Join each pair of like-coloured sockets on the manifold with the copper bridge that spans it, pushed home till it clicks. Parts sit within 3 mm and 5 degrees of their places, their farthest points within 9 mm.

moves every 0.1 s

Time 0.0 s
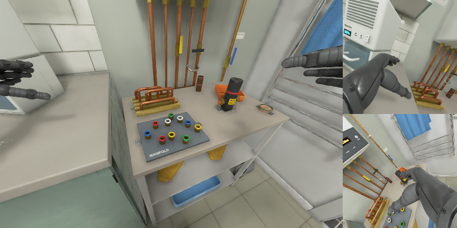C537 R559511299448534579585505553096t515488623i521606624m504606625r487607622l472604602e631522225 L417529315554535577567538436096t515512623i521394624m504394625r487393622l472396602e365573219 E492529

hold
R500496499e500496496 L500496500
R500489498e499487488 L500489499e504500506
R501481498501500500500e498476482 L500480498501500500500e506497510
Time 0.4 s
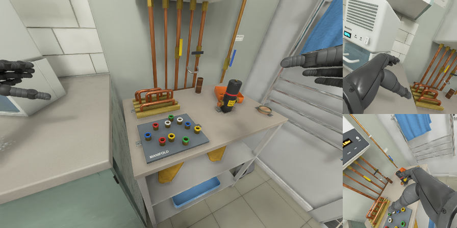C537 R558511300448533579584505553096t515488623i521606624m504606625r487607622l472604602e630523224 L417529316554535577567538436096t515512623i521394624m504394625r487393622l472396602e365575221 E492529

R501475498e497470481 L501474498e507491511
R500473499e496467482 L501473499e507486511
R500476501e496469486 L501476501e507487509
R500480502e497472489 L500480502e506487506
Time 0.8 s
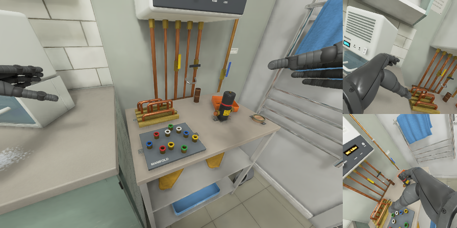C534 R558511306448533579584505553096t515488623i521606624m504606625r487607622l472604602e628521223 L416529322554534577567538436096t515512623i521394624m504394625r487393622l472396602e368582232 E492529

R500483502e498474491 L500483502e506488503
R500482502e498473491 L500483502e507488504
R500482503e497472490 L500482502e508489506
R500487503499500500500e498474492 L500487503499500500500e509493504
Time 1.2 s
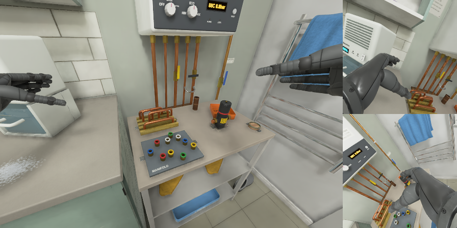C532 R557514311448533579584505553096t515488623i521606624m504606625r487607622l472604602e626519224 L416532327554535577567538436096t515512623i521394624m504394625r487393622l472396602e370587239 E492529

R500495503e499484495 L499496503e508500504
Le504503503
hold
hold
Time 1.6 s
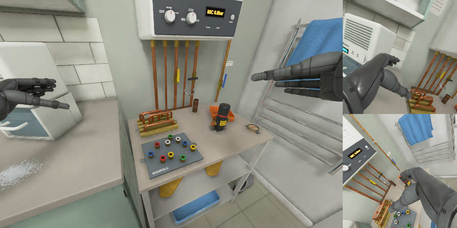C531 R557516313448534579584505553096t515488623i521606624m504606625r487607622l472604602e625517223 L415534328553535577567538436096t515512623i521394624m504394625r487393622l472396602e372590240 E492529

hold
E501500
E516500
E545500
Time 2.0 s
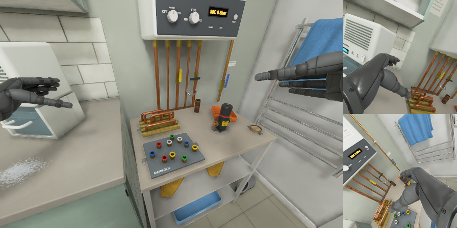C531 R560516310451534580586505550096t515488623i521606624m504606625r487607622l472604602e625517219 L419534331556535575565538434096t515512623i521394624m504394625r487393622l472396602e373589245 E494529

R500500501 E578500
E604500
E615500
E607500
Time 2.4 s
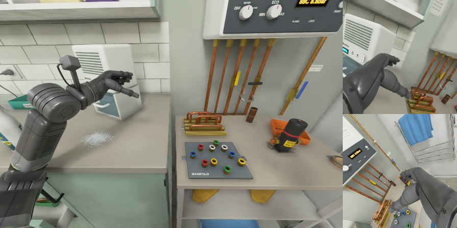C531 R592516277489534594599505510096t515488623i521606624m504606625r487607622l472604602e612517167 L472534355582535544531538413096t515512623i521394624m504394625r487393622l472396602e394589296 E519529

E582500
hold
hold
hold
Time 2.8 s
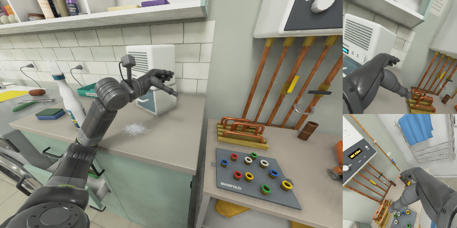C531 R601516256510534594599505488096t515488623i521606624m504606625r487607622l472604602e598518143 L502534358590535525511538408096t515512623i521394624m504394625r487393622l472396602e413590318 E532529

hold
hold
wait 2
R501498500 L501498501
R500492500e496490497 L501491500e506497501
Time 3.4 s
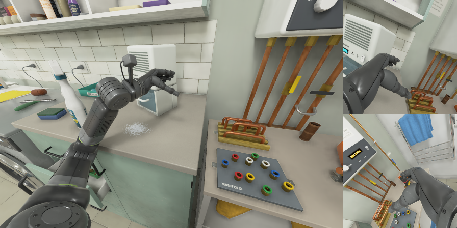C531 R601516255510534594599505487096t515488623i521606624m504606625r487607622l472604602e597518143 L502534358590535525511538408096t515512623i521394624m504394625r487393622l472396602e413590318 E532529

R500483500e493478495 L500483499e510492500
R500476499e492472495 L499476499e511486500
R500475500e493472497 L500474500e511483501
R501475501e494472498 L501475502e510482502
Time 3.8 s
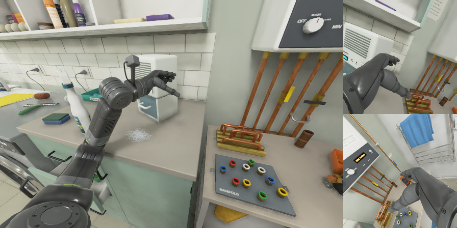C530 R603515258510534594599505487096t515488623i521606624m504606625r487607622l472604602e596517144 L504533360590535525511538408096t515512623i521394624m504394625r487393622l472396602e420594322 E532529

R502478502e496474499 L502479503e509484500
R502483503e498477499 L502484502e508488497
R502490502e499481499 L501490501e507493496
L501497501e505499497
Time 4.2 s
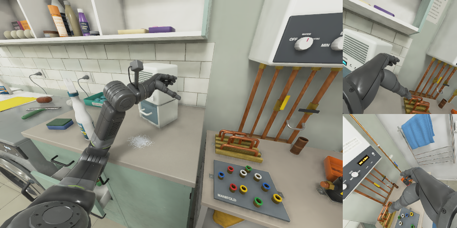C529 R605518260510534594599505487096t515488623i521606624m504606625r487607622l472604602e596516145 L505536362590535525511538408096t515512623i521394624m504394625r487393622l472396602e424597323 E532529

hold
hold
hold
hold
B499501503
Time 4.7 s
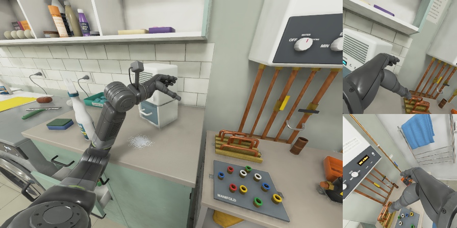C529 R605518260510534594599505487096t515488623i521606624m504606625r487607622l472604602e596515145 L505536362590535525511538408096t515512623i521394624m504394625r487393622l472396602e425597322 E532529

B497505513
R500499501 B494512529
B491518544
L495500502 B488522556
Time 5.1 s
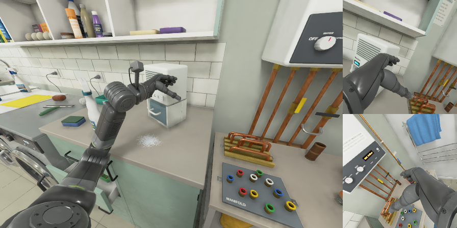C529 R604518260510533594599506487096t515488623i521606624m504606625r487607622l472604602e594515146 L505536363590536525511538408096t515512623i521394624m504394625r487393622l472396602e423597323 E532529

B486525564
B484527568
B484527569
B486524564
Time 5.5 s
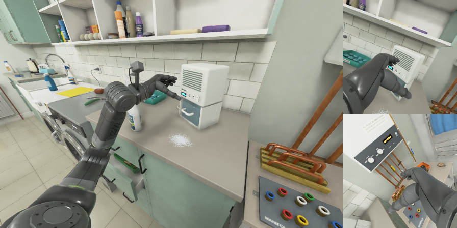C529 R605518260510534594599505487096t515488623i521606624m504606625r487607622l472604602e596515145 L505536362590535525511538408096t515512623i521394624m504394625r487393622l472396602e425597322 E532529

B488521556
B490517544
B493512530
B497506515
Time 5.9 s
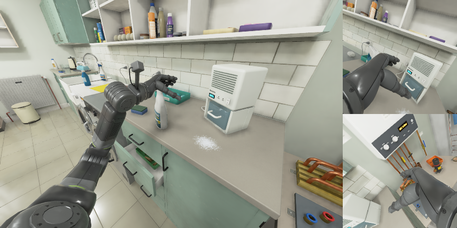C529 R605518260511534594599505487096t515488623i521606624m504606625r487607622l472604602e597515145 L506536362590535525511538408096t515512623i521394624m504394625r487393622l472396602e426597322 E532529

hold
hold
hold
hold
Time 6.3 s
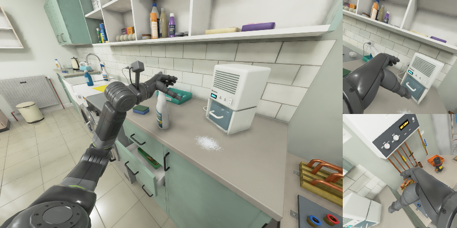C529 R605518260510534594599505487096t515488623i521606624m504606625r487607622l472604602e595515145 L505536363590535525511538408096t515512623i521394624m504394625r487393622l472396602e425597322 E532529

hold
E497500
E481500
E454501
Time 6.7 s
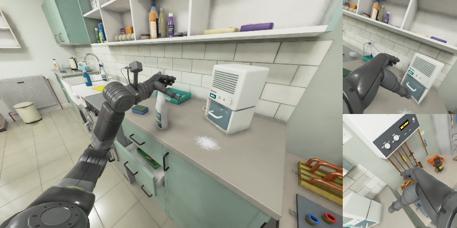C529 R604518262508534594599505489096t515488623i521606624m504606625r487607622l472604602e598515147 L502536363590535527513538408096t515512623i521394624m504394625r487393622l472396602e423597321 E531529

E422502
E392503
E368504
E354504
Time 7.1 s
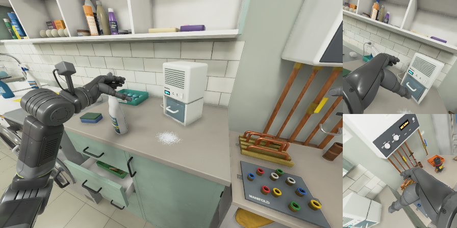C530 R579518301470534589595505530096t515488623i521606624m504606625r487607622l472604602e619515193 L446536352571535561548538421096t515512623i521394624m504394625r487393622l472396602e390597282 E507529

E349504
E356504
E373504
E400503
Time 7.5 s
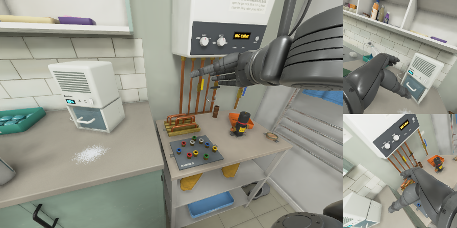C530 R517517332423534554559505581096t515488623i521606624m504606625r487607622l472604602e613514269 L380535295522535591586538465096t515512623i521394624m504394625r487393622l472396602e376596205 E471530

E434502
hold
hold
hold
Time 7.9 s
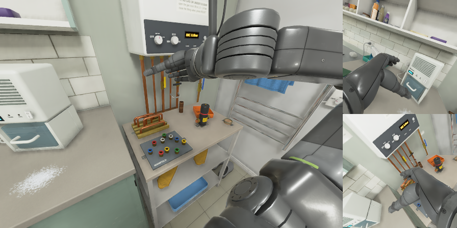C531 R492517333413534536540505592096t515488623i521606624m504606625r487607622l472604602e600514293 L366535266501535594591538485096t515512623i521394624m504394625r487393622l472396602e383596178 E458531

hold
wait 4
Ri501500500r500492501l500499501
Ri502500500m501500500r500462496l502480507
Rm502500500r502437471l505448498
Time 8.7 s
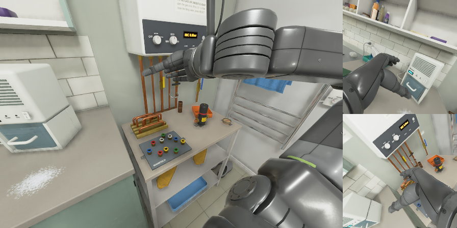C531 R491517333413534535539505592096t515488623i522605624m504606625r487594623l472600605e600514294 L366535266500535594591538485096t515512623i521394624m504394625r487393622l472396602e383596177 E458531

Ri502500500m502500500r502446450l507437471
Rr502473451l505458452
Rr501495472
Rl500500482
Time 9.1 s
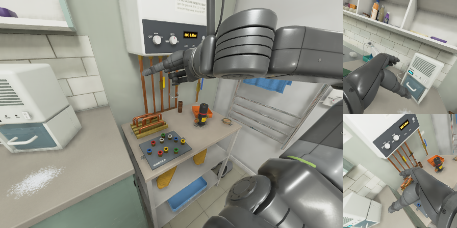C531 R491517333413534535539505592096t515488623i524605624m506606625r490540569l478538565e600514294 L366535266500535594591538485096t515512623i521394624m504394625r487393622l472396602e383596177 E458531

hold
R499500502498500502500t500505501i500491501m500494500r500500499l501501498
R497501503494499505500t500511501i500486501m500489500
R495503505488498510500t500511501i500486500m500488500
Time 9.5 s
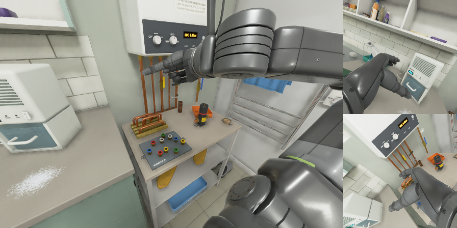C531 R491517334411532534538510592091t515493624i524597626m506601625r490540567l479539560e600515295 L366535266500535594591538485096t515512623i521394624m504394625r487393622l472396602e383596177 E458531

R493504508481497516500t500513500i500489500m500488500
R492505511476496519500t500512500i500488500m500488500
R491506511474496521500t500513500i500487500m500488500
R491505511474497521500t500513500i500488500m500488500
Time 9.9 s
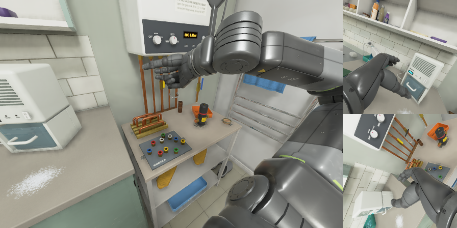C531 R487519337403515521526548584060t515508624i524581625m506585625r490540567l479539560e600524303 L366535266500535594591538485096t515512623i521394624m504394625r487393622l472396602e383596177 E458531

R492504510474497521500t500511500i500488500m500488500
R492503510474498521500t500510500i500488500m500488500
R492502511474498521500t500509500i500495500m500488500
R493501512474498521500t500509500i500496500m500495500
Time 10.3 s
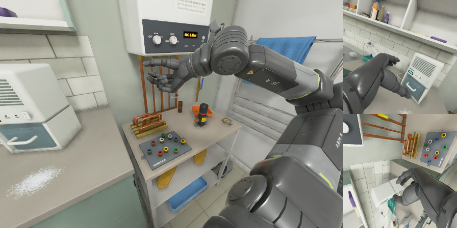C531 R484519341402490516501582558033t515521624i524567625m506570625r490540567l479539560e600535311 L366535266500535594591538485096t515512623i521394624m504394625r487393622l472396602e383596177 E458531

R494501514473499521500t500503500i500498500m500495500
R495501515473499520500t500503500
R495501516473499520500i500498499m500498499
R495501517473500520500t501509498i499495499m500496498r500501498l500500498
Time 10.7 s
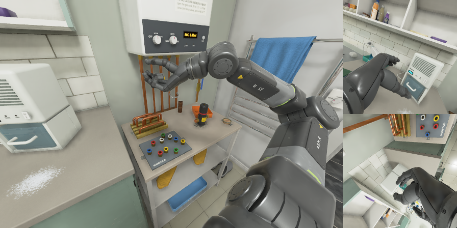C531 R482519348408468524472594521024t515526624i524565625m506566625r490540567l479539560e598547317 L366535266500535594591538485096t515512623i521394624m504394625r487393622l472396602e383596177 E458531

R496502518473500519500t500501500i500499500m500499500r500500499l500499500
R497503519473500519500t500505499i500498500m500497500r500500499l500500499
R497504520473501519500t499498501i500503501m500502501r500500501l500500501
R497506522472501519500
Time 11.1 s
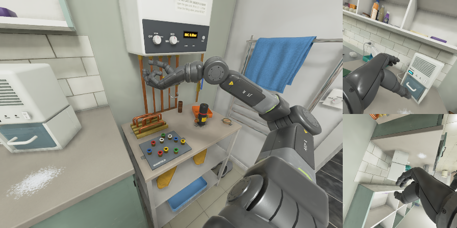C531 R481520357420455541446582484018t515531624i524563625m506563625r490540565l479539559e597556320 L366535266500535594591538485096t515512623i521394624m504394625r487393622l472396602e383596177 E458531

R498507523472501519500
R498508524472501518500t500499500
R498510525472501518500
R498513525472502518500
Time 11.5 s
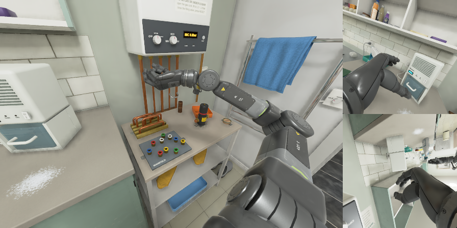C531 R481524368434457561426550456022t515529624i523565626m506566625r490540566l479539560e595561321 L366535266500535594591538485096t515512623i521394624m504394625r487393622l472396602e383596177 E458531

R498516526472502518500e500498501
R498518527472502518500e498502503
R499519528472503517500e493512506
R498522527471503517500
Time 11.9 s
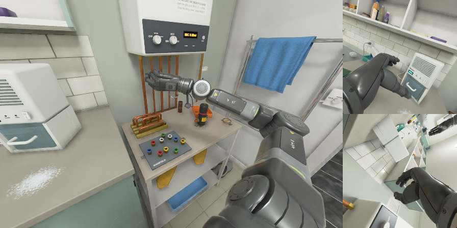C531 R481532381447471580416506446022t515528624i523565626m506566625r490540566l479539560e594563323 L366535266500535594591538485096t515512623i521394624m504394625r487393622l472396602e383596177 E458531

R497527526471503517500
R497531525471504517500
R497533524472504516500
R496536524471505516500
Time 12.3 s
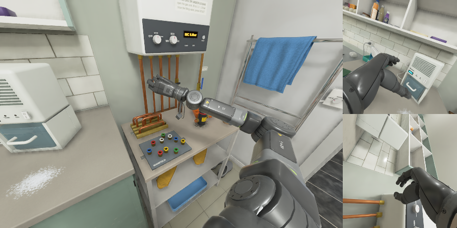C531 R481545391455493589417467455022t515528624i523565626m506566625r490540566l479539560e590570325 L366535265500535594591538485096t515512623i521394624m504394625r487393622l472396602e383596177 E458531

R495539522471505516500
R495542520471506516500
R495546518472507515500e487519504
R494548515472507514500e485519504
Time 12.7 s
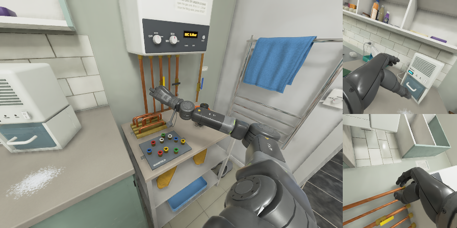C531 R479567402461526588429431489022t515528624i523565626m506566625r490540566l479539560e584579328 L366535266500535594591538485096t515512623i521394624m504394625r487393622l472396602e383596177 E458531

R494548513472507514500e485521503
R493550510473508514500e484522502
R493550506475509512500
R493550502476509510500
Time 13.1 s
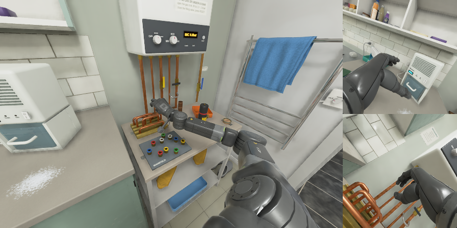C531 R476590407463552577446421527022t515528624i523565626m506566625r490540566l479539560e578588328 L366535266500535594591538485096t515512623i521394624m504394625r487393622l472396602e383596177 E458531

R492552500475509510500
R493548502479508509500
R493543504484506507500
R493535506490504504500
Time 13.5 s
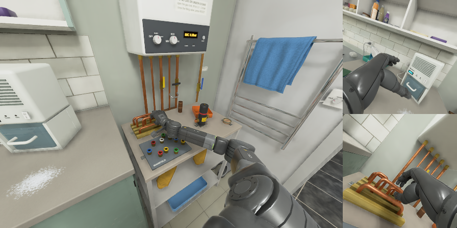C531 R473613407462569562461428557022t515528624i523565626m506566625r490540566l479539560e570599327 L366535266500535594591538485096t515512623i521394624m504394625r487393622l472396602e383596177 E458531

R494524506e488511498
R497514504
R499504502
hold
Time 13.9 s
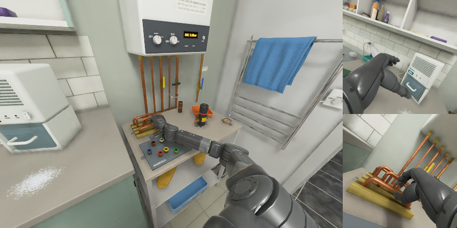C531 R471620409462571560463429560022t515528624i523565626m506566625r490540566l479539560e567602326 L366535266500535594591538485096t515512623i521394624m504394625r487393622l472396602e383596177 E458531

hold
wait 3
R501498499
R501497499
hold
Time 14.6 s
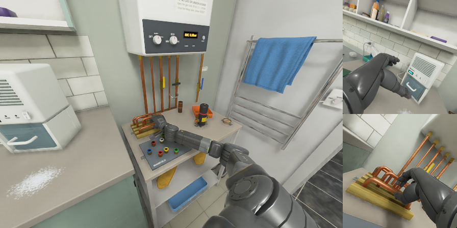C531 R471620409463571560463429560022t515528624i523565626m506566625r490540566l479539560e567602327 L366535266500535594591538485096t515512623i521394624m504394625r487393622l472396602e383596177 E458531

hold
hold
R499501502
R498504505
R497507506
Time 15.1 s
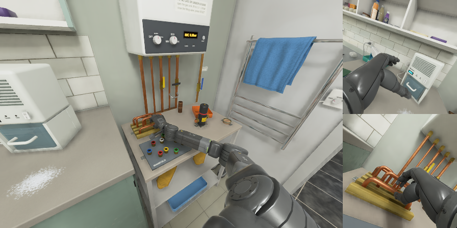C531 R471621411463571560463429560022t515528624i523565626m506566625r490540566l479539560e566603327 L366535266500535594591538485096t515512623i521394624m504394625r487393622l472396602e383596177 E458531

R496509507
R496509507
R496507506t500503500i500496500m500498500
R497504503t500505500i500494500m500495500
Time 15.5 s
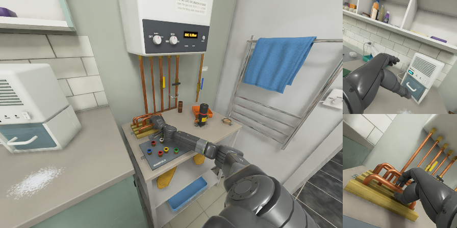C531 R469625414463571560462429560021t515529624i523565626m506565625r490540566l479539560e562605326 L366535266500535594591538485096t515512623i521394624m504394625r487393622l472396602e383596177 E458531

R499502502i500494500
Rt500504500i500494499m500495500
Rt500499500i500498499m500495500
Rt500501500i500497499m500499500
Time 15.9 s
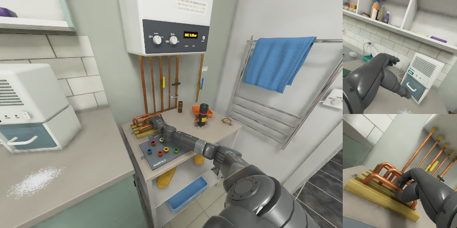C531 R468625414462571560463429560013t515532625i524560626m506560626r490540566l479539560e561606327 L366535266500535594591538485096t515512623i521394624m504394625r487393622l472396602e383596177 E458531

Rt501508498i499495499m500498499r500500499l500500499
Rt501516495i499493498m500496497r500500497l501500497
Rt502518494i498491497m500493497
Rr500500497
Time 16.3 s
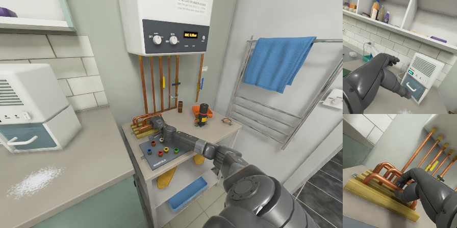C531 R468626414463571560463429560011t515534624i524559626m506560625r490540564l479539557e561606326 L366535266500535594591538485096t515512623i521394624m504394625r487393622l472396602e383596177 E458531

Ri498489497m500492497r500500497l501500497
R500495499
R500487499r500500497
R501477498t502517494r500500497l500500498
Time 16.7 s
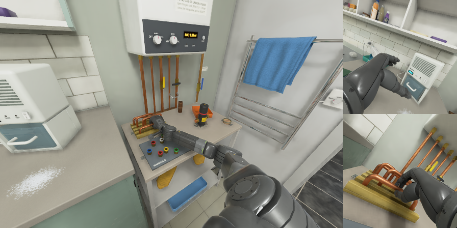C531 R468623414462571560463429560010t515534624i524559626m507559625r490540561l479539555e561604327 L366535266500535594591538485096t515512623i521394624m504394625r487393622l472396602e383596177 E458531

R503468495
R508469486r500501497l500500498
R516477473e529482499
R522489462
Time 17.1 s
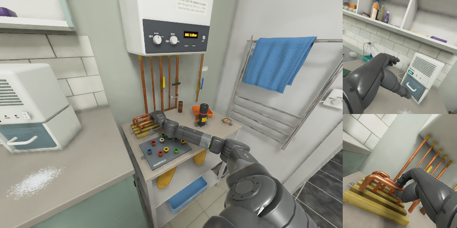C531 R472612408463571560463429560010t515534624i524559626m507559625r490540557l479539552e570597328 L366535266500535594591538485096t515512623i521394624m504394625r487393622l472396602e384596177 E458531

R524496456r499501499l500501499
R525500454
R526502453e536480485
R525503455r500502499l500501499e532474488
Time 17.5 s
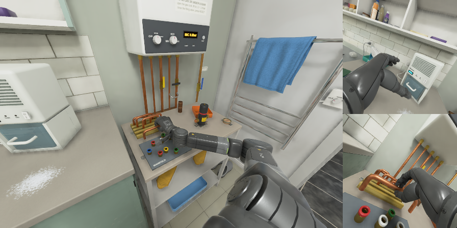C531 R482612388463570560463429560010t515534624i524559626m507559625r490541557l478540552e585591322 L366535266500535594591538485096t515512623i521394624m504394625r487393622l472396602e383596177 E458531

R523503458
R518506467
R510509480
R505509491
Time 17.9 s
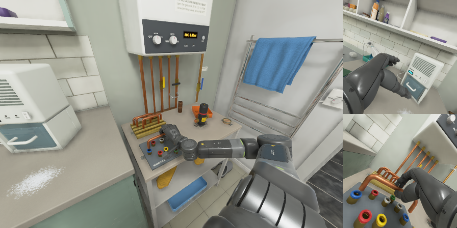C531 R490614374462570560463429560010t515534624i524559626m507559625r490543556l478541551e594582319 L366535266500535594591538485096t515512623i521394624m504394625r487393622l472396602e383596177 E458531

R502504497
hold
hold
hold
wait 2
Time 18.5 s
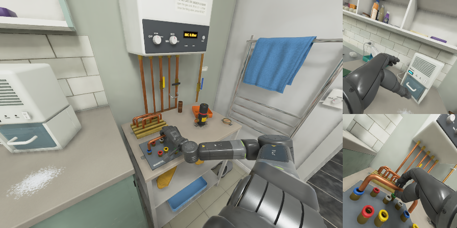C531 R491616374463571560463429560010t515534624i524559626m507559625r490543556l478541551e594582318 L366535266500535594591538485096t515512623i521394624m504394625r487393622l472396602e383596177 E458531

R499500500
hold
hold
hold
R500500500500500501500
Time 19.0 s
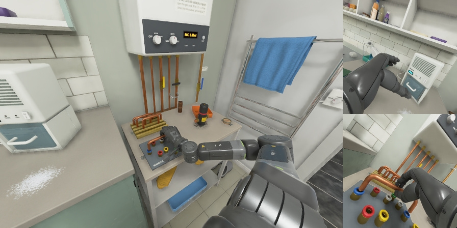C531 R490616374463571560463429560010t515534624i524559626m507559625r490543556l478541551e594583318 L366535266500535594591538485096t515512623i521394624m504394625r487393622l472396602e383596177 E458531

R501502500500500504500
R501504500500500504500
R501505500
R500505500
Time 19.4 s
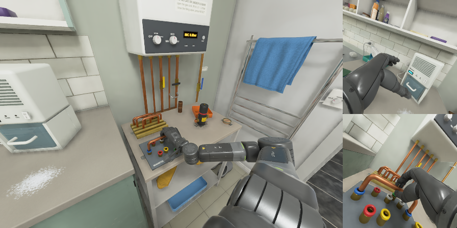C531 R491618374460569560466428560010t515534624i524559626m507559625r490543556l478541551e595584317 L366535266500535594591538485096t515512623i521394624m504394625r487393622l472396602e383596177 E458531

R500505500
R500505500
R500505500
R500505500
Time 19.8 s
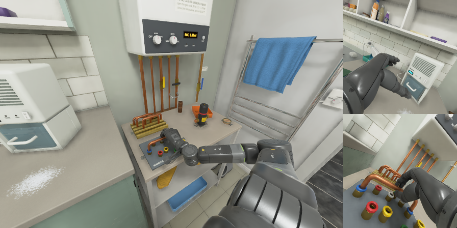C531 R491620374460569560466428560010t515534624i524559626m507559625r490543556l478541551e594586316 L366535266500535594591538485096t515512623i521394624m504394625r487393622l472396602e383596177 E458531

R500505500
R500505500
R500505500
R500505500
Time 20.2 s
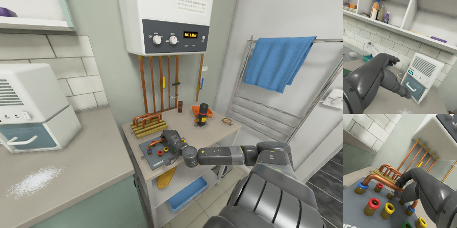C531 R491623374460569560466428560010t515534624i524559626m507559625r490543556l478541551e594588316 L366535266500535594591538485096t515512623i521394624m504394625r487393622l472396602e383596177 E458531

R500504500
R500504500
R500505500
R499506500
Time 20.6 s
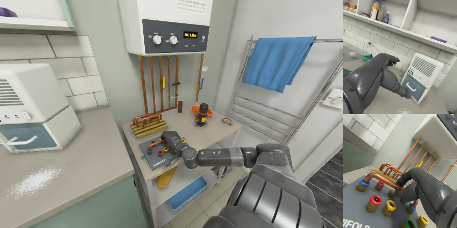C531 R491625374460569560466428560006t516538623i524558626m507559625r490543556l478541551e594590315 L366535266500535594591538485096t515512623i521394624m504394625r487393622l472396602e383596177 E458531

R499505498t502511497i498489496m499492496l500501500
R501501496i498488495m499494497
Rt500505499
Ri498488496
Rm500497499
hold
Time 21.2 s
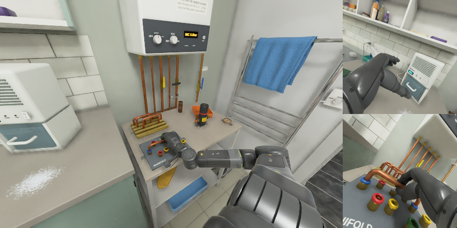C531 R491627374460569560466428560000t517544622i523556626m506554623r490543556l478542551e594592314 L366535265500535594591538485096t515512623i521394624m504394625r487393622l472396602e383596177 E458531

R501499497t500503499i499494498m500498499
R500499500t500501500i500500499m500500499
R500499501500500500500t500499500i500501500m500501500
R500498500t500498500i500502500m500502500
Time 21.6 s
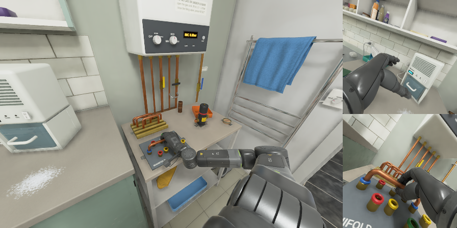C531 R490627375460569560466428560000t517543622i524558626m506554623r490543556l478542551e593592315 L366535266500535594591538485096t515512623i521394624m504394625r487393622l472396602e383596177 E458531

Rt500498500i500502500m500503500
R500498500t500497500i500503500m500504500
R500497500t499490501i500508500m500511501r500499504l501498502
R500496500t499487502l500499502
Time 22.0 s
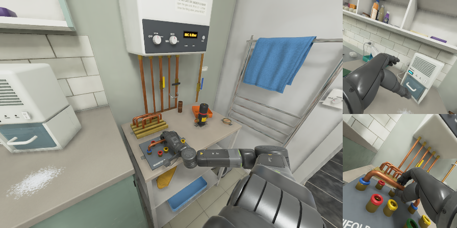C531 R490626375460569560466428560012t516536623i524563625m506562624r490542558l478541552e593592315 L366535266500535594591538485096t515512623i521394624m504394625r487393622l472396602e383596177 E458531

R500495499t498486502m500507502r500498507l500499504
R500495499i500502500r500500504l500499503
R500497500t499497500i500501500m500501501r500501503l501498504
Rt500501500r500500502l501499503
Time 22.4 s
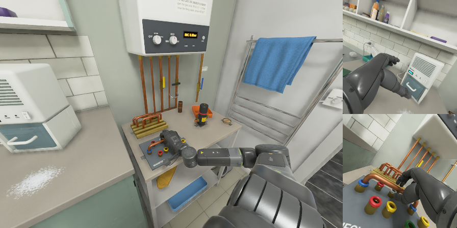C531 R490625375460569560466428560026t515525624i524567625m506567625r490542563l478539556e593591315 L366535266500535594591538485096t515512623i521394624m504394625r487393622l472396602e383596177 E458531

Rl501499504
Rl500500502
Rr500499501l500500502
R500499500t500502500i500499500m500499500r500499501
R500498500
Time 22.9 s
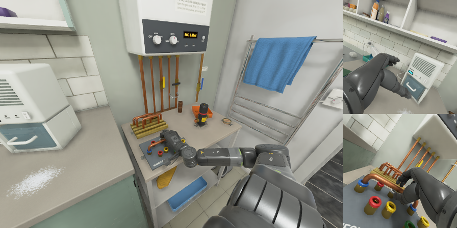C531 R490625375460569560466428560024t515528625i524566625m506566625r490540565l478539559e593590315 L366535266500535594591538485096t515512623i521394624m504394625r487393622l472396602e383596177 E458531

Rt500501500r500500501
Rr500500501
R500496497497500497500
R502492491491500492500
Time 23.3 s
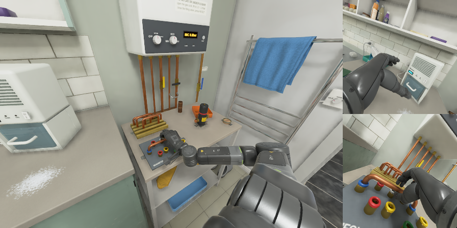C531 R491624374462573558464431563023t515528625i524566625m506566625r490540566l478539560e593589316 L366535266500535594591538485096t515512623i521394624m504394625r487393622l472396602e383596177 E458531

R503491488487500489500
R503494489488499490500
R503499492492499493500
R502503496496500496500
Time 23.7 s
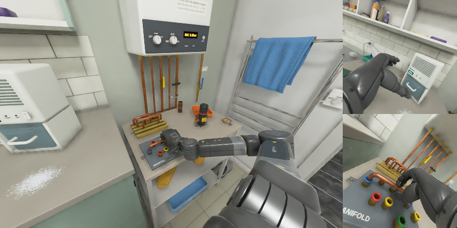C531 R493623370472584546455446571023t515528625i524566625m506566625r490540566l478539560e594578320 L366535266500535594591538485096t515512623i521394624m504394625r487393622l472396602e383596177 E458531

R500506499
R500509500
R500513500
R500515501
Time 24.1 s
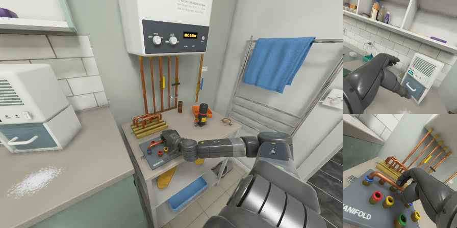C531 R492624370472584547456445571024t515528625i524567626m506568625r490540566l478539560e594580320 L366535266500535594591538485096t515512623i521394624m504394625r487393622l472396602e383596178 E458531

R500516501i500499500m500497501
Rm500496501
Ri500497500m500495501
Ri500497499m500494501
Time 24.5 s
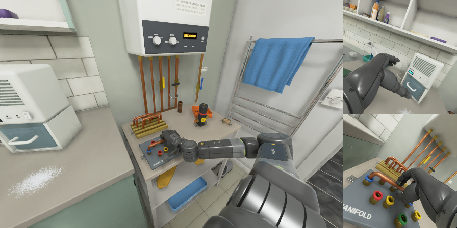C531 R492624371471583548456444570024t515528625i524567626m506568625r490540566l478539560e593581320 L366535266500535594591538485096t515512623i521394624m504394625r487393622l472396602e383596178 E458531

Ri500497499m500493501
R500510501497500499500i500497499
R500501500499500500500i500497499m500493501
R500494501500500500500i500497500
R498488502i500500501
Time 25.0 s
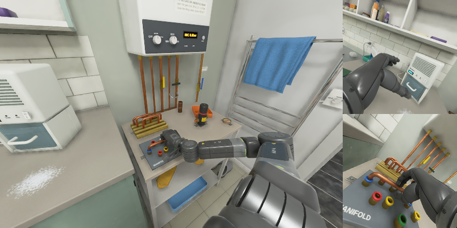C531 R493622370471583549456444570021t515528625i524564625m506564626r490540566l478539560e594579319 L366535266500535594591538485096t515512623i521394624m504394625r487393622l472396602e383596177 E458531

R494481508i500501501
R489476517i500502500m500503500
R484471526499500500500e486507510
R481469532m500504500e480510513
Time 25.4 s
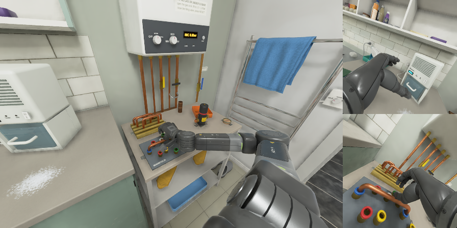C531 R488613377471583548456444570021t515528625i524565625m506564626r490540566l478539560e591580322 L366535266500535594591538485096t515512623i521394624m504394625r487393622l472396602e383596177 E458531

R480468534499500499500
R480469533499500499500
R479470535499500500500
R478474537499500500500
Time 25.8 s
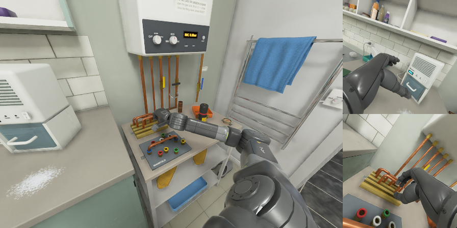C531 R480600392472584546455446572022t515528625i524566625m506566626r490540566l478539560e579586329 L366535266500535594591538485096t515512623i521394624m504394625r487393622l472396602e383596177 E458531

R477482539
R476491541499500499500
R475502542
R476512541
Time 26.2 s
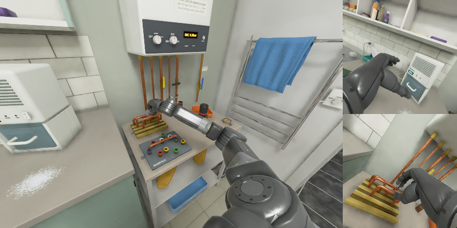C531 R469596410473586544454448573022t515528625i524566625m506566626r490540566l478539560e561589336 L366535266500535594591538485096t515512623i521394624m504394625r487393622l472396602e383596177 E458531

R478521538500500500500
R479525537499501500500
R480526536
R481526534500500499500
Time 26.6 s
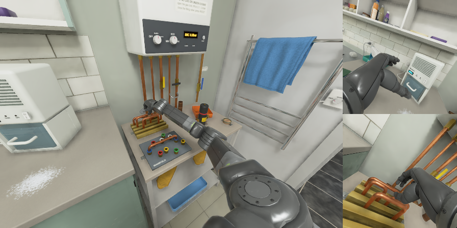C531 R459605426473586543455450574022t515528625i524566625m506566626r490540566l478539560e543590338 L366535266500535594591538485096t515512623i521394624m504394625r487393622l472396602e383596177 E458531

R485522528500500499500
R490515519
R496509510
R500503504
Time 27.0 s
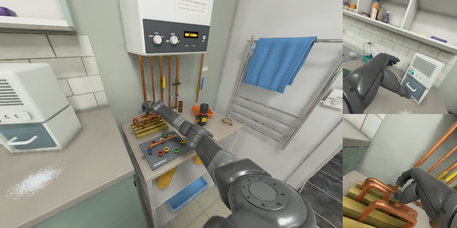C531 R454612435474587542454451574022t515528625i524566625m506566626r490540566l478539560e531587339 L366535265500535594591538485096t515512623i521394624m504394625r487393622l472396602e384596177 E458531

hold
hold
R501500499
hold
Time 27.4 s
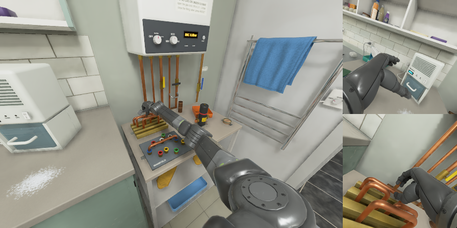C531 R454613436474587542454450574022t515528625i524566625m506566626r490540566l478539560e530587339 L366535265500535594591538485096t515512623i521394624m504394625r487393622l472396602e384596177 E458531

hold
R502500499
hold
hold
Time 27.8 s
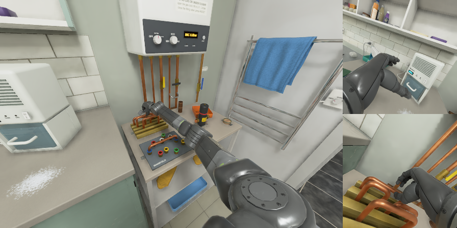C531 R454613436474587542454450574022t515528625i524566625m506566626r490540566l478539560e530588339 L366535265500535594591538485096t515512623i521394624m504394625r487393622l472396602e384596177 E458531

hold
R500501500
R499504501
R498508502
R497511504499500500500
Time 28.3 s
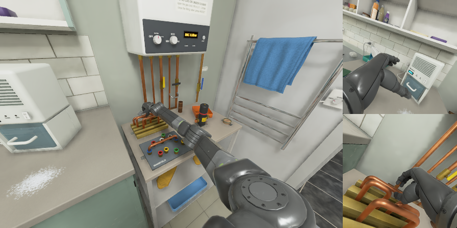C531 R454615436474587542454450574022t515528625i524566625m506566626r490540566l478539560e529588339 L366535265500535594591538485096t515512623i521394624m504394625r487393622l472396602e384596177 E458531

R497510504
R498507504t500504500i500497500m500496500
R499505502t500506500i500495500m500494500
R500502500i500495500
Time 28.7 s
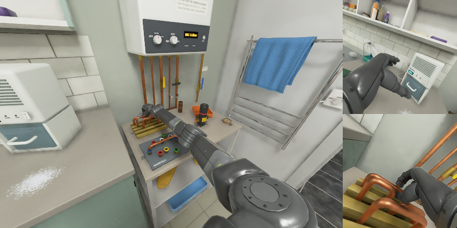C531 R453620438474587542454451574017t515531625i524563625m506562626r490540566l478539560e524587338 L366535265500535594591538485096t515512623i521394624m504394625r487393622l472396602e384596177 E458531

R501500500t500505500i500495500m500494500
Rt500500499i500495500m500499499
Rt500505498i499498499m500497498
Rt501513496i499495498m500494497r500500498l501500498
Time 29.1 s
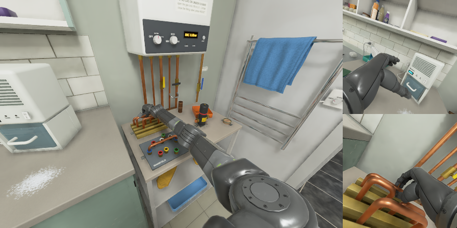C531 R453620439474587542454451574013t515532624i524559626m506560625r490540566l478539560e523586338 L366535265500535594591538485096t515512623i521394624m504394625r487393622l472396602e384596177 E458531

Rt502521493i498493497m500491496r500500497
Rt502522493i498491497m499490496l501500497
Rr500500497
Ri499490496m499489495r500500497l501500497
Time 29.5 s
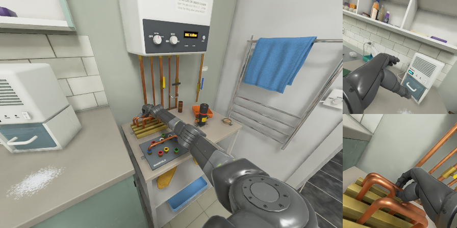C531 R453620439474587542454451574010t515535624i523560625m506560625r490540563l479539557e523586338 L366535265500535594591538485096t515512623i521394624m504394625r487393622l472396602e384596177 E458531

Rr500500497
Rr500500497l500500498
Rr500500497l500500498
hold
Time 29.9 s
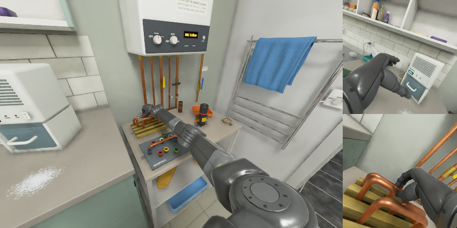C531 R453620439474587542454451574010t515535624i524560625m506560625r490540559l479539554e523586338 L366535265500535594591538485096t515512623i521394624m504394625r487393622l472396602e384596177 E458531

Rt502520492r500501498l500501498
hold
R501494499
R500487499501499500500r499501499l500501499
R501475499
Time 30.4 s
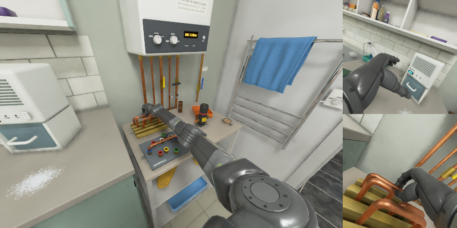C531 R453618438474587542454451574010t515535624i524560625m506560625r490541557l479540552e524586338 L366535265500535594591538485096t515512623i521394624m504394625r487393622l472396602e384596176 E458531

R502465498
R503459496r500501499l500501499e512486507
R505458493
R509461490
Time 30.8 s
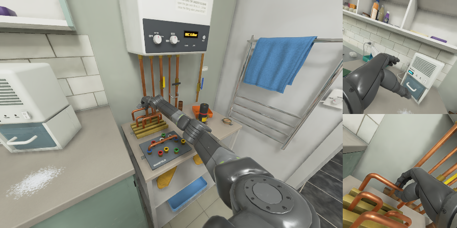C531 R454602437474587542453450573010t515535624i524560625m506560625r490542556l478542551e530581341 L366535265500535594591538485096t515512623i521394624m504394625r487393622l472396602e384596177 E458531

R512464485
R515470482501496499500
R516479480503490495500
R516488480505484490500
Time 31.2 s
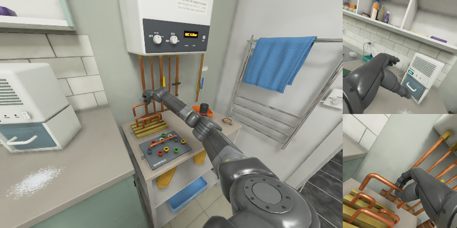C531 R459589430474587543447450569010t515535624i524560625m506560625r490542556l478542551e541579342 L366535265500535594591538485096t515512623i521394624m504394625r487393622l472396602e383596177 E458531

R515493480505478487500
R516496480504474485500
R517498479503473485500
R519502477500473487500
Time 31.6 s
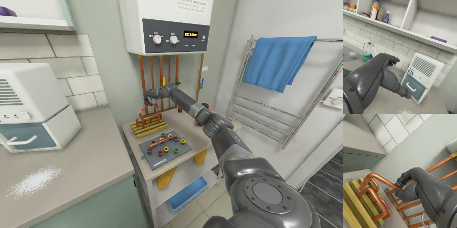C531 R466588421478589540418462542010t515535624i524560625m506560625r490542556l478542551e551575342 L366535265500535594591538485096t515512623i521394624m504394625r487393622l472396602e383596177 E458531

R522505474498474489500
R525507471496474492500
R527510469493473495500
R528512469490474498500
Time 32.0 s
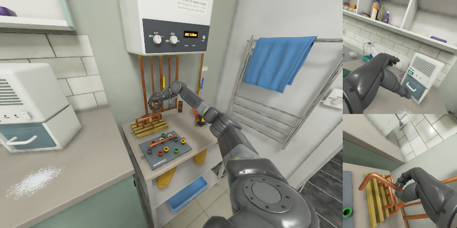C531 R476592409477594526404474508010t515535624i524560625m506560625r490542556l478542551e558575341 L366535265500535594591538485096t515512623i521394624m504394625r487393622l472396602e383596177 E458531

R527512470489474501500
R528513470488473504500
R528513470487473507500
R526513472487473510500
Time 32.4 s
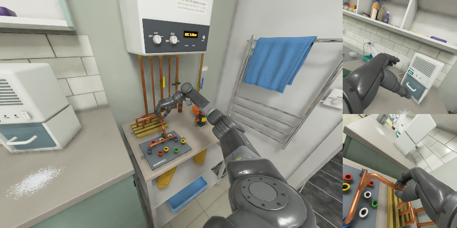C531 R488598395467594499409468475010t515535624i524560625m506560625r490542556l478542551e560577339 L366535265500535594591538485096t515512623i521394624m504394625r487393622l472396602e383596177 E458531

R522513476487473512500
R518514480489478511500
R514516483494487507500
R510519487497494503500
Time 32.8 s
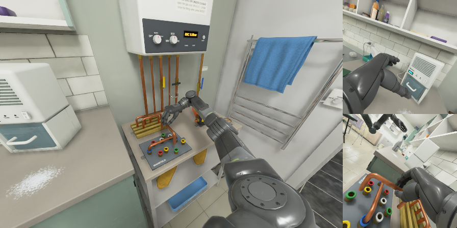C531 R496604385457587475426451455010t515535624i524560625m506560625r490542556l478542551e555581340 L366535265500535593591538485096t515512623i521394624m504394625r487393622l472396602e383596177 E458531

R506519492e505506497
R502514496
R500506499
hold
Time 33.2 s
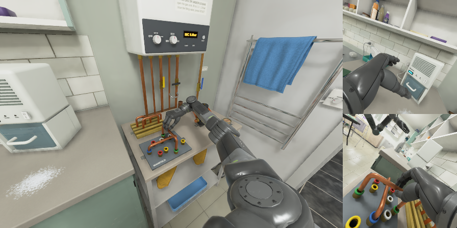C531 R497610383457586473427449454010t515535624i524560625m506560625r490542556l478542551e556583339 L366535265500535594591538485096t515512623i521394624m504394625r487393622l472396602e383596177 E458531

hold
hold
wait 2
R501500499500501499500
R501502499500501498500
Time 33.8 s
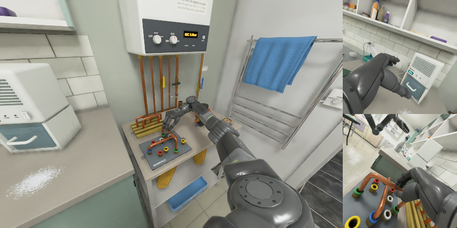C531 R497611384458587473427450454010t515535624i524560625m506560625r490542556l478542551e556583339 L366535265500535594591538485096t515512623i521394624m504394625r487393622l472396602e383596177 E458531

R501503499
R500503499
R500504499
R500504499
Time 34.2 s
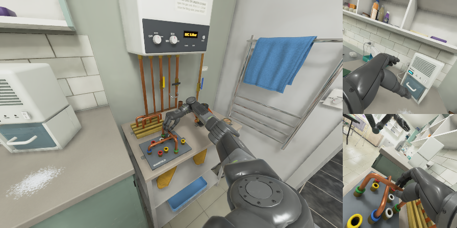C531 R497613384459587473426451455010t515535624i524560625m506560625r490542556l478542551e556583339 L366535265500535594591538485096t515512623i521394624m504394625r487393622l472396602e383596177 E458531

R501504499
R501504499t503520493r500501500
R500504499
R500504499
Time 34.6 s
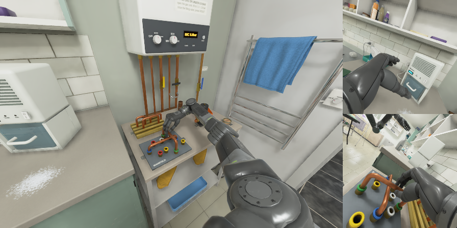C531 R497615384459587473426451455010t515535624i524560625m506560625r490543556l478542551e555584339 L366535265500535594591538485096t515512623i521394624m504394625r487393622l472396602e383596177 E458531

R500504499
R500504499
R500504499
R500503498
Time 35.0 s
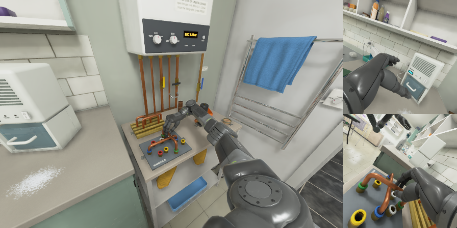C531 R497618384459587473426451455010t515535624i524560625m506560625r490543556l478542551e555585338 L366535265500535594591538485096t515512623i521394624m504394625r487393622l472396602e383596177 E458531

R500501498
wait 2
Rt501511497i499495499m500495498
R500498499t501500500i500499500m500499500
Rt500499500i500501500m500501500
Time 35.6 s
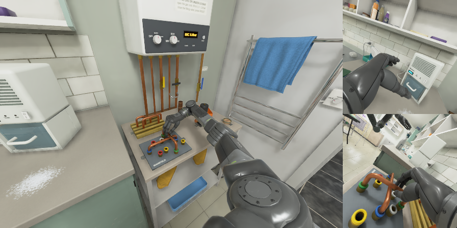C531 R497618384459587473426451455011t515534625i524560625m507560626r490543556l478542551e555585338 L366535265500535594591538485096t515512623i521394624m504394625r487393622l472396602e383596177 E458531

R501498500t500499500i500502500m500502500
R505496502t500499500i500502500m500502500
R508494504t500498500i500503500m500503500
R508495504500500501500t500496500m500503500
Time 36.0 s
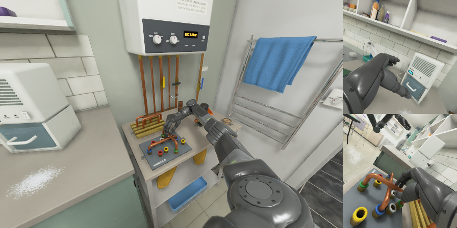C531 R499617385459587473426451455016t515532625i524563625m507563626r490543556l478542551e554584339 L366535266500535594591538485096t515512623i521394624m504394625r487393622l472396602e383596177 E458531

R507499503
R504502502r500499502l500499501
R502505500
R500508499
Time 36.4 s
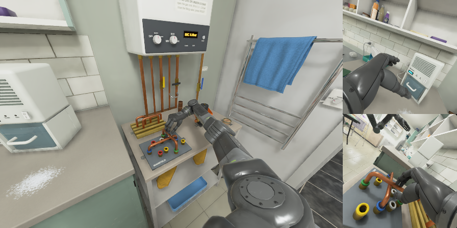C531 R501617386457586473427450455022t515529625i524565625m507567626r490542557l478541551e552583340 L366535266500535594591538485096t515512623i521394624m504394625r487393622l472396602e383596177 E458531

R500511499m500498499r500500501l501500501
R501514499
R501516499i499496499m499495499
R501515500i499494499m499493499
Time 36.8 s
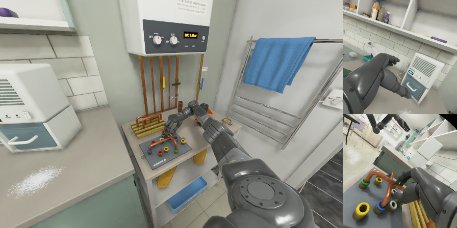C531 R500619387456585473428448455027t515528625i524569626m507571626r490542558l478541552e550583341 L366535266500535594591538485096t515512623i521394624m504394625r487393622l472396602e383596178 E458531

R501514500501500497500m499491499
R501514500i499492499m500490498
Ri499491498m500489497
R501513500i499490498m500488497
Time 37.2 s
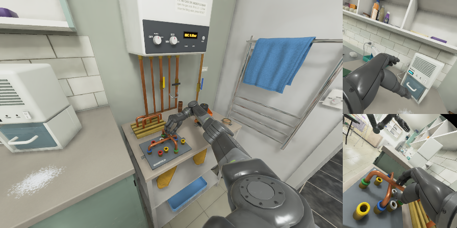C531 R500619387455585473428448454026t515528625i524568625m506570626r490542558l479541552e551583341 L366535266500535594591538485096t515512623i521394624m504394625r487393622l472396602e383596178 E458531

R501505500500500498500m500488497
R500497500500500499500i499490498m500488497
R499492502m500489497
R498489505501502498500i500494499
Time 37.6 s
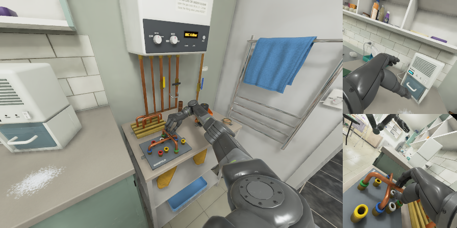C531 R500617386456585473428448455017t515528625i523559624m506561624r490542558l479541552e552583340 L366535266500535594591538485096t515512623i521394624m504394625r487393622l472396602e383596177 E458531

R494490506504508492500i501501501m500499500r500499501l500499501
R490492506506515486500i501506502m500506502r500498503l500498503
R486493507509520483500i500507502m500507502r500498504l501497503e534495492
R482493511512523482500i500505501r500498503l500499505
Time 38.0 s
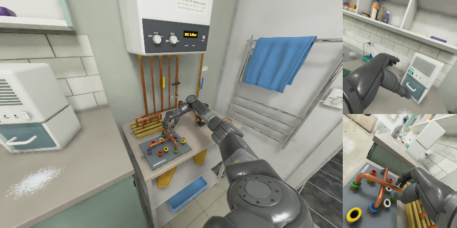C531 R496614390468594488412466467019t515528625i524563625m506563625r490540561l479539555e561582338 L366535266500535594591538485096t515512623i521394624m504394625r487393622l472396602e383596177 E458531

R480494514514524485500m500503501r500500502
R478495515515524488500r500500502l500501503
R479496516515523492500m500501500r500500502
R480495516515522497500r500500502l501500501
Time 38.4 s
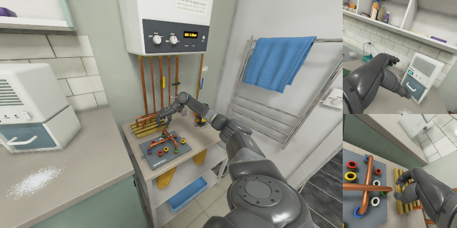C531 R488613398488598516401489496022t515528625i524565626m506565626r490540564l478539559e567579337 L366535266500535594591538485096t515512623i521394624m504394625r487393622l472396602e383596177 E458531

R481495516514522502500r500500502
R482496516513522507500
R482496516512522512500
R483496516510523516500
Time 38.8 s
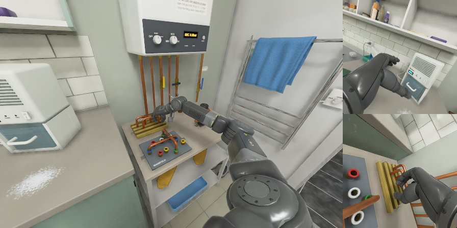C531 R480611407489592537406478525022t515528625i524565626m506565625r490540566l479539559e568580336 L366535266500535594591538485096t515512623i521394624m504394625r487393622l472396602e383596177 E458531

R483496516507523521500
R482496517505523525500
R483497517503523527500
R484497516500523527500
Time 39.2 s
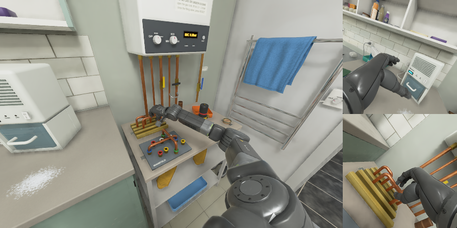C531 R472609415474582550432447551022t515528625i524565626m506565625r490540566l479539559e565591333 L366535266500535594591538485096t515512623i521394624m504394625r487393622l472396602e383596177 E458531

R488498513499520522500
R493499509498514515500
R497500505499508509500
hold
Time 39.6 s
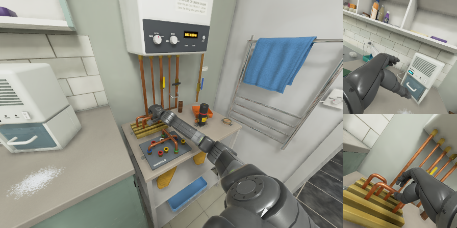C531 R468609419465576555459435564022t515528625i524565626m506565625r490540566l479539559e555604329 L366535266500535594591538485096t515512623i521394624m504394625r487393622l472396602e383596177 E458531

hold
hold
hold
hold
R500502501
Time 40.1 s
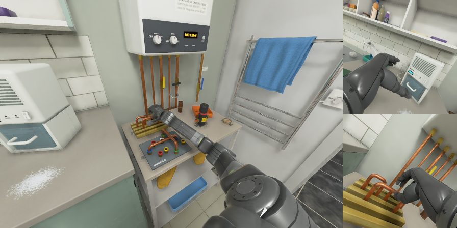C531 R468609419465575556460434564022t515528625i524565626m506565625r490540566l479539559e554605329 L366535266500535594591538485096t515512623i521394624m504394625r487393622l472396602e383596177 E458531

R498505502
R497508505500500499500
R496509506
R496509506
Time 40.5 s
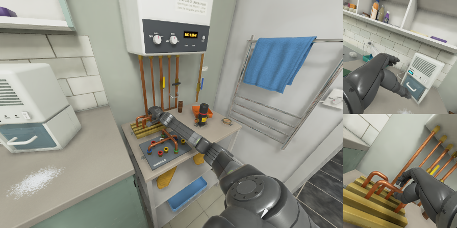C531 R466613422466576555460435564022t515528625i524565626m506565625r490540566l479539559e552605329 L366535266500535594591538485096t515512623i521394624m504394625r487393622l472396602e383596177 E458531

R496507505t500504500i500496500m500497500
R498504503t500506500i500494500m500495500
R499502501t500506500i500494500m500495500
Rt500506500i500494500m500495500
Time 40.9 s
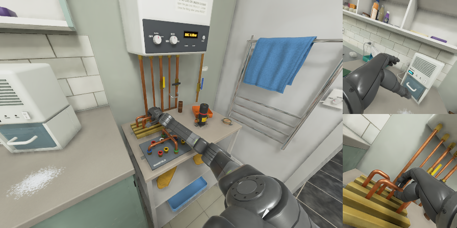C531 R465615423466576556460435564013t515533625i524561626m506561626r490540566l479539559e549606329 L366535266500535594591538485096t515512623i521394624m504394625r487393622l472396602e383596177 E458531

R501500500t500501499i499498499m500499499
R501500500499500500500t500507497i499495498m500497498r500501499
Rt501514495i498492497m500494497r500500497l500500498
Rt502518494i498490497m499492497l501500497
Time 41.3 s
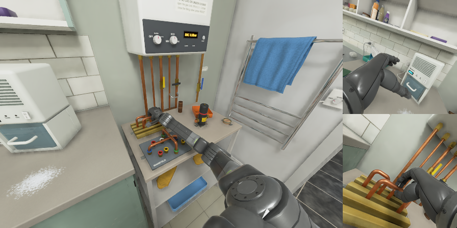C531 R465615424466576555460435565011t515534624i524560626m507560625r490540564l479539558e549605329 L366535266500535594591538485096t515512623i521394624m504394625r487393622l472396602e383596177 E458531

Rr500500497
R500498499r500500497l501501497
R500492499m500493497r500500497
R500483499501499500500r500500497l500500498
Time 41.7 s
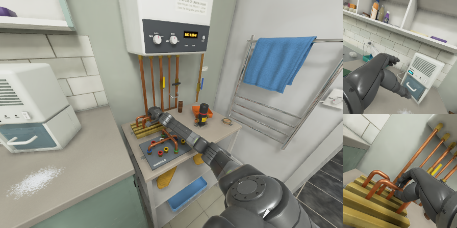C531 R465613423466576555459435565011t515534624i524559626m506560625r491540561l479540555e550605329 L366535266500535594591538485096t515512623i521394624m504394625r487393622l472396602e383596177 E458531

R502471497t502517494r500500497l500500498
R506465493
R514467483
R523476474r499501498l500501498
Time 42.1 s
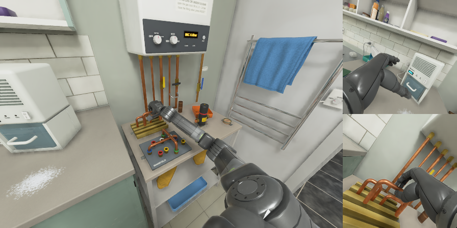C531 R468602420466576555459435564011t515534624i524559626m506560625r491540558l479540553e555601331 L366535265500535594591538485096t515512623i521394624m504394625r487393622l472396602e384596177 E458531

R529486466
R533491462
R534494460r500502499l500501499
R534494459
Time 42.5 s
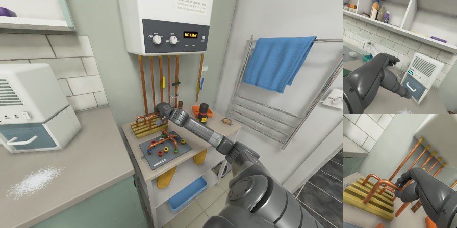C531 R483597402465576556459435564011t515534624i524559626m506560625r490541556l478541551e573600325 L366535266500535594591538485096t515512623i521394624m504394625r487393622l472396602e383596177 E458531

R534494459e548484478
R534494459500500500500
R533494459e537496469
R532494460e530508463
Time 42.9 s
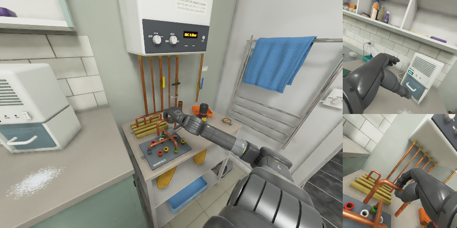C531 R497595385465575556460434564010t515534624i524559626m506560625r490542556l478541551e592595313 L366535266500535594591538485096t515512623i521394624m504394625r487393622l472396602e383596177 E458531

R531497463e525511460
R529502467e521512459
R520514478500501500500e513515464
R511525489e505516471
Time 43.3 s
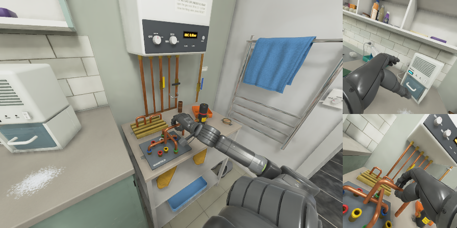C531 R507599373465575556460434564010t515534624i524559626m506560625r490542556l478541551e600601297 L366535266500535594591538485096t515512623i521394624m504394625r487393622l472396602e383596177 E458531

R504525496
R501520499
R500511500
hold
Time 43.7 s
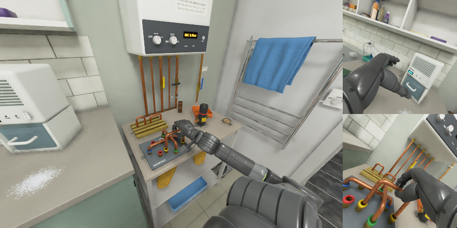C531 R508606372465575556460434564010t515534624i524559626m506560625r490542556l478541551e600606290 L366535266500535594591538485096t515512623i521394624m504394625r487393622l472396602e383596177 E458531

hold
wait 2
R499499501
R498500501
R498500501
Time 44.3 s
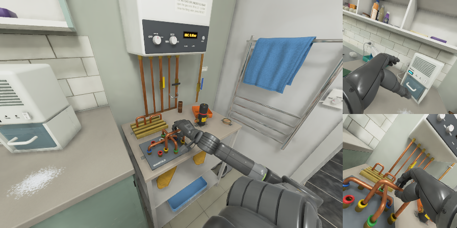C531 R508606372465575556460434564010t515534624i524559626m506560625r490542556l478541551e599606291 L366535266500535594591538485096t515512623i521394624m504394625r487393622l472396602e383596177 E458531

hold
hold
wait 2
R499501500499500501500
R499503500499500502500
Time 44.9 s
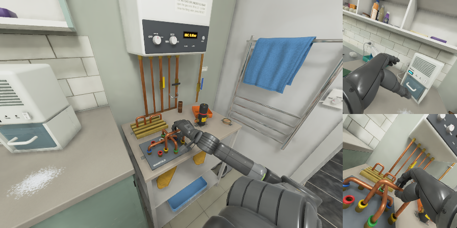C531 R507606372465575556460434564010t515534624i524559626m506560625r490542556l478541551e599607291 L366535266500535594591538485096t515512623i521394624m504394625r487393622l472396602e383596177 E458531

R500504500
R500504499
R499505499
R499505500
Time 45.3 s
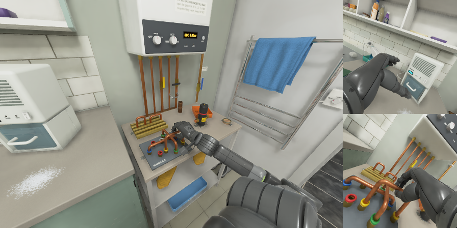C531 R507609372464575555461434564010t515534624i524559626m506560625r490542556l478541551e599608289 L366535266500535594591538485096t515512623i521394624m504394625r487393622l472396602e383596177 E458531

R500504501
R500504500
R499505500
R499505500
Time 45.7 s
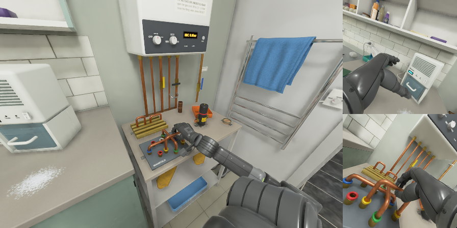C531 R507611372464575555461434564010t515534624i524559626m506560625r490542556l478541551e598609288 L366535266500535594591538485096t515512623i521394624m504394625r487393622l472396602e383596177 E458531

R500505500
R500505500
R500505500
R499503500
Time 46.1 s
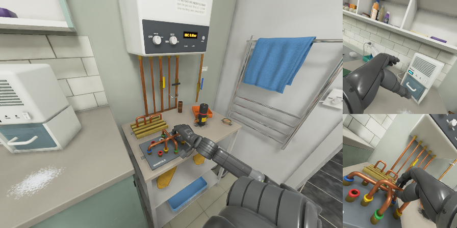C531 R508614372464575555461434564010t515534624i524559626m506560625r490542556l478541551e598611286 L366535266500535594591538485096t515512623i521394624m504394625r487393622l472396602e383596177 E458531

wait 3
Rt501508498i499495499m500497499
R500499500t500499500i500499500m500499500
Ri500501500m500501500
R500498500499500499500t500499500i500502500m500502500
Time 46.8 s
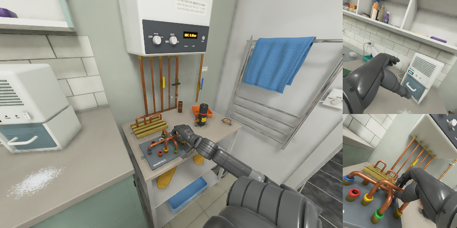C531 R508614372464575555461434564014t515532624i524561626m506561625r490542556l478541551e598611286 L366535266500535594591538485096t515512623i521394624m504394625r487393622l472396602e383596177 E458531

R502495497495500496500t500499500i500502500m500502500
R504493494492499494500t500498500i500503500m500503500
R504495493492499493500t500497500i500504500m500503500
R503498494493500494500t500497500i500503499r500498503l501498503
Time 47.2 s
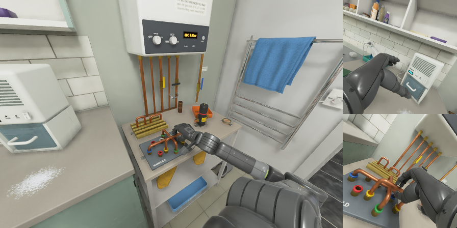C531 R509612369470583547455445570020t515530624i524565626m506565625r490542556l478541551e602603292 L366535266500535594591538485096t515512623i521394624m504394625r487393622l472396602e383596177 E458531

R502502497r500498506l500498505
R500505500499500499500r500499505l500499504
R499509500r500500503l500500502
R499512501r500500502l501500502
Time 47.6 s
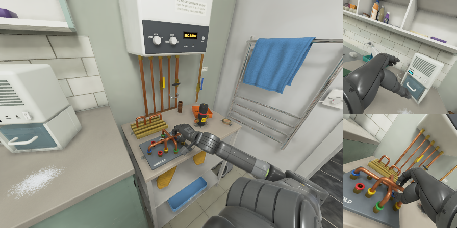C531 R510613369472584546455446571023t515529624i524566625m506568625r490540562l478540556e602601293 L366535266500535594591538485096t515512623i521394624m504394625r487393622l472396602e383597178 E458531

R500514501m500497500r500500502
R499517502m500496500r500500502l500500502e500502499
R499517502r500500502
Ri500498500m500494500l500500501
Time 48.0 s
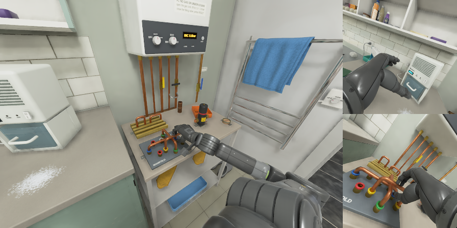C531 R510613369471583548455444570025t515529624i524568625m506570625r490540564l478540558e602602293 L366535266500535594591538485096t515512623i521394624m504394625r487393622l472396602e383596179 E458531

Ri500497500
Ri500496500m500492500
R499514503m500491501
R499507501497500499500
R500498500499500499500i500496499m500491500
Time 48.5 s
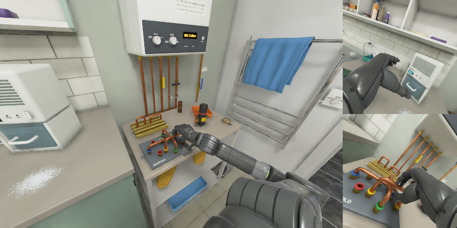C531 R510613369471583548455444570023t515529624i524565626m506568626r490540565l478539558e602602292 L366535266500535594591538485096t515512623i521394624m504394625r487393622l472396602e383596178 E458531

R499492501500499500500m500491499
R497486504i500501500
R492480513m500501499
R484479525499500499500m500505500r500500501l500500501
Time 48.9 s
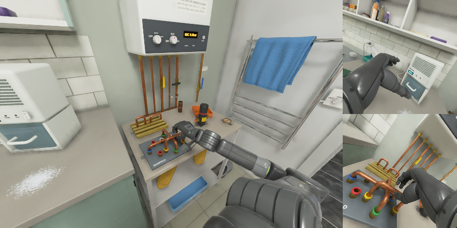C531 R509607371470583548455444569018t515529624i524564625m506559625r490540565l478539558e602599296 L366535266500535594591538485096t515512623i521394624m504394625r487393622l472396602e383596177 E458531

R477487536498500499500i500501500m500506500
R474497542498500499500
R476502542498501499500
R479504539
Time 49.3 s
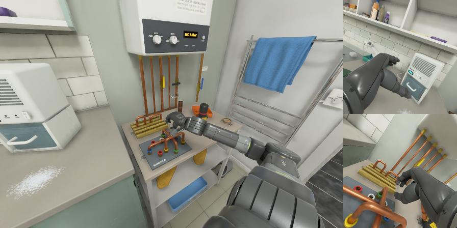C531 R499605387472585545454447571022t515529624i524565625m506565625r490540566l478539559e594588315 L366535265500535594591538485096t515512623i521394624m504394625r487393622l472396602e383596177 E458531

R478505538499500500500e466516522
R475506540499500499500e458525520
R472507542498500499500e453521521
R471507543e452514521
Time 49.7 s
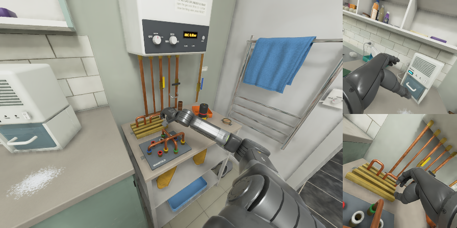C531 R489608405474586543454450573022t515529624i524565625m506565625r490540566l478539559e578595325 L366535266500535594591538485096t515512623i521394624m504394625r487393622l472396602e383596177 E458531

R470507543499499500500
R471507542499499499500
R472506542499500499500
R473506540499500499500
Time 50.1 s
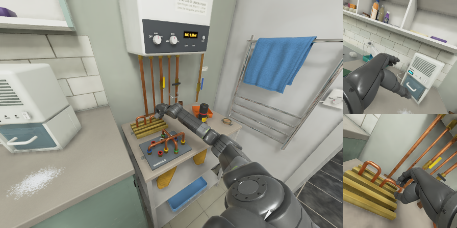C531 R478611425475588541453452574022t515529624i524565625m506565625r490540566l478539559e557596333 L366535266500535594591538485096t515512623i521394624m504394625r487393622l472396602e383596177 E458531

R477505531
R483503521500500500500
R491502511
R496500503
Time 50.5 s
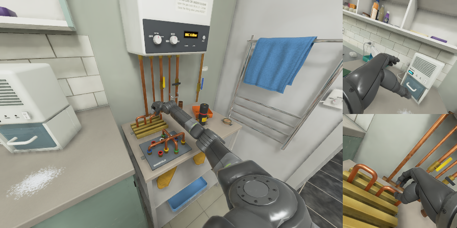C531 R472613435475589539453454575022t515529624i524565625m506565625r490540566l478539559e543593337 L366535265500535594591538485096t515512623i521394624m504394625r487393622l472396602e384596177 E458531

hold
hold
hold
hold
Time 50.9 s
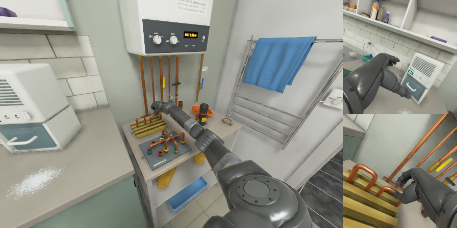C531 R471613435475588540453453575022t515529624i524565625m506565625r490540566l478539559e542593337 L366535265500535594591538485096t515512623i521394624m504394625r487393622l472396602e383596177 E458531

hold
R501499498
hold
hold
hold
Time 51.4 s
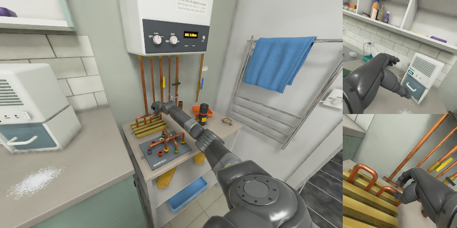C531 R471613435475588540453453575022t515529624i524565625m506565625r490540566l478539559e543593337 L366535265500535594591538485096t515512623i521394624m504394625r487393622l472396602e383596177 E458531

R500502500
R499506501
R498509503
R497510504
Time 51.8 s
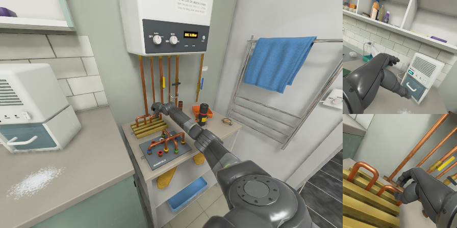C531 R471616436475588540453453575022t515529624i524565625m506565625r490540566l478539559e541593337 L366535266500535594591538485096t515512623i521394624m504394625r487393622l472396602e383596177 E458531

R497510503
R498508503t500503500i500497500m500498500
R499504502t500506500i500495500m500495500
R499502501
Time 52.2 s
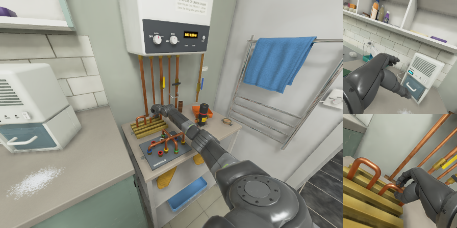C531 R470620438475588540453453575017t515531624i524563625m506564625r490540566l478539559e538593337 L366535265500535594591538485096t515512623i521394624m504394625r487393622l472396602e383596177 E458531

Rt500505500i500495500m500495500
Rt500501500i500499500m501500500
Rt501507498i499496499m500497499
Rt502515495i499493498m499494497r500500497l501500498
Rt502520493i498491497m499491496
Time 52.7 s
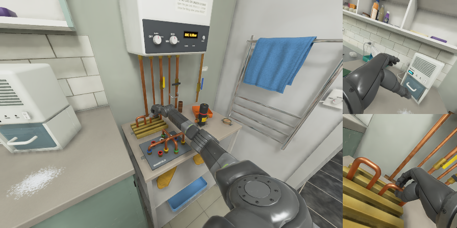C531 R469620438475588540453453575011t515534624i524561626m506561625r490540565l478539559e538593337 L366535266500535594591538485096t515512623i521394624m504394625r487393622l472396602e383596177 E458531

Ri498490496l501501497
Rt502519493i498489496m500490496r500500497
Rl500500498
R501498499r500500497l500500498
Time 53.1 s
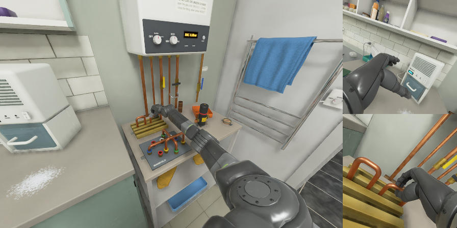C531 R469620438475588540453453575010t515535624i524560625m507560625r490540561l479540556e538593337 L366535265500535594591538485096t515512623i521394624m504394625r487393622l472396602e383596177 E458531

R502498499
Rr500500497l500501498
R501498499
hold
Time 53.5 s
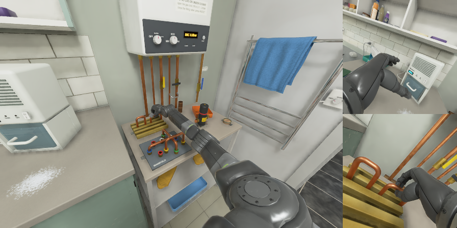C531 R470620438475588540453453575010t515535624i524560625m507560625r491540558l479541553e538593337 L366535265500535594591538485096t515512623i521394624m504394625r487393622l472396602e383596177 E458531

Rr499501498l500501498
R500493499
R500485499
R500475497r500502499
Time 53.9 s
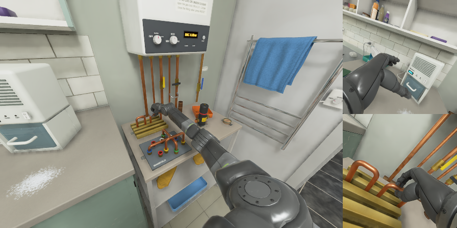C531 R470617438475588540453453575010t515535624i524560625m507560625r490541556l478542551e538592337 L366535265500535594591538485096t515512623i521394624m504394625r487393622l472396602e383596177 E458531

R501467495
R502463490
R504466482500499500500
R505475478501493498500
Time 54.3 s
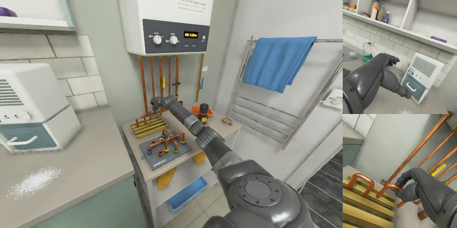C531 R470603432475588540452453574010t515535624i524560625m507560625r490543556l478542551e543590338 L366535265500535594591538485096t515512623i521394624m504394625r487393622l472396602e384596177 E458531

R505484478503483495500
R505492475503476493500
R507496469502473493500
R508497462501472493500
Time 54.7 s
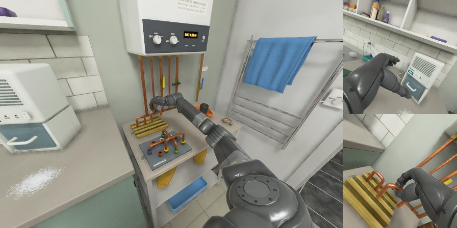C531 R473600420471590534425457550010t515535624i524560625m507560625r490543556l478542551e554588338 L366535266500535594591538485096t515512623i521394624m504394625r487393622l472396602e383596177 E458531

R508497458501473493500
R508497457499473495500
R509497457497473496500
R509497458496473497500
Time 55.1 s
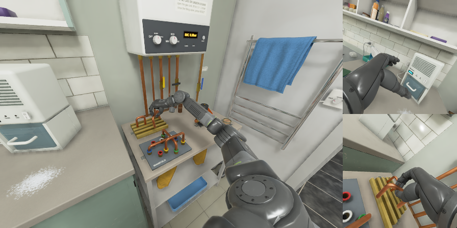C531 R476599402468592520408464518010t515535624i524560625m507560625r490543556l478542551e562586336 L366535266500535594591538485096t515512623i521394624m504394625r487393622l472396602e383596177 E458531

R509498458495472498500
R508498459495473500500
R508498459494473502500
R508498458493473503500e500502499
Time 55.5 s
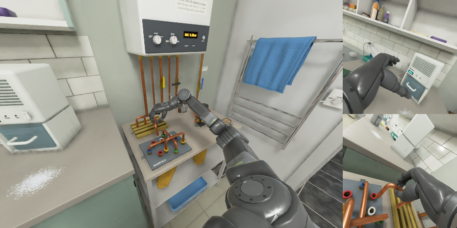C531 R479599383463593499409463483010t515535624i524560625m507560625r490543556l478542551e564587335 L366535266500535594591538485096t515512623i521394624m504394625r487393622l472396602e383596177 E458531

R508498459493473505500e498503500
R508500464493474506500
R506503472494476506500
R504510480496483504500
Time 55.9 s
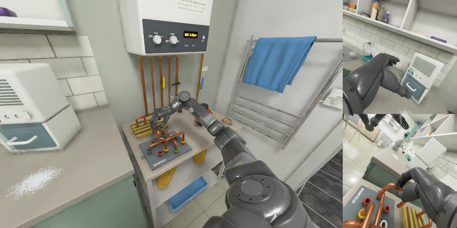C531 R482599369460589478423454455010t515535624i524560625m507560625r490543556l478542551e562589335 L366535266500535594591538485096t515512623i521394624m504394625r487393622l472396602e383596177 E458531

R502522485
R501527490
R501522495
R501514498
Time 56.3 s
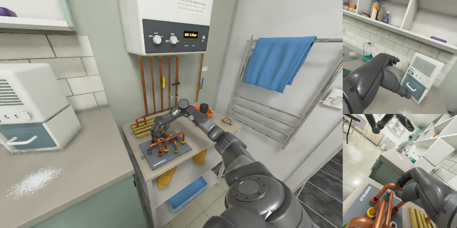C531 R482609365460588475425453453010t515535624i524560625m507560625r490543556l478542551e563593333 L366535266500535594591538485096t515512623i521394624m504394625r487393622l472396602e383596177 E458531

R500506499
hold
R500499500
hold
hold
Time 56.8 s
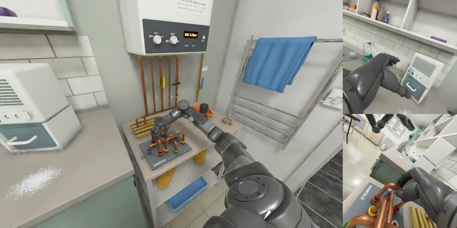C531 R483611365460588475425453453010t515535624i524560625m507560625r490543556l478542551e563594332 L366535266500535594591538485096t515512623i521394624m504394625r487393622l472396602e383596177 E458531

R500500499500500501500
R500502500500501501500
R500504500501501501500
R500504499
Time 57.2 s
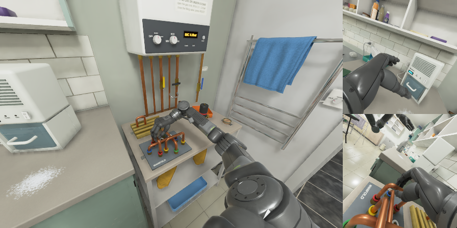C531 R482612366459588476425453454010t515535624i524560625m507560625r490543556l478542551e564595332 L366535266500535594591538485096t515512623i521394624m504394625r487393622l472396602e383596177 E458531

R500504499
R500504499
R500505499
R501505500
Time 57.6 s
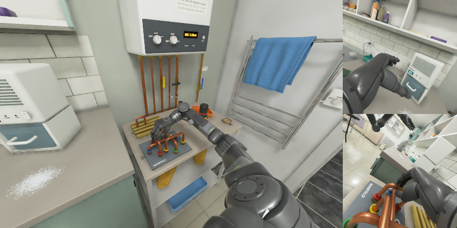C531 R482614365459588476425453454010t515535624i524560625m507560625r490543556l478542551e564596332 L366535266500535594591538485096t515512623i521394624m504394625r487393622l472396602e383596177 E458531

R501504500
R500504499
R500504499
R500504499
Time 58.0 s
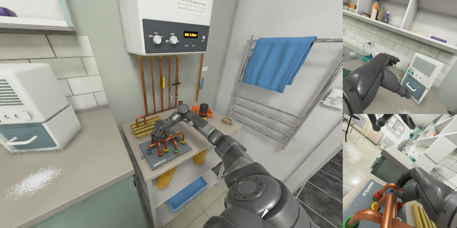C531 R482617366459588476425453454010t515535624i524560625m507560625r490543556l478542551e563597331 L366535266500535594591538485096t515512623i521394624m504394625r487393622l472396602e383596177 E458531

R500504499
R500505499
R501504499
Rt503519493i499491497
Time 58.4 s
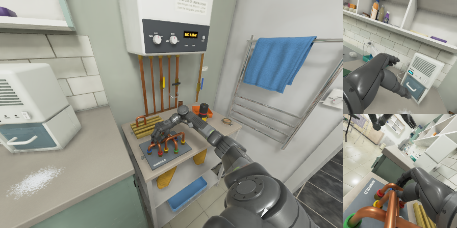C531 R482619365459588476425453454010t515535624i524560625m507560625r490543556l478542551e563597331 L366535266500535594591538485096t515512623i521394624m504394625r487393622l472396602e383596177 E458531

hold
hold
hold
hold
R499499500
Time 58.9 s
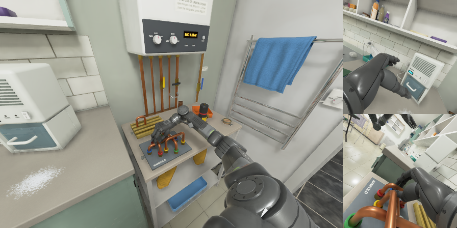C531 R482619366459588476425453454010t515535624i524560625m507560625r490543556l478542551e563597331 L366535266500535594591538485096t515512623i521394624m504394625r487393622l472396602e383596177 E458531

R499500500
hold
hold
R500499499t502513496i498493498m499493497
Rt501504499i500498499m500498499
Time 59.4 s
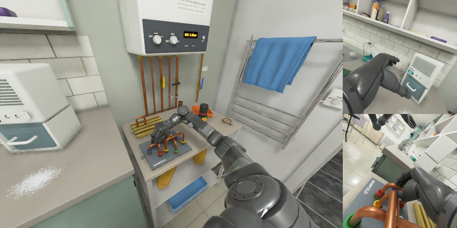C531 R482619366459588476425453454010t515535624i524560625m507560625r490543556l478542551e563597331 L366535266500535594591538485096t515512623i521394624m504394625r487393622l472396602e383596177 E458531

Rt500499500i500501500m500501500
R501498500t500499500i500501500m500501500
R505495502t500498500i500502500m500502500
R509492505499500500500t500498500i500502500m500502500
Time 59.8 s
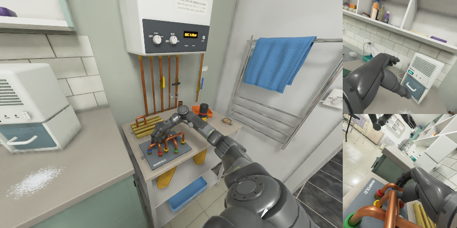C531 R483618366459588476425453454015t515532625i524562626m507562625r490543556l478542551e563597331 L366535266500535594591538485096t515512623i521394624m504394625r487393622l472396602e383596177 E458531

R510493505t500497500i500504500m500504500
R508497504500499499500
R504502502t500497500i500501500m500501500r500499502l500499501e501496502
R501505500r500498502l500498502
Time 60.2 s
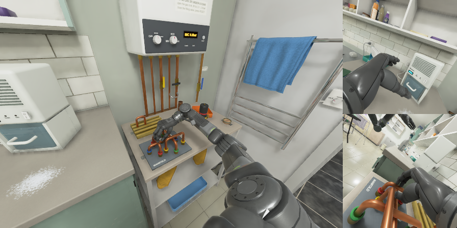C531 R486617368460588475425453453022t515529625i524566626m507567625r490542556l478542551e564595332 L366535265500535594591538485096t515512623i521394624m504394625r487393622l472396602e383596177 E458531

R501508499r500499502
R500512499r500500502l501500502
R500515500m500496500
R500517500m500494499
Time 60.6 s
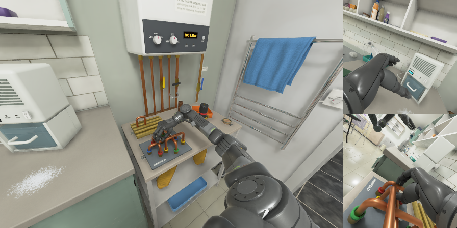C531 R486618369458587475426451453025t515528624i525568626m507570626r490541559l479541554e564596332 L366535266500535594591538485096t515512623i521394624m504394625r487393622l472396602e383596178 E458531

Rm499492499
R500515499500500497500i499496499m499491498
Ri499495499m499490498
Ri499494499m500489498
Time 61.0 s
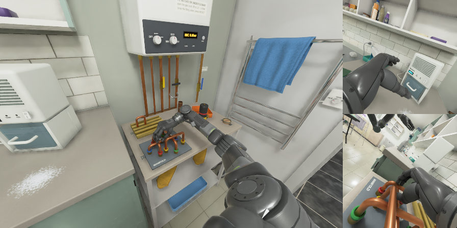C531 R486618369457587475426450454026t515528624i524568625m506570626r490541559l479541554e563596332 L366535266500535594591538485096t515512623i521394624m504394625r487393622l472396602e383596178 E458531

R500513500m500488497
R500506500500500498500i499494499m500488497
R500498500500500500500i499494499m500487497
R499492502
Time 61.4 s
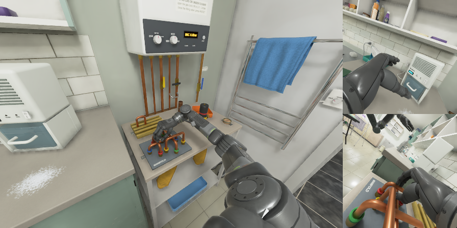C531 R486617368457586474427449454021t515528624i524563625m507565626r490541559l479541554e564596332 L366535266500535594591538485096t515512623i521394624m504394625r487393622l472396602e383596177 E458531

R498489506500502499500i500496500m499489497
R493490511500510498500i501501501m499496499
R487492516500518496500i501503501m500506501r500499503l500500502
R482493522499522495500i500504500m500508502r500499505l500500503
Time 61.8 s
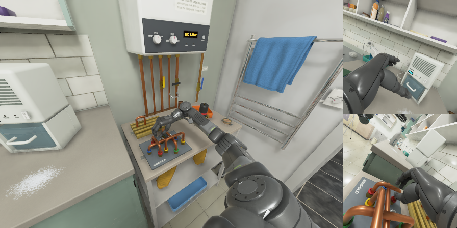C531 R481614374457588481417453469018t515528625i524564625m506560624r490541561l479541555e564595332 L366535265500535594591538485096t515512623i521394624m504394625r487393622l472396602e383596177 E458531

R479494526499524495500m500507502
R478495528499525495500
R477494529499526495500r500500502l500500501e496493504
R477494528499526495500m500501500e494491506
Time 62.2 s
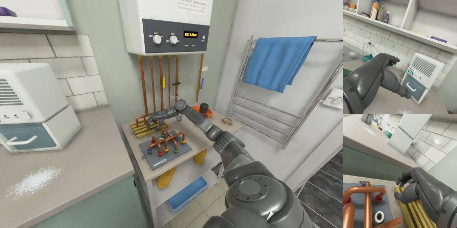C531 R472612387460591495408460503022t515528624i524565625m506565626r490540565l478541557e562593333 L366535266500535594591538485096t515512623i521394624m504394625r487393622l472396602e383596177 E458531

R477494529499526495500l500499501
R477494528499526495500r500500501
R476494529500526495500l500499501
R476494529500526495500
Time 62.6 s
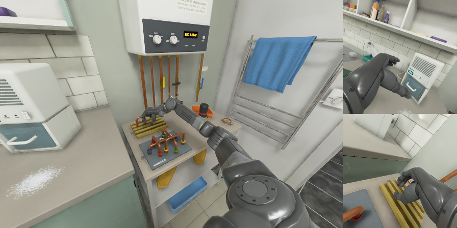C531 R462610401468594507414467538022t515528625i524565625m506566626r490540566l478540558e555589337 L366535266500535594591538485096t515512623i521394624m504394625r487393622l472396602e383596177 E458531

R476494529499526494500l501500501
R476493529499526494500l501500501
R477494529499525495500
R477494529500525495500
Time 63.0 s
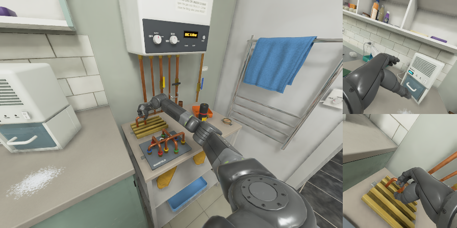C531 R453608414480597515432475569022t515528625i524565625m506566626r490540566l479539559e540584340 L366535266500535594591538485096t515512623i521394624m504394625r487393622l472396602e383596177 E458531

R478494527500524495500
R484495519500518496500
R491496512500512497500
R497498506
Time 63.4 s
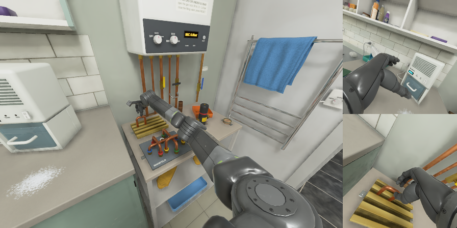C531 R447607422488598518448479583022t515528625i524565625m506566626r490540566l479539559e523578340 L366535265500535594591538485096t515512623i521394624m504394625r487393622l472396602e384596177 E458531

hold
hold
R501499499
hold
R500502499
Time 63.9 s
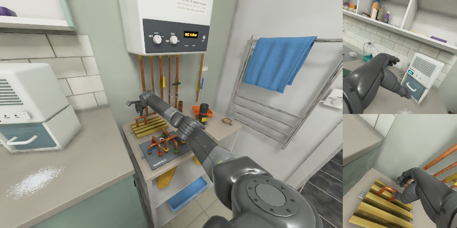C531 R447607422489598518449479583022t515528625i524565625m506566626r490540566l479539559e522578340 L366535265500535594591538485096t515512623i521394624m504394625r487393622l472396602e383596177 E458531

R500506500
R501510501
R501512502500500499500
R500512502
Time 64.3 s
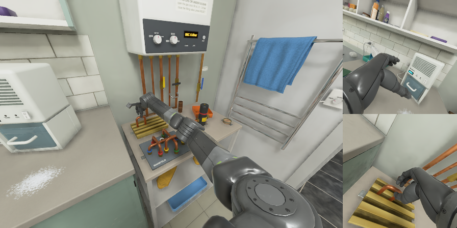C531 R447611423489598518449479583022t515528625i524565625m506566626r490540566l479539559e521579340 L366535265500535594591538485096t515512623i521394624m504394625r487393622l472396602e384596177 E458531

R499509501t500503500i500499501m500497500
R500506500t500505500i500496501m500495500
R501503500t500505500m500495500
Rt500505500i500493500m500494500
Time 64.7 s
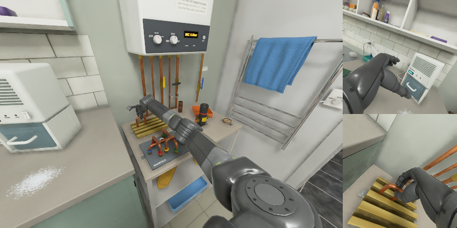C531 R447615424490598518448479583015t515532625i524563626m506562626r490540566l479539559e519580339 L366535265500535594591538485096t515512623i521394624m504394625r487393622l472396602e384596177 E458531

Rt500505500i500493500m500497500
Rt500500499m500500499
Rt500508497i499496498m500497498r500500499
Rt501515495i498494497m500494497r500500497l500500497
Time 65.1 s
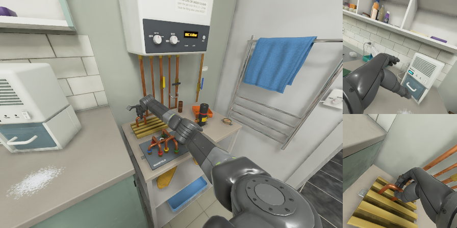C531 R447615424490598518448479583013t515532625i524559627m506560625r490540566l479539559e519580339 L366535265500535594591538485096t515512623i521394624m504394625r487393622l472396602e384596177 E458531

Rt502520493i498493496m499491496
Rt502518494i498492497r500500497
Rr500500497l501500498
Ri499491497r500500497l501501498
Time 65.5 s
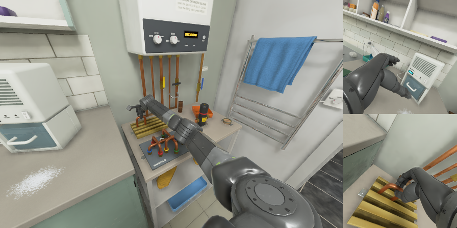C531 R447615424490598518448479583010t515534624i523560626m506559625r490540562l479540556e519580339 L366535265500535594591538485096t515512623i521394624m504394625r487393622l472396602e384596177 E458531

R502498499m500492497r500500497l501501498
Rr500500497l500500498
R501498499
Rr500501497l500500498
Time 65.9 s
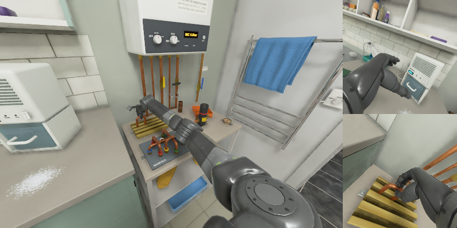C531 R447615424490598518448479583010t515534624i524559626m506559625r491540559l479540554e520580339 L366535265500535594591538485096t515512623i521394624m504394625r487393622l472396602e384596177 E458531

hold
R501494499
R500487499500501501500r499501499l500501499
R502477499
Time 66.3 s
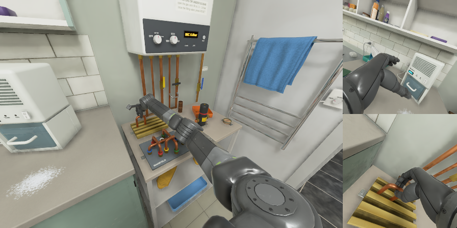C531 R447612424489598518449479583010t515534624i524559626m506559625r490541557l479541552e520579339 L366535265500535594591538485096t515512623i521394624m504394625r487393622l472396602e384596177 E458531

R504468497
R511466491m500491496r500501499l500501499
R521470483e532498506
R533479477499499500500e545504505
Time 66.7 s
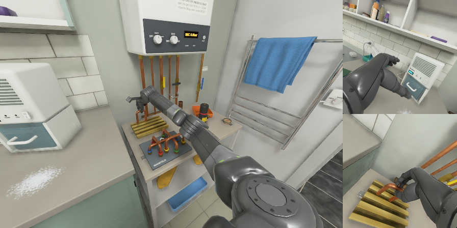C531 R451599420489598518449479584010t515534624i524559626m507559625r490542556l478542551e528577342 L366535265500535594591538485096t515512623i521394624m504394625r487393622l472396602e384596177 E458531

R539485472e551507502
R542489469e554507498
R542490468e553503495
R542489468
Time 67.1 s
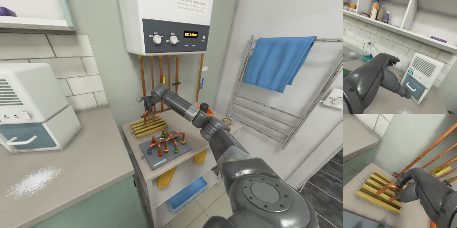C531 R468594407489598518449479583010t515534624i524559626m507559625r490542556l478542551e550579341 L366535265500535594591538485096t515512623i521394624m504394625r487393622l472396602e383596177 E458531

R542489467
R542489468
R541490468
R536498472
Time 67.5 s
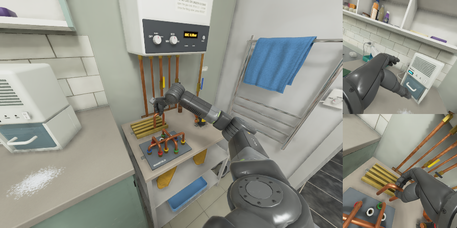C531 R486590394489598518449479583010t515534624i524559626m507559625r490542556l478542551e572576336 L366535266500535594591538485096t515512623i521394624m504394625r487393622l472396602e383596177 E458531

R527510479
R516522487
R506529495
R501529499
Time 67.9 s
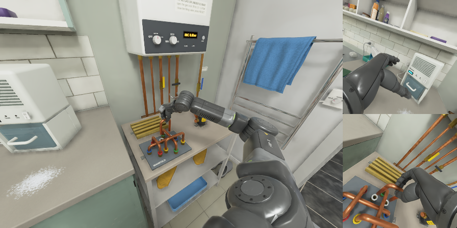C531 R493598388488598517449479583010t515534624i524559626m507559625r490542556l478542551e583573330 L366535266500535594591538485096t515512623i521394624m504394625r487393622l472396602e383596177 E458531

R500524500
R500514500t503517494r500501500
R500505499
hold
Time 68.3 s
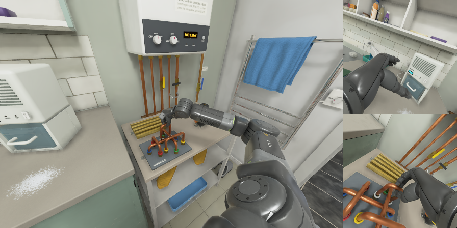C531 R494605388489598517449479583010t516534624i524559626m507559625r490543556l478542551e584574329 L366535266500535594591538485096t515512623i521394624m504394625r487393622l472396602e383596177 E458531

hold
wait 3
R499499500
hold
hold
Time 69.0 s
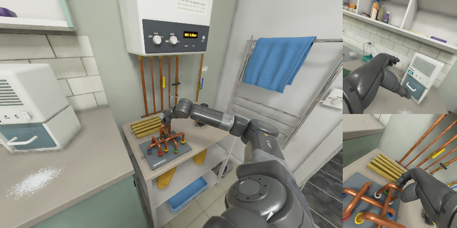C531 R493605388489598517449479583010t516534624i524559626m507559625r490543556l478542551e584574329 L366535266500535594591538485096t515512623i521394624m504394625r487393622l472396602e383596177 E458531

hold
R500500500501500499500
R500502500502500497500
R500504499502499497500
R499505499501499498500
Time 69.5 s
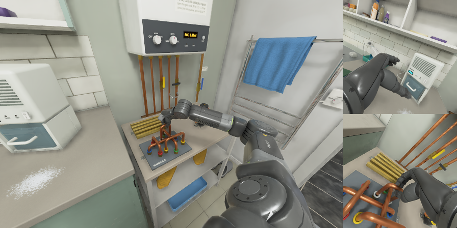C531 R493607388491598519448479583010t516534624i524559626m507559625r490543556l478542551e583575329 L366535266500535594591538485096t515512623i521394624m504394625r487393622l472396602e383596177 E458531

R500505499
R500505499
R500504499
R500504499
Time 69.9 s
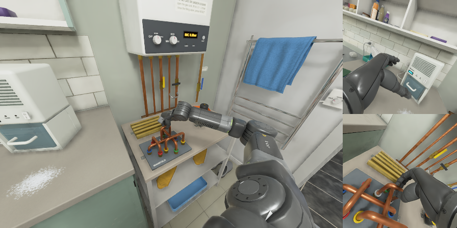C531 R493609388492598519447480582010t516534624i524559626m507559625r490543556l478542551e583576329 L366535266500535594591538485096t515512623i521394624m504394625r487393622l472396602e383596177 E458531

R500504500
R500504500
R500504499
R500504499
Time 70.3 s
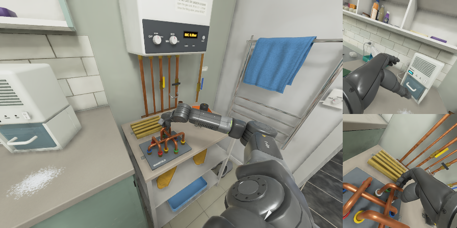C531 R493612388492598519447480582010t516534624i524559626m507559625r490543556l478542551e583576329 L366535266500535594591538485096t515512623i521394624m504394625r487393622l472396602e383596177 E458531

R500504499
R499505499
R499504499
R500501500
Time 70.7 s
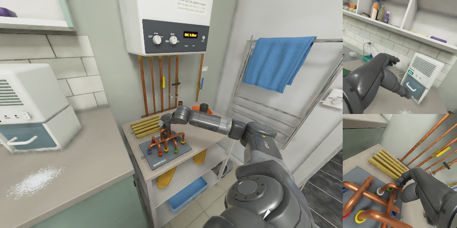C531 R493614388492598519447479582010t516534624i524559626m507559625r490543556l478542551e583577329 L366535266500535594591538485096t515512623i521394624m504394625r487393622l472396602e383596177 E458531

hold
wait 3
R500499499t501509498i499495499m499495498
Rt500501500i500499500m500499500
Rt500499500i500501500m500501500
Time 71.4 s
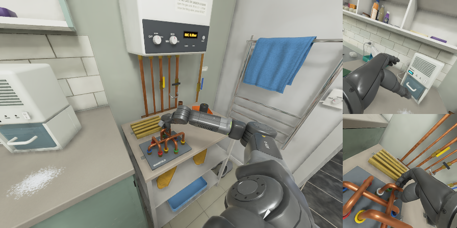C531 R493614388492598519447480582012t516533625i524560626m506560625r490543556l478542551e583577329 L366535266500535594591538485096t515512623i521394624m504394625r487393622l472396602e383596177 E458531

R501498499t500499500i500502500m500502500
R503493494500501501500t500498500i500502500m500502500
R506489490499501502500t500498500i500503500m500503500
R507490489499500502500t500497500i500503500m500503500
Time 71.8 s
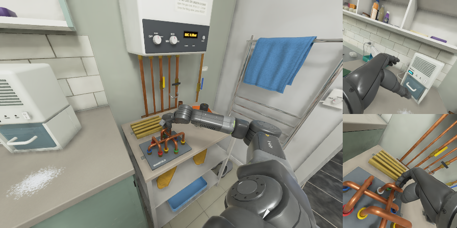C531 R495611386491598519448479583018t515530625i524564626m507564626r490543556l478542551e585575328 L366535266500535594591538485096t515512623i521394624m504394625r487393622l472396602e383596177 E458531

R506495490499500502500i500502499m500502499
R503500494
R501505498
R500509499
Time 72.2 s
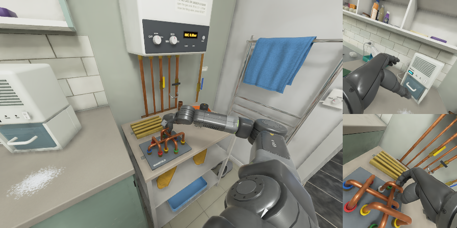C531 R496611384489598519449478583023t515529625i525565625m507568625r490543556l478542551e588572327 L366535266500535594591538485096t515512623i521394624m504394625r487393622l472396602e383596177 E458531

R500513499i499500500m500496499
R500516499i499499500
R501518498m500495500
R501518498m500493499
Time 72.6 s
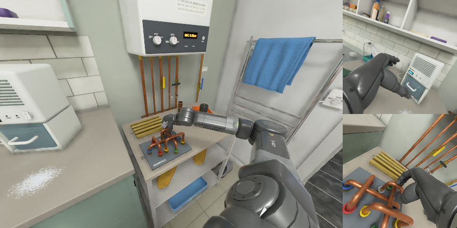C531 R496612385487597521449476583025t515529625i524567625m507570625r490543556l478542551e588572327 L366535266500535594591538485096t515512623i521394624m504394625r487393622l472396602e383596178 E458531

Rt500501500i500497500m500492499
Ri500496500m500491499
Rm500490499
R501515497i500496500m500489498
R501507498498500499500i500495500m500488498
R500498499500500500500m500488497
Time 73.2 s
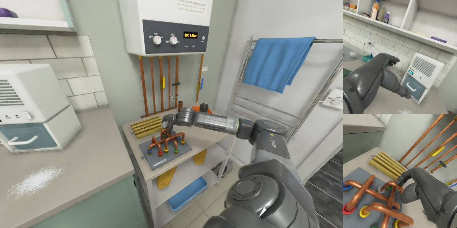C531 R496612385487597521450475583023t515529625i524566626m507569627r490543556l478542551e589572327 L366535266500535594591538485096t515512623i521394624m504394625r487393622l472396602e383596177 E458531

R500491499m499487496
R500485498t500498500i500499499m499490496r500500501l500500501
R501477497t500492500i500508500m499505499r500498504l500498504
R501470496t500488500i500514500m500518502r500499503l500499503
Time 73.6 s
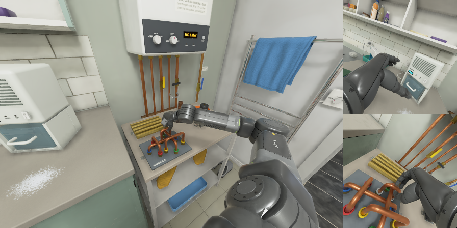C531 R496606384487597521449475583019t515527625i524564625m507559623r490542557l478542552e589571326 L366535266500535594591538485096t515512623i521394624m504394625r487393622l472396602e383596177 E458531

R503464493m500518502r500498506l501498505
R505460491l500500503
R507459490r500500504l500500503
R506460490r500500502l500500502
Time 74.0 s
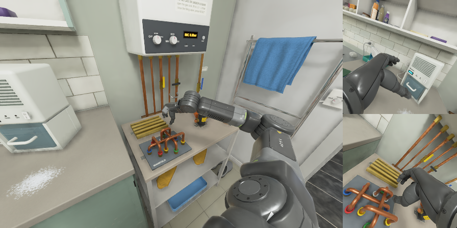C531 R498590381487597521449475583044t515518625i524576626m507576625r490541563l478540557e590566326 L366535266500535594591538485096t515512623i521394624m504394625r487393622l472396602e383596177 E458531

R505469491r500500502
R503480494
R501490498r500500502l500500501
hold
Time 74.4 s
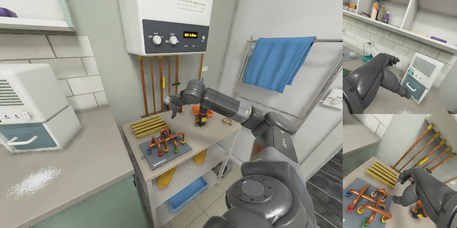C531 R499580378487597521449475583044t515517625i524576626m507577625r490541565l478540558e590565326 L366535266500535594591538485096t515512623i521394624m504394625r487393622l472396602e383596177 E458531

hold
Rl501499501
hold
hold
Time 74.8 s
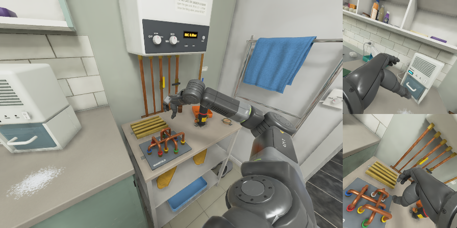C531 R499580378487597521449475583044t515517625i524576626m507577625r490541566l479539560e590565326 L366535266500535594591538485096t515512623i521394624m504394625r487393622l472396602e383596177 E458531

hold
hold
hold
hold
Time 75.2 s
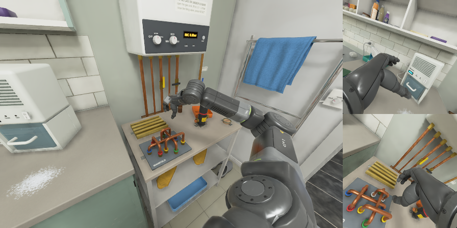C531 R499580378487597521449475583044t515517625i524576626m507577625r490541566l479539560e590565326 L366535266500535594591538485096t515512623i521394624m504394625r487393622l472396602e383596177 E458531

done
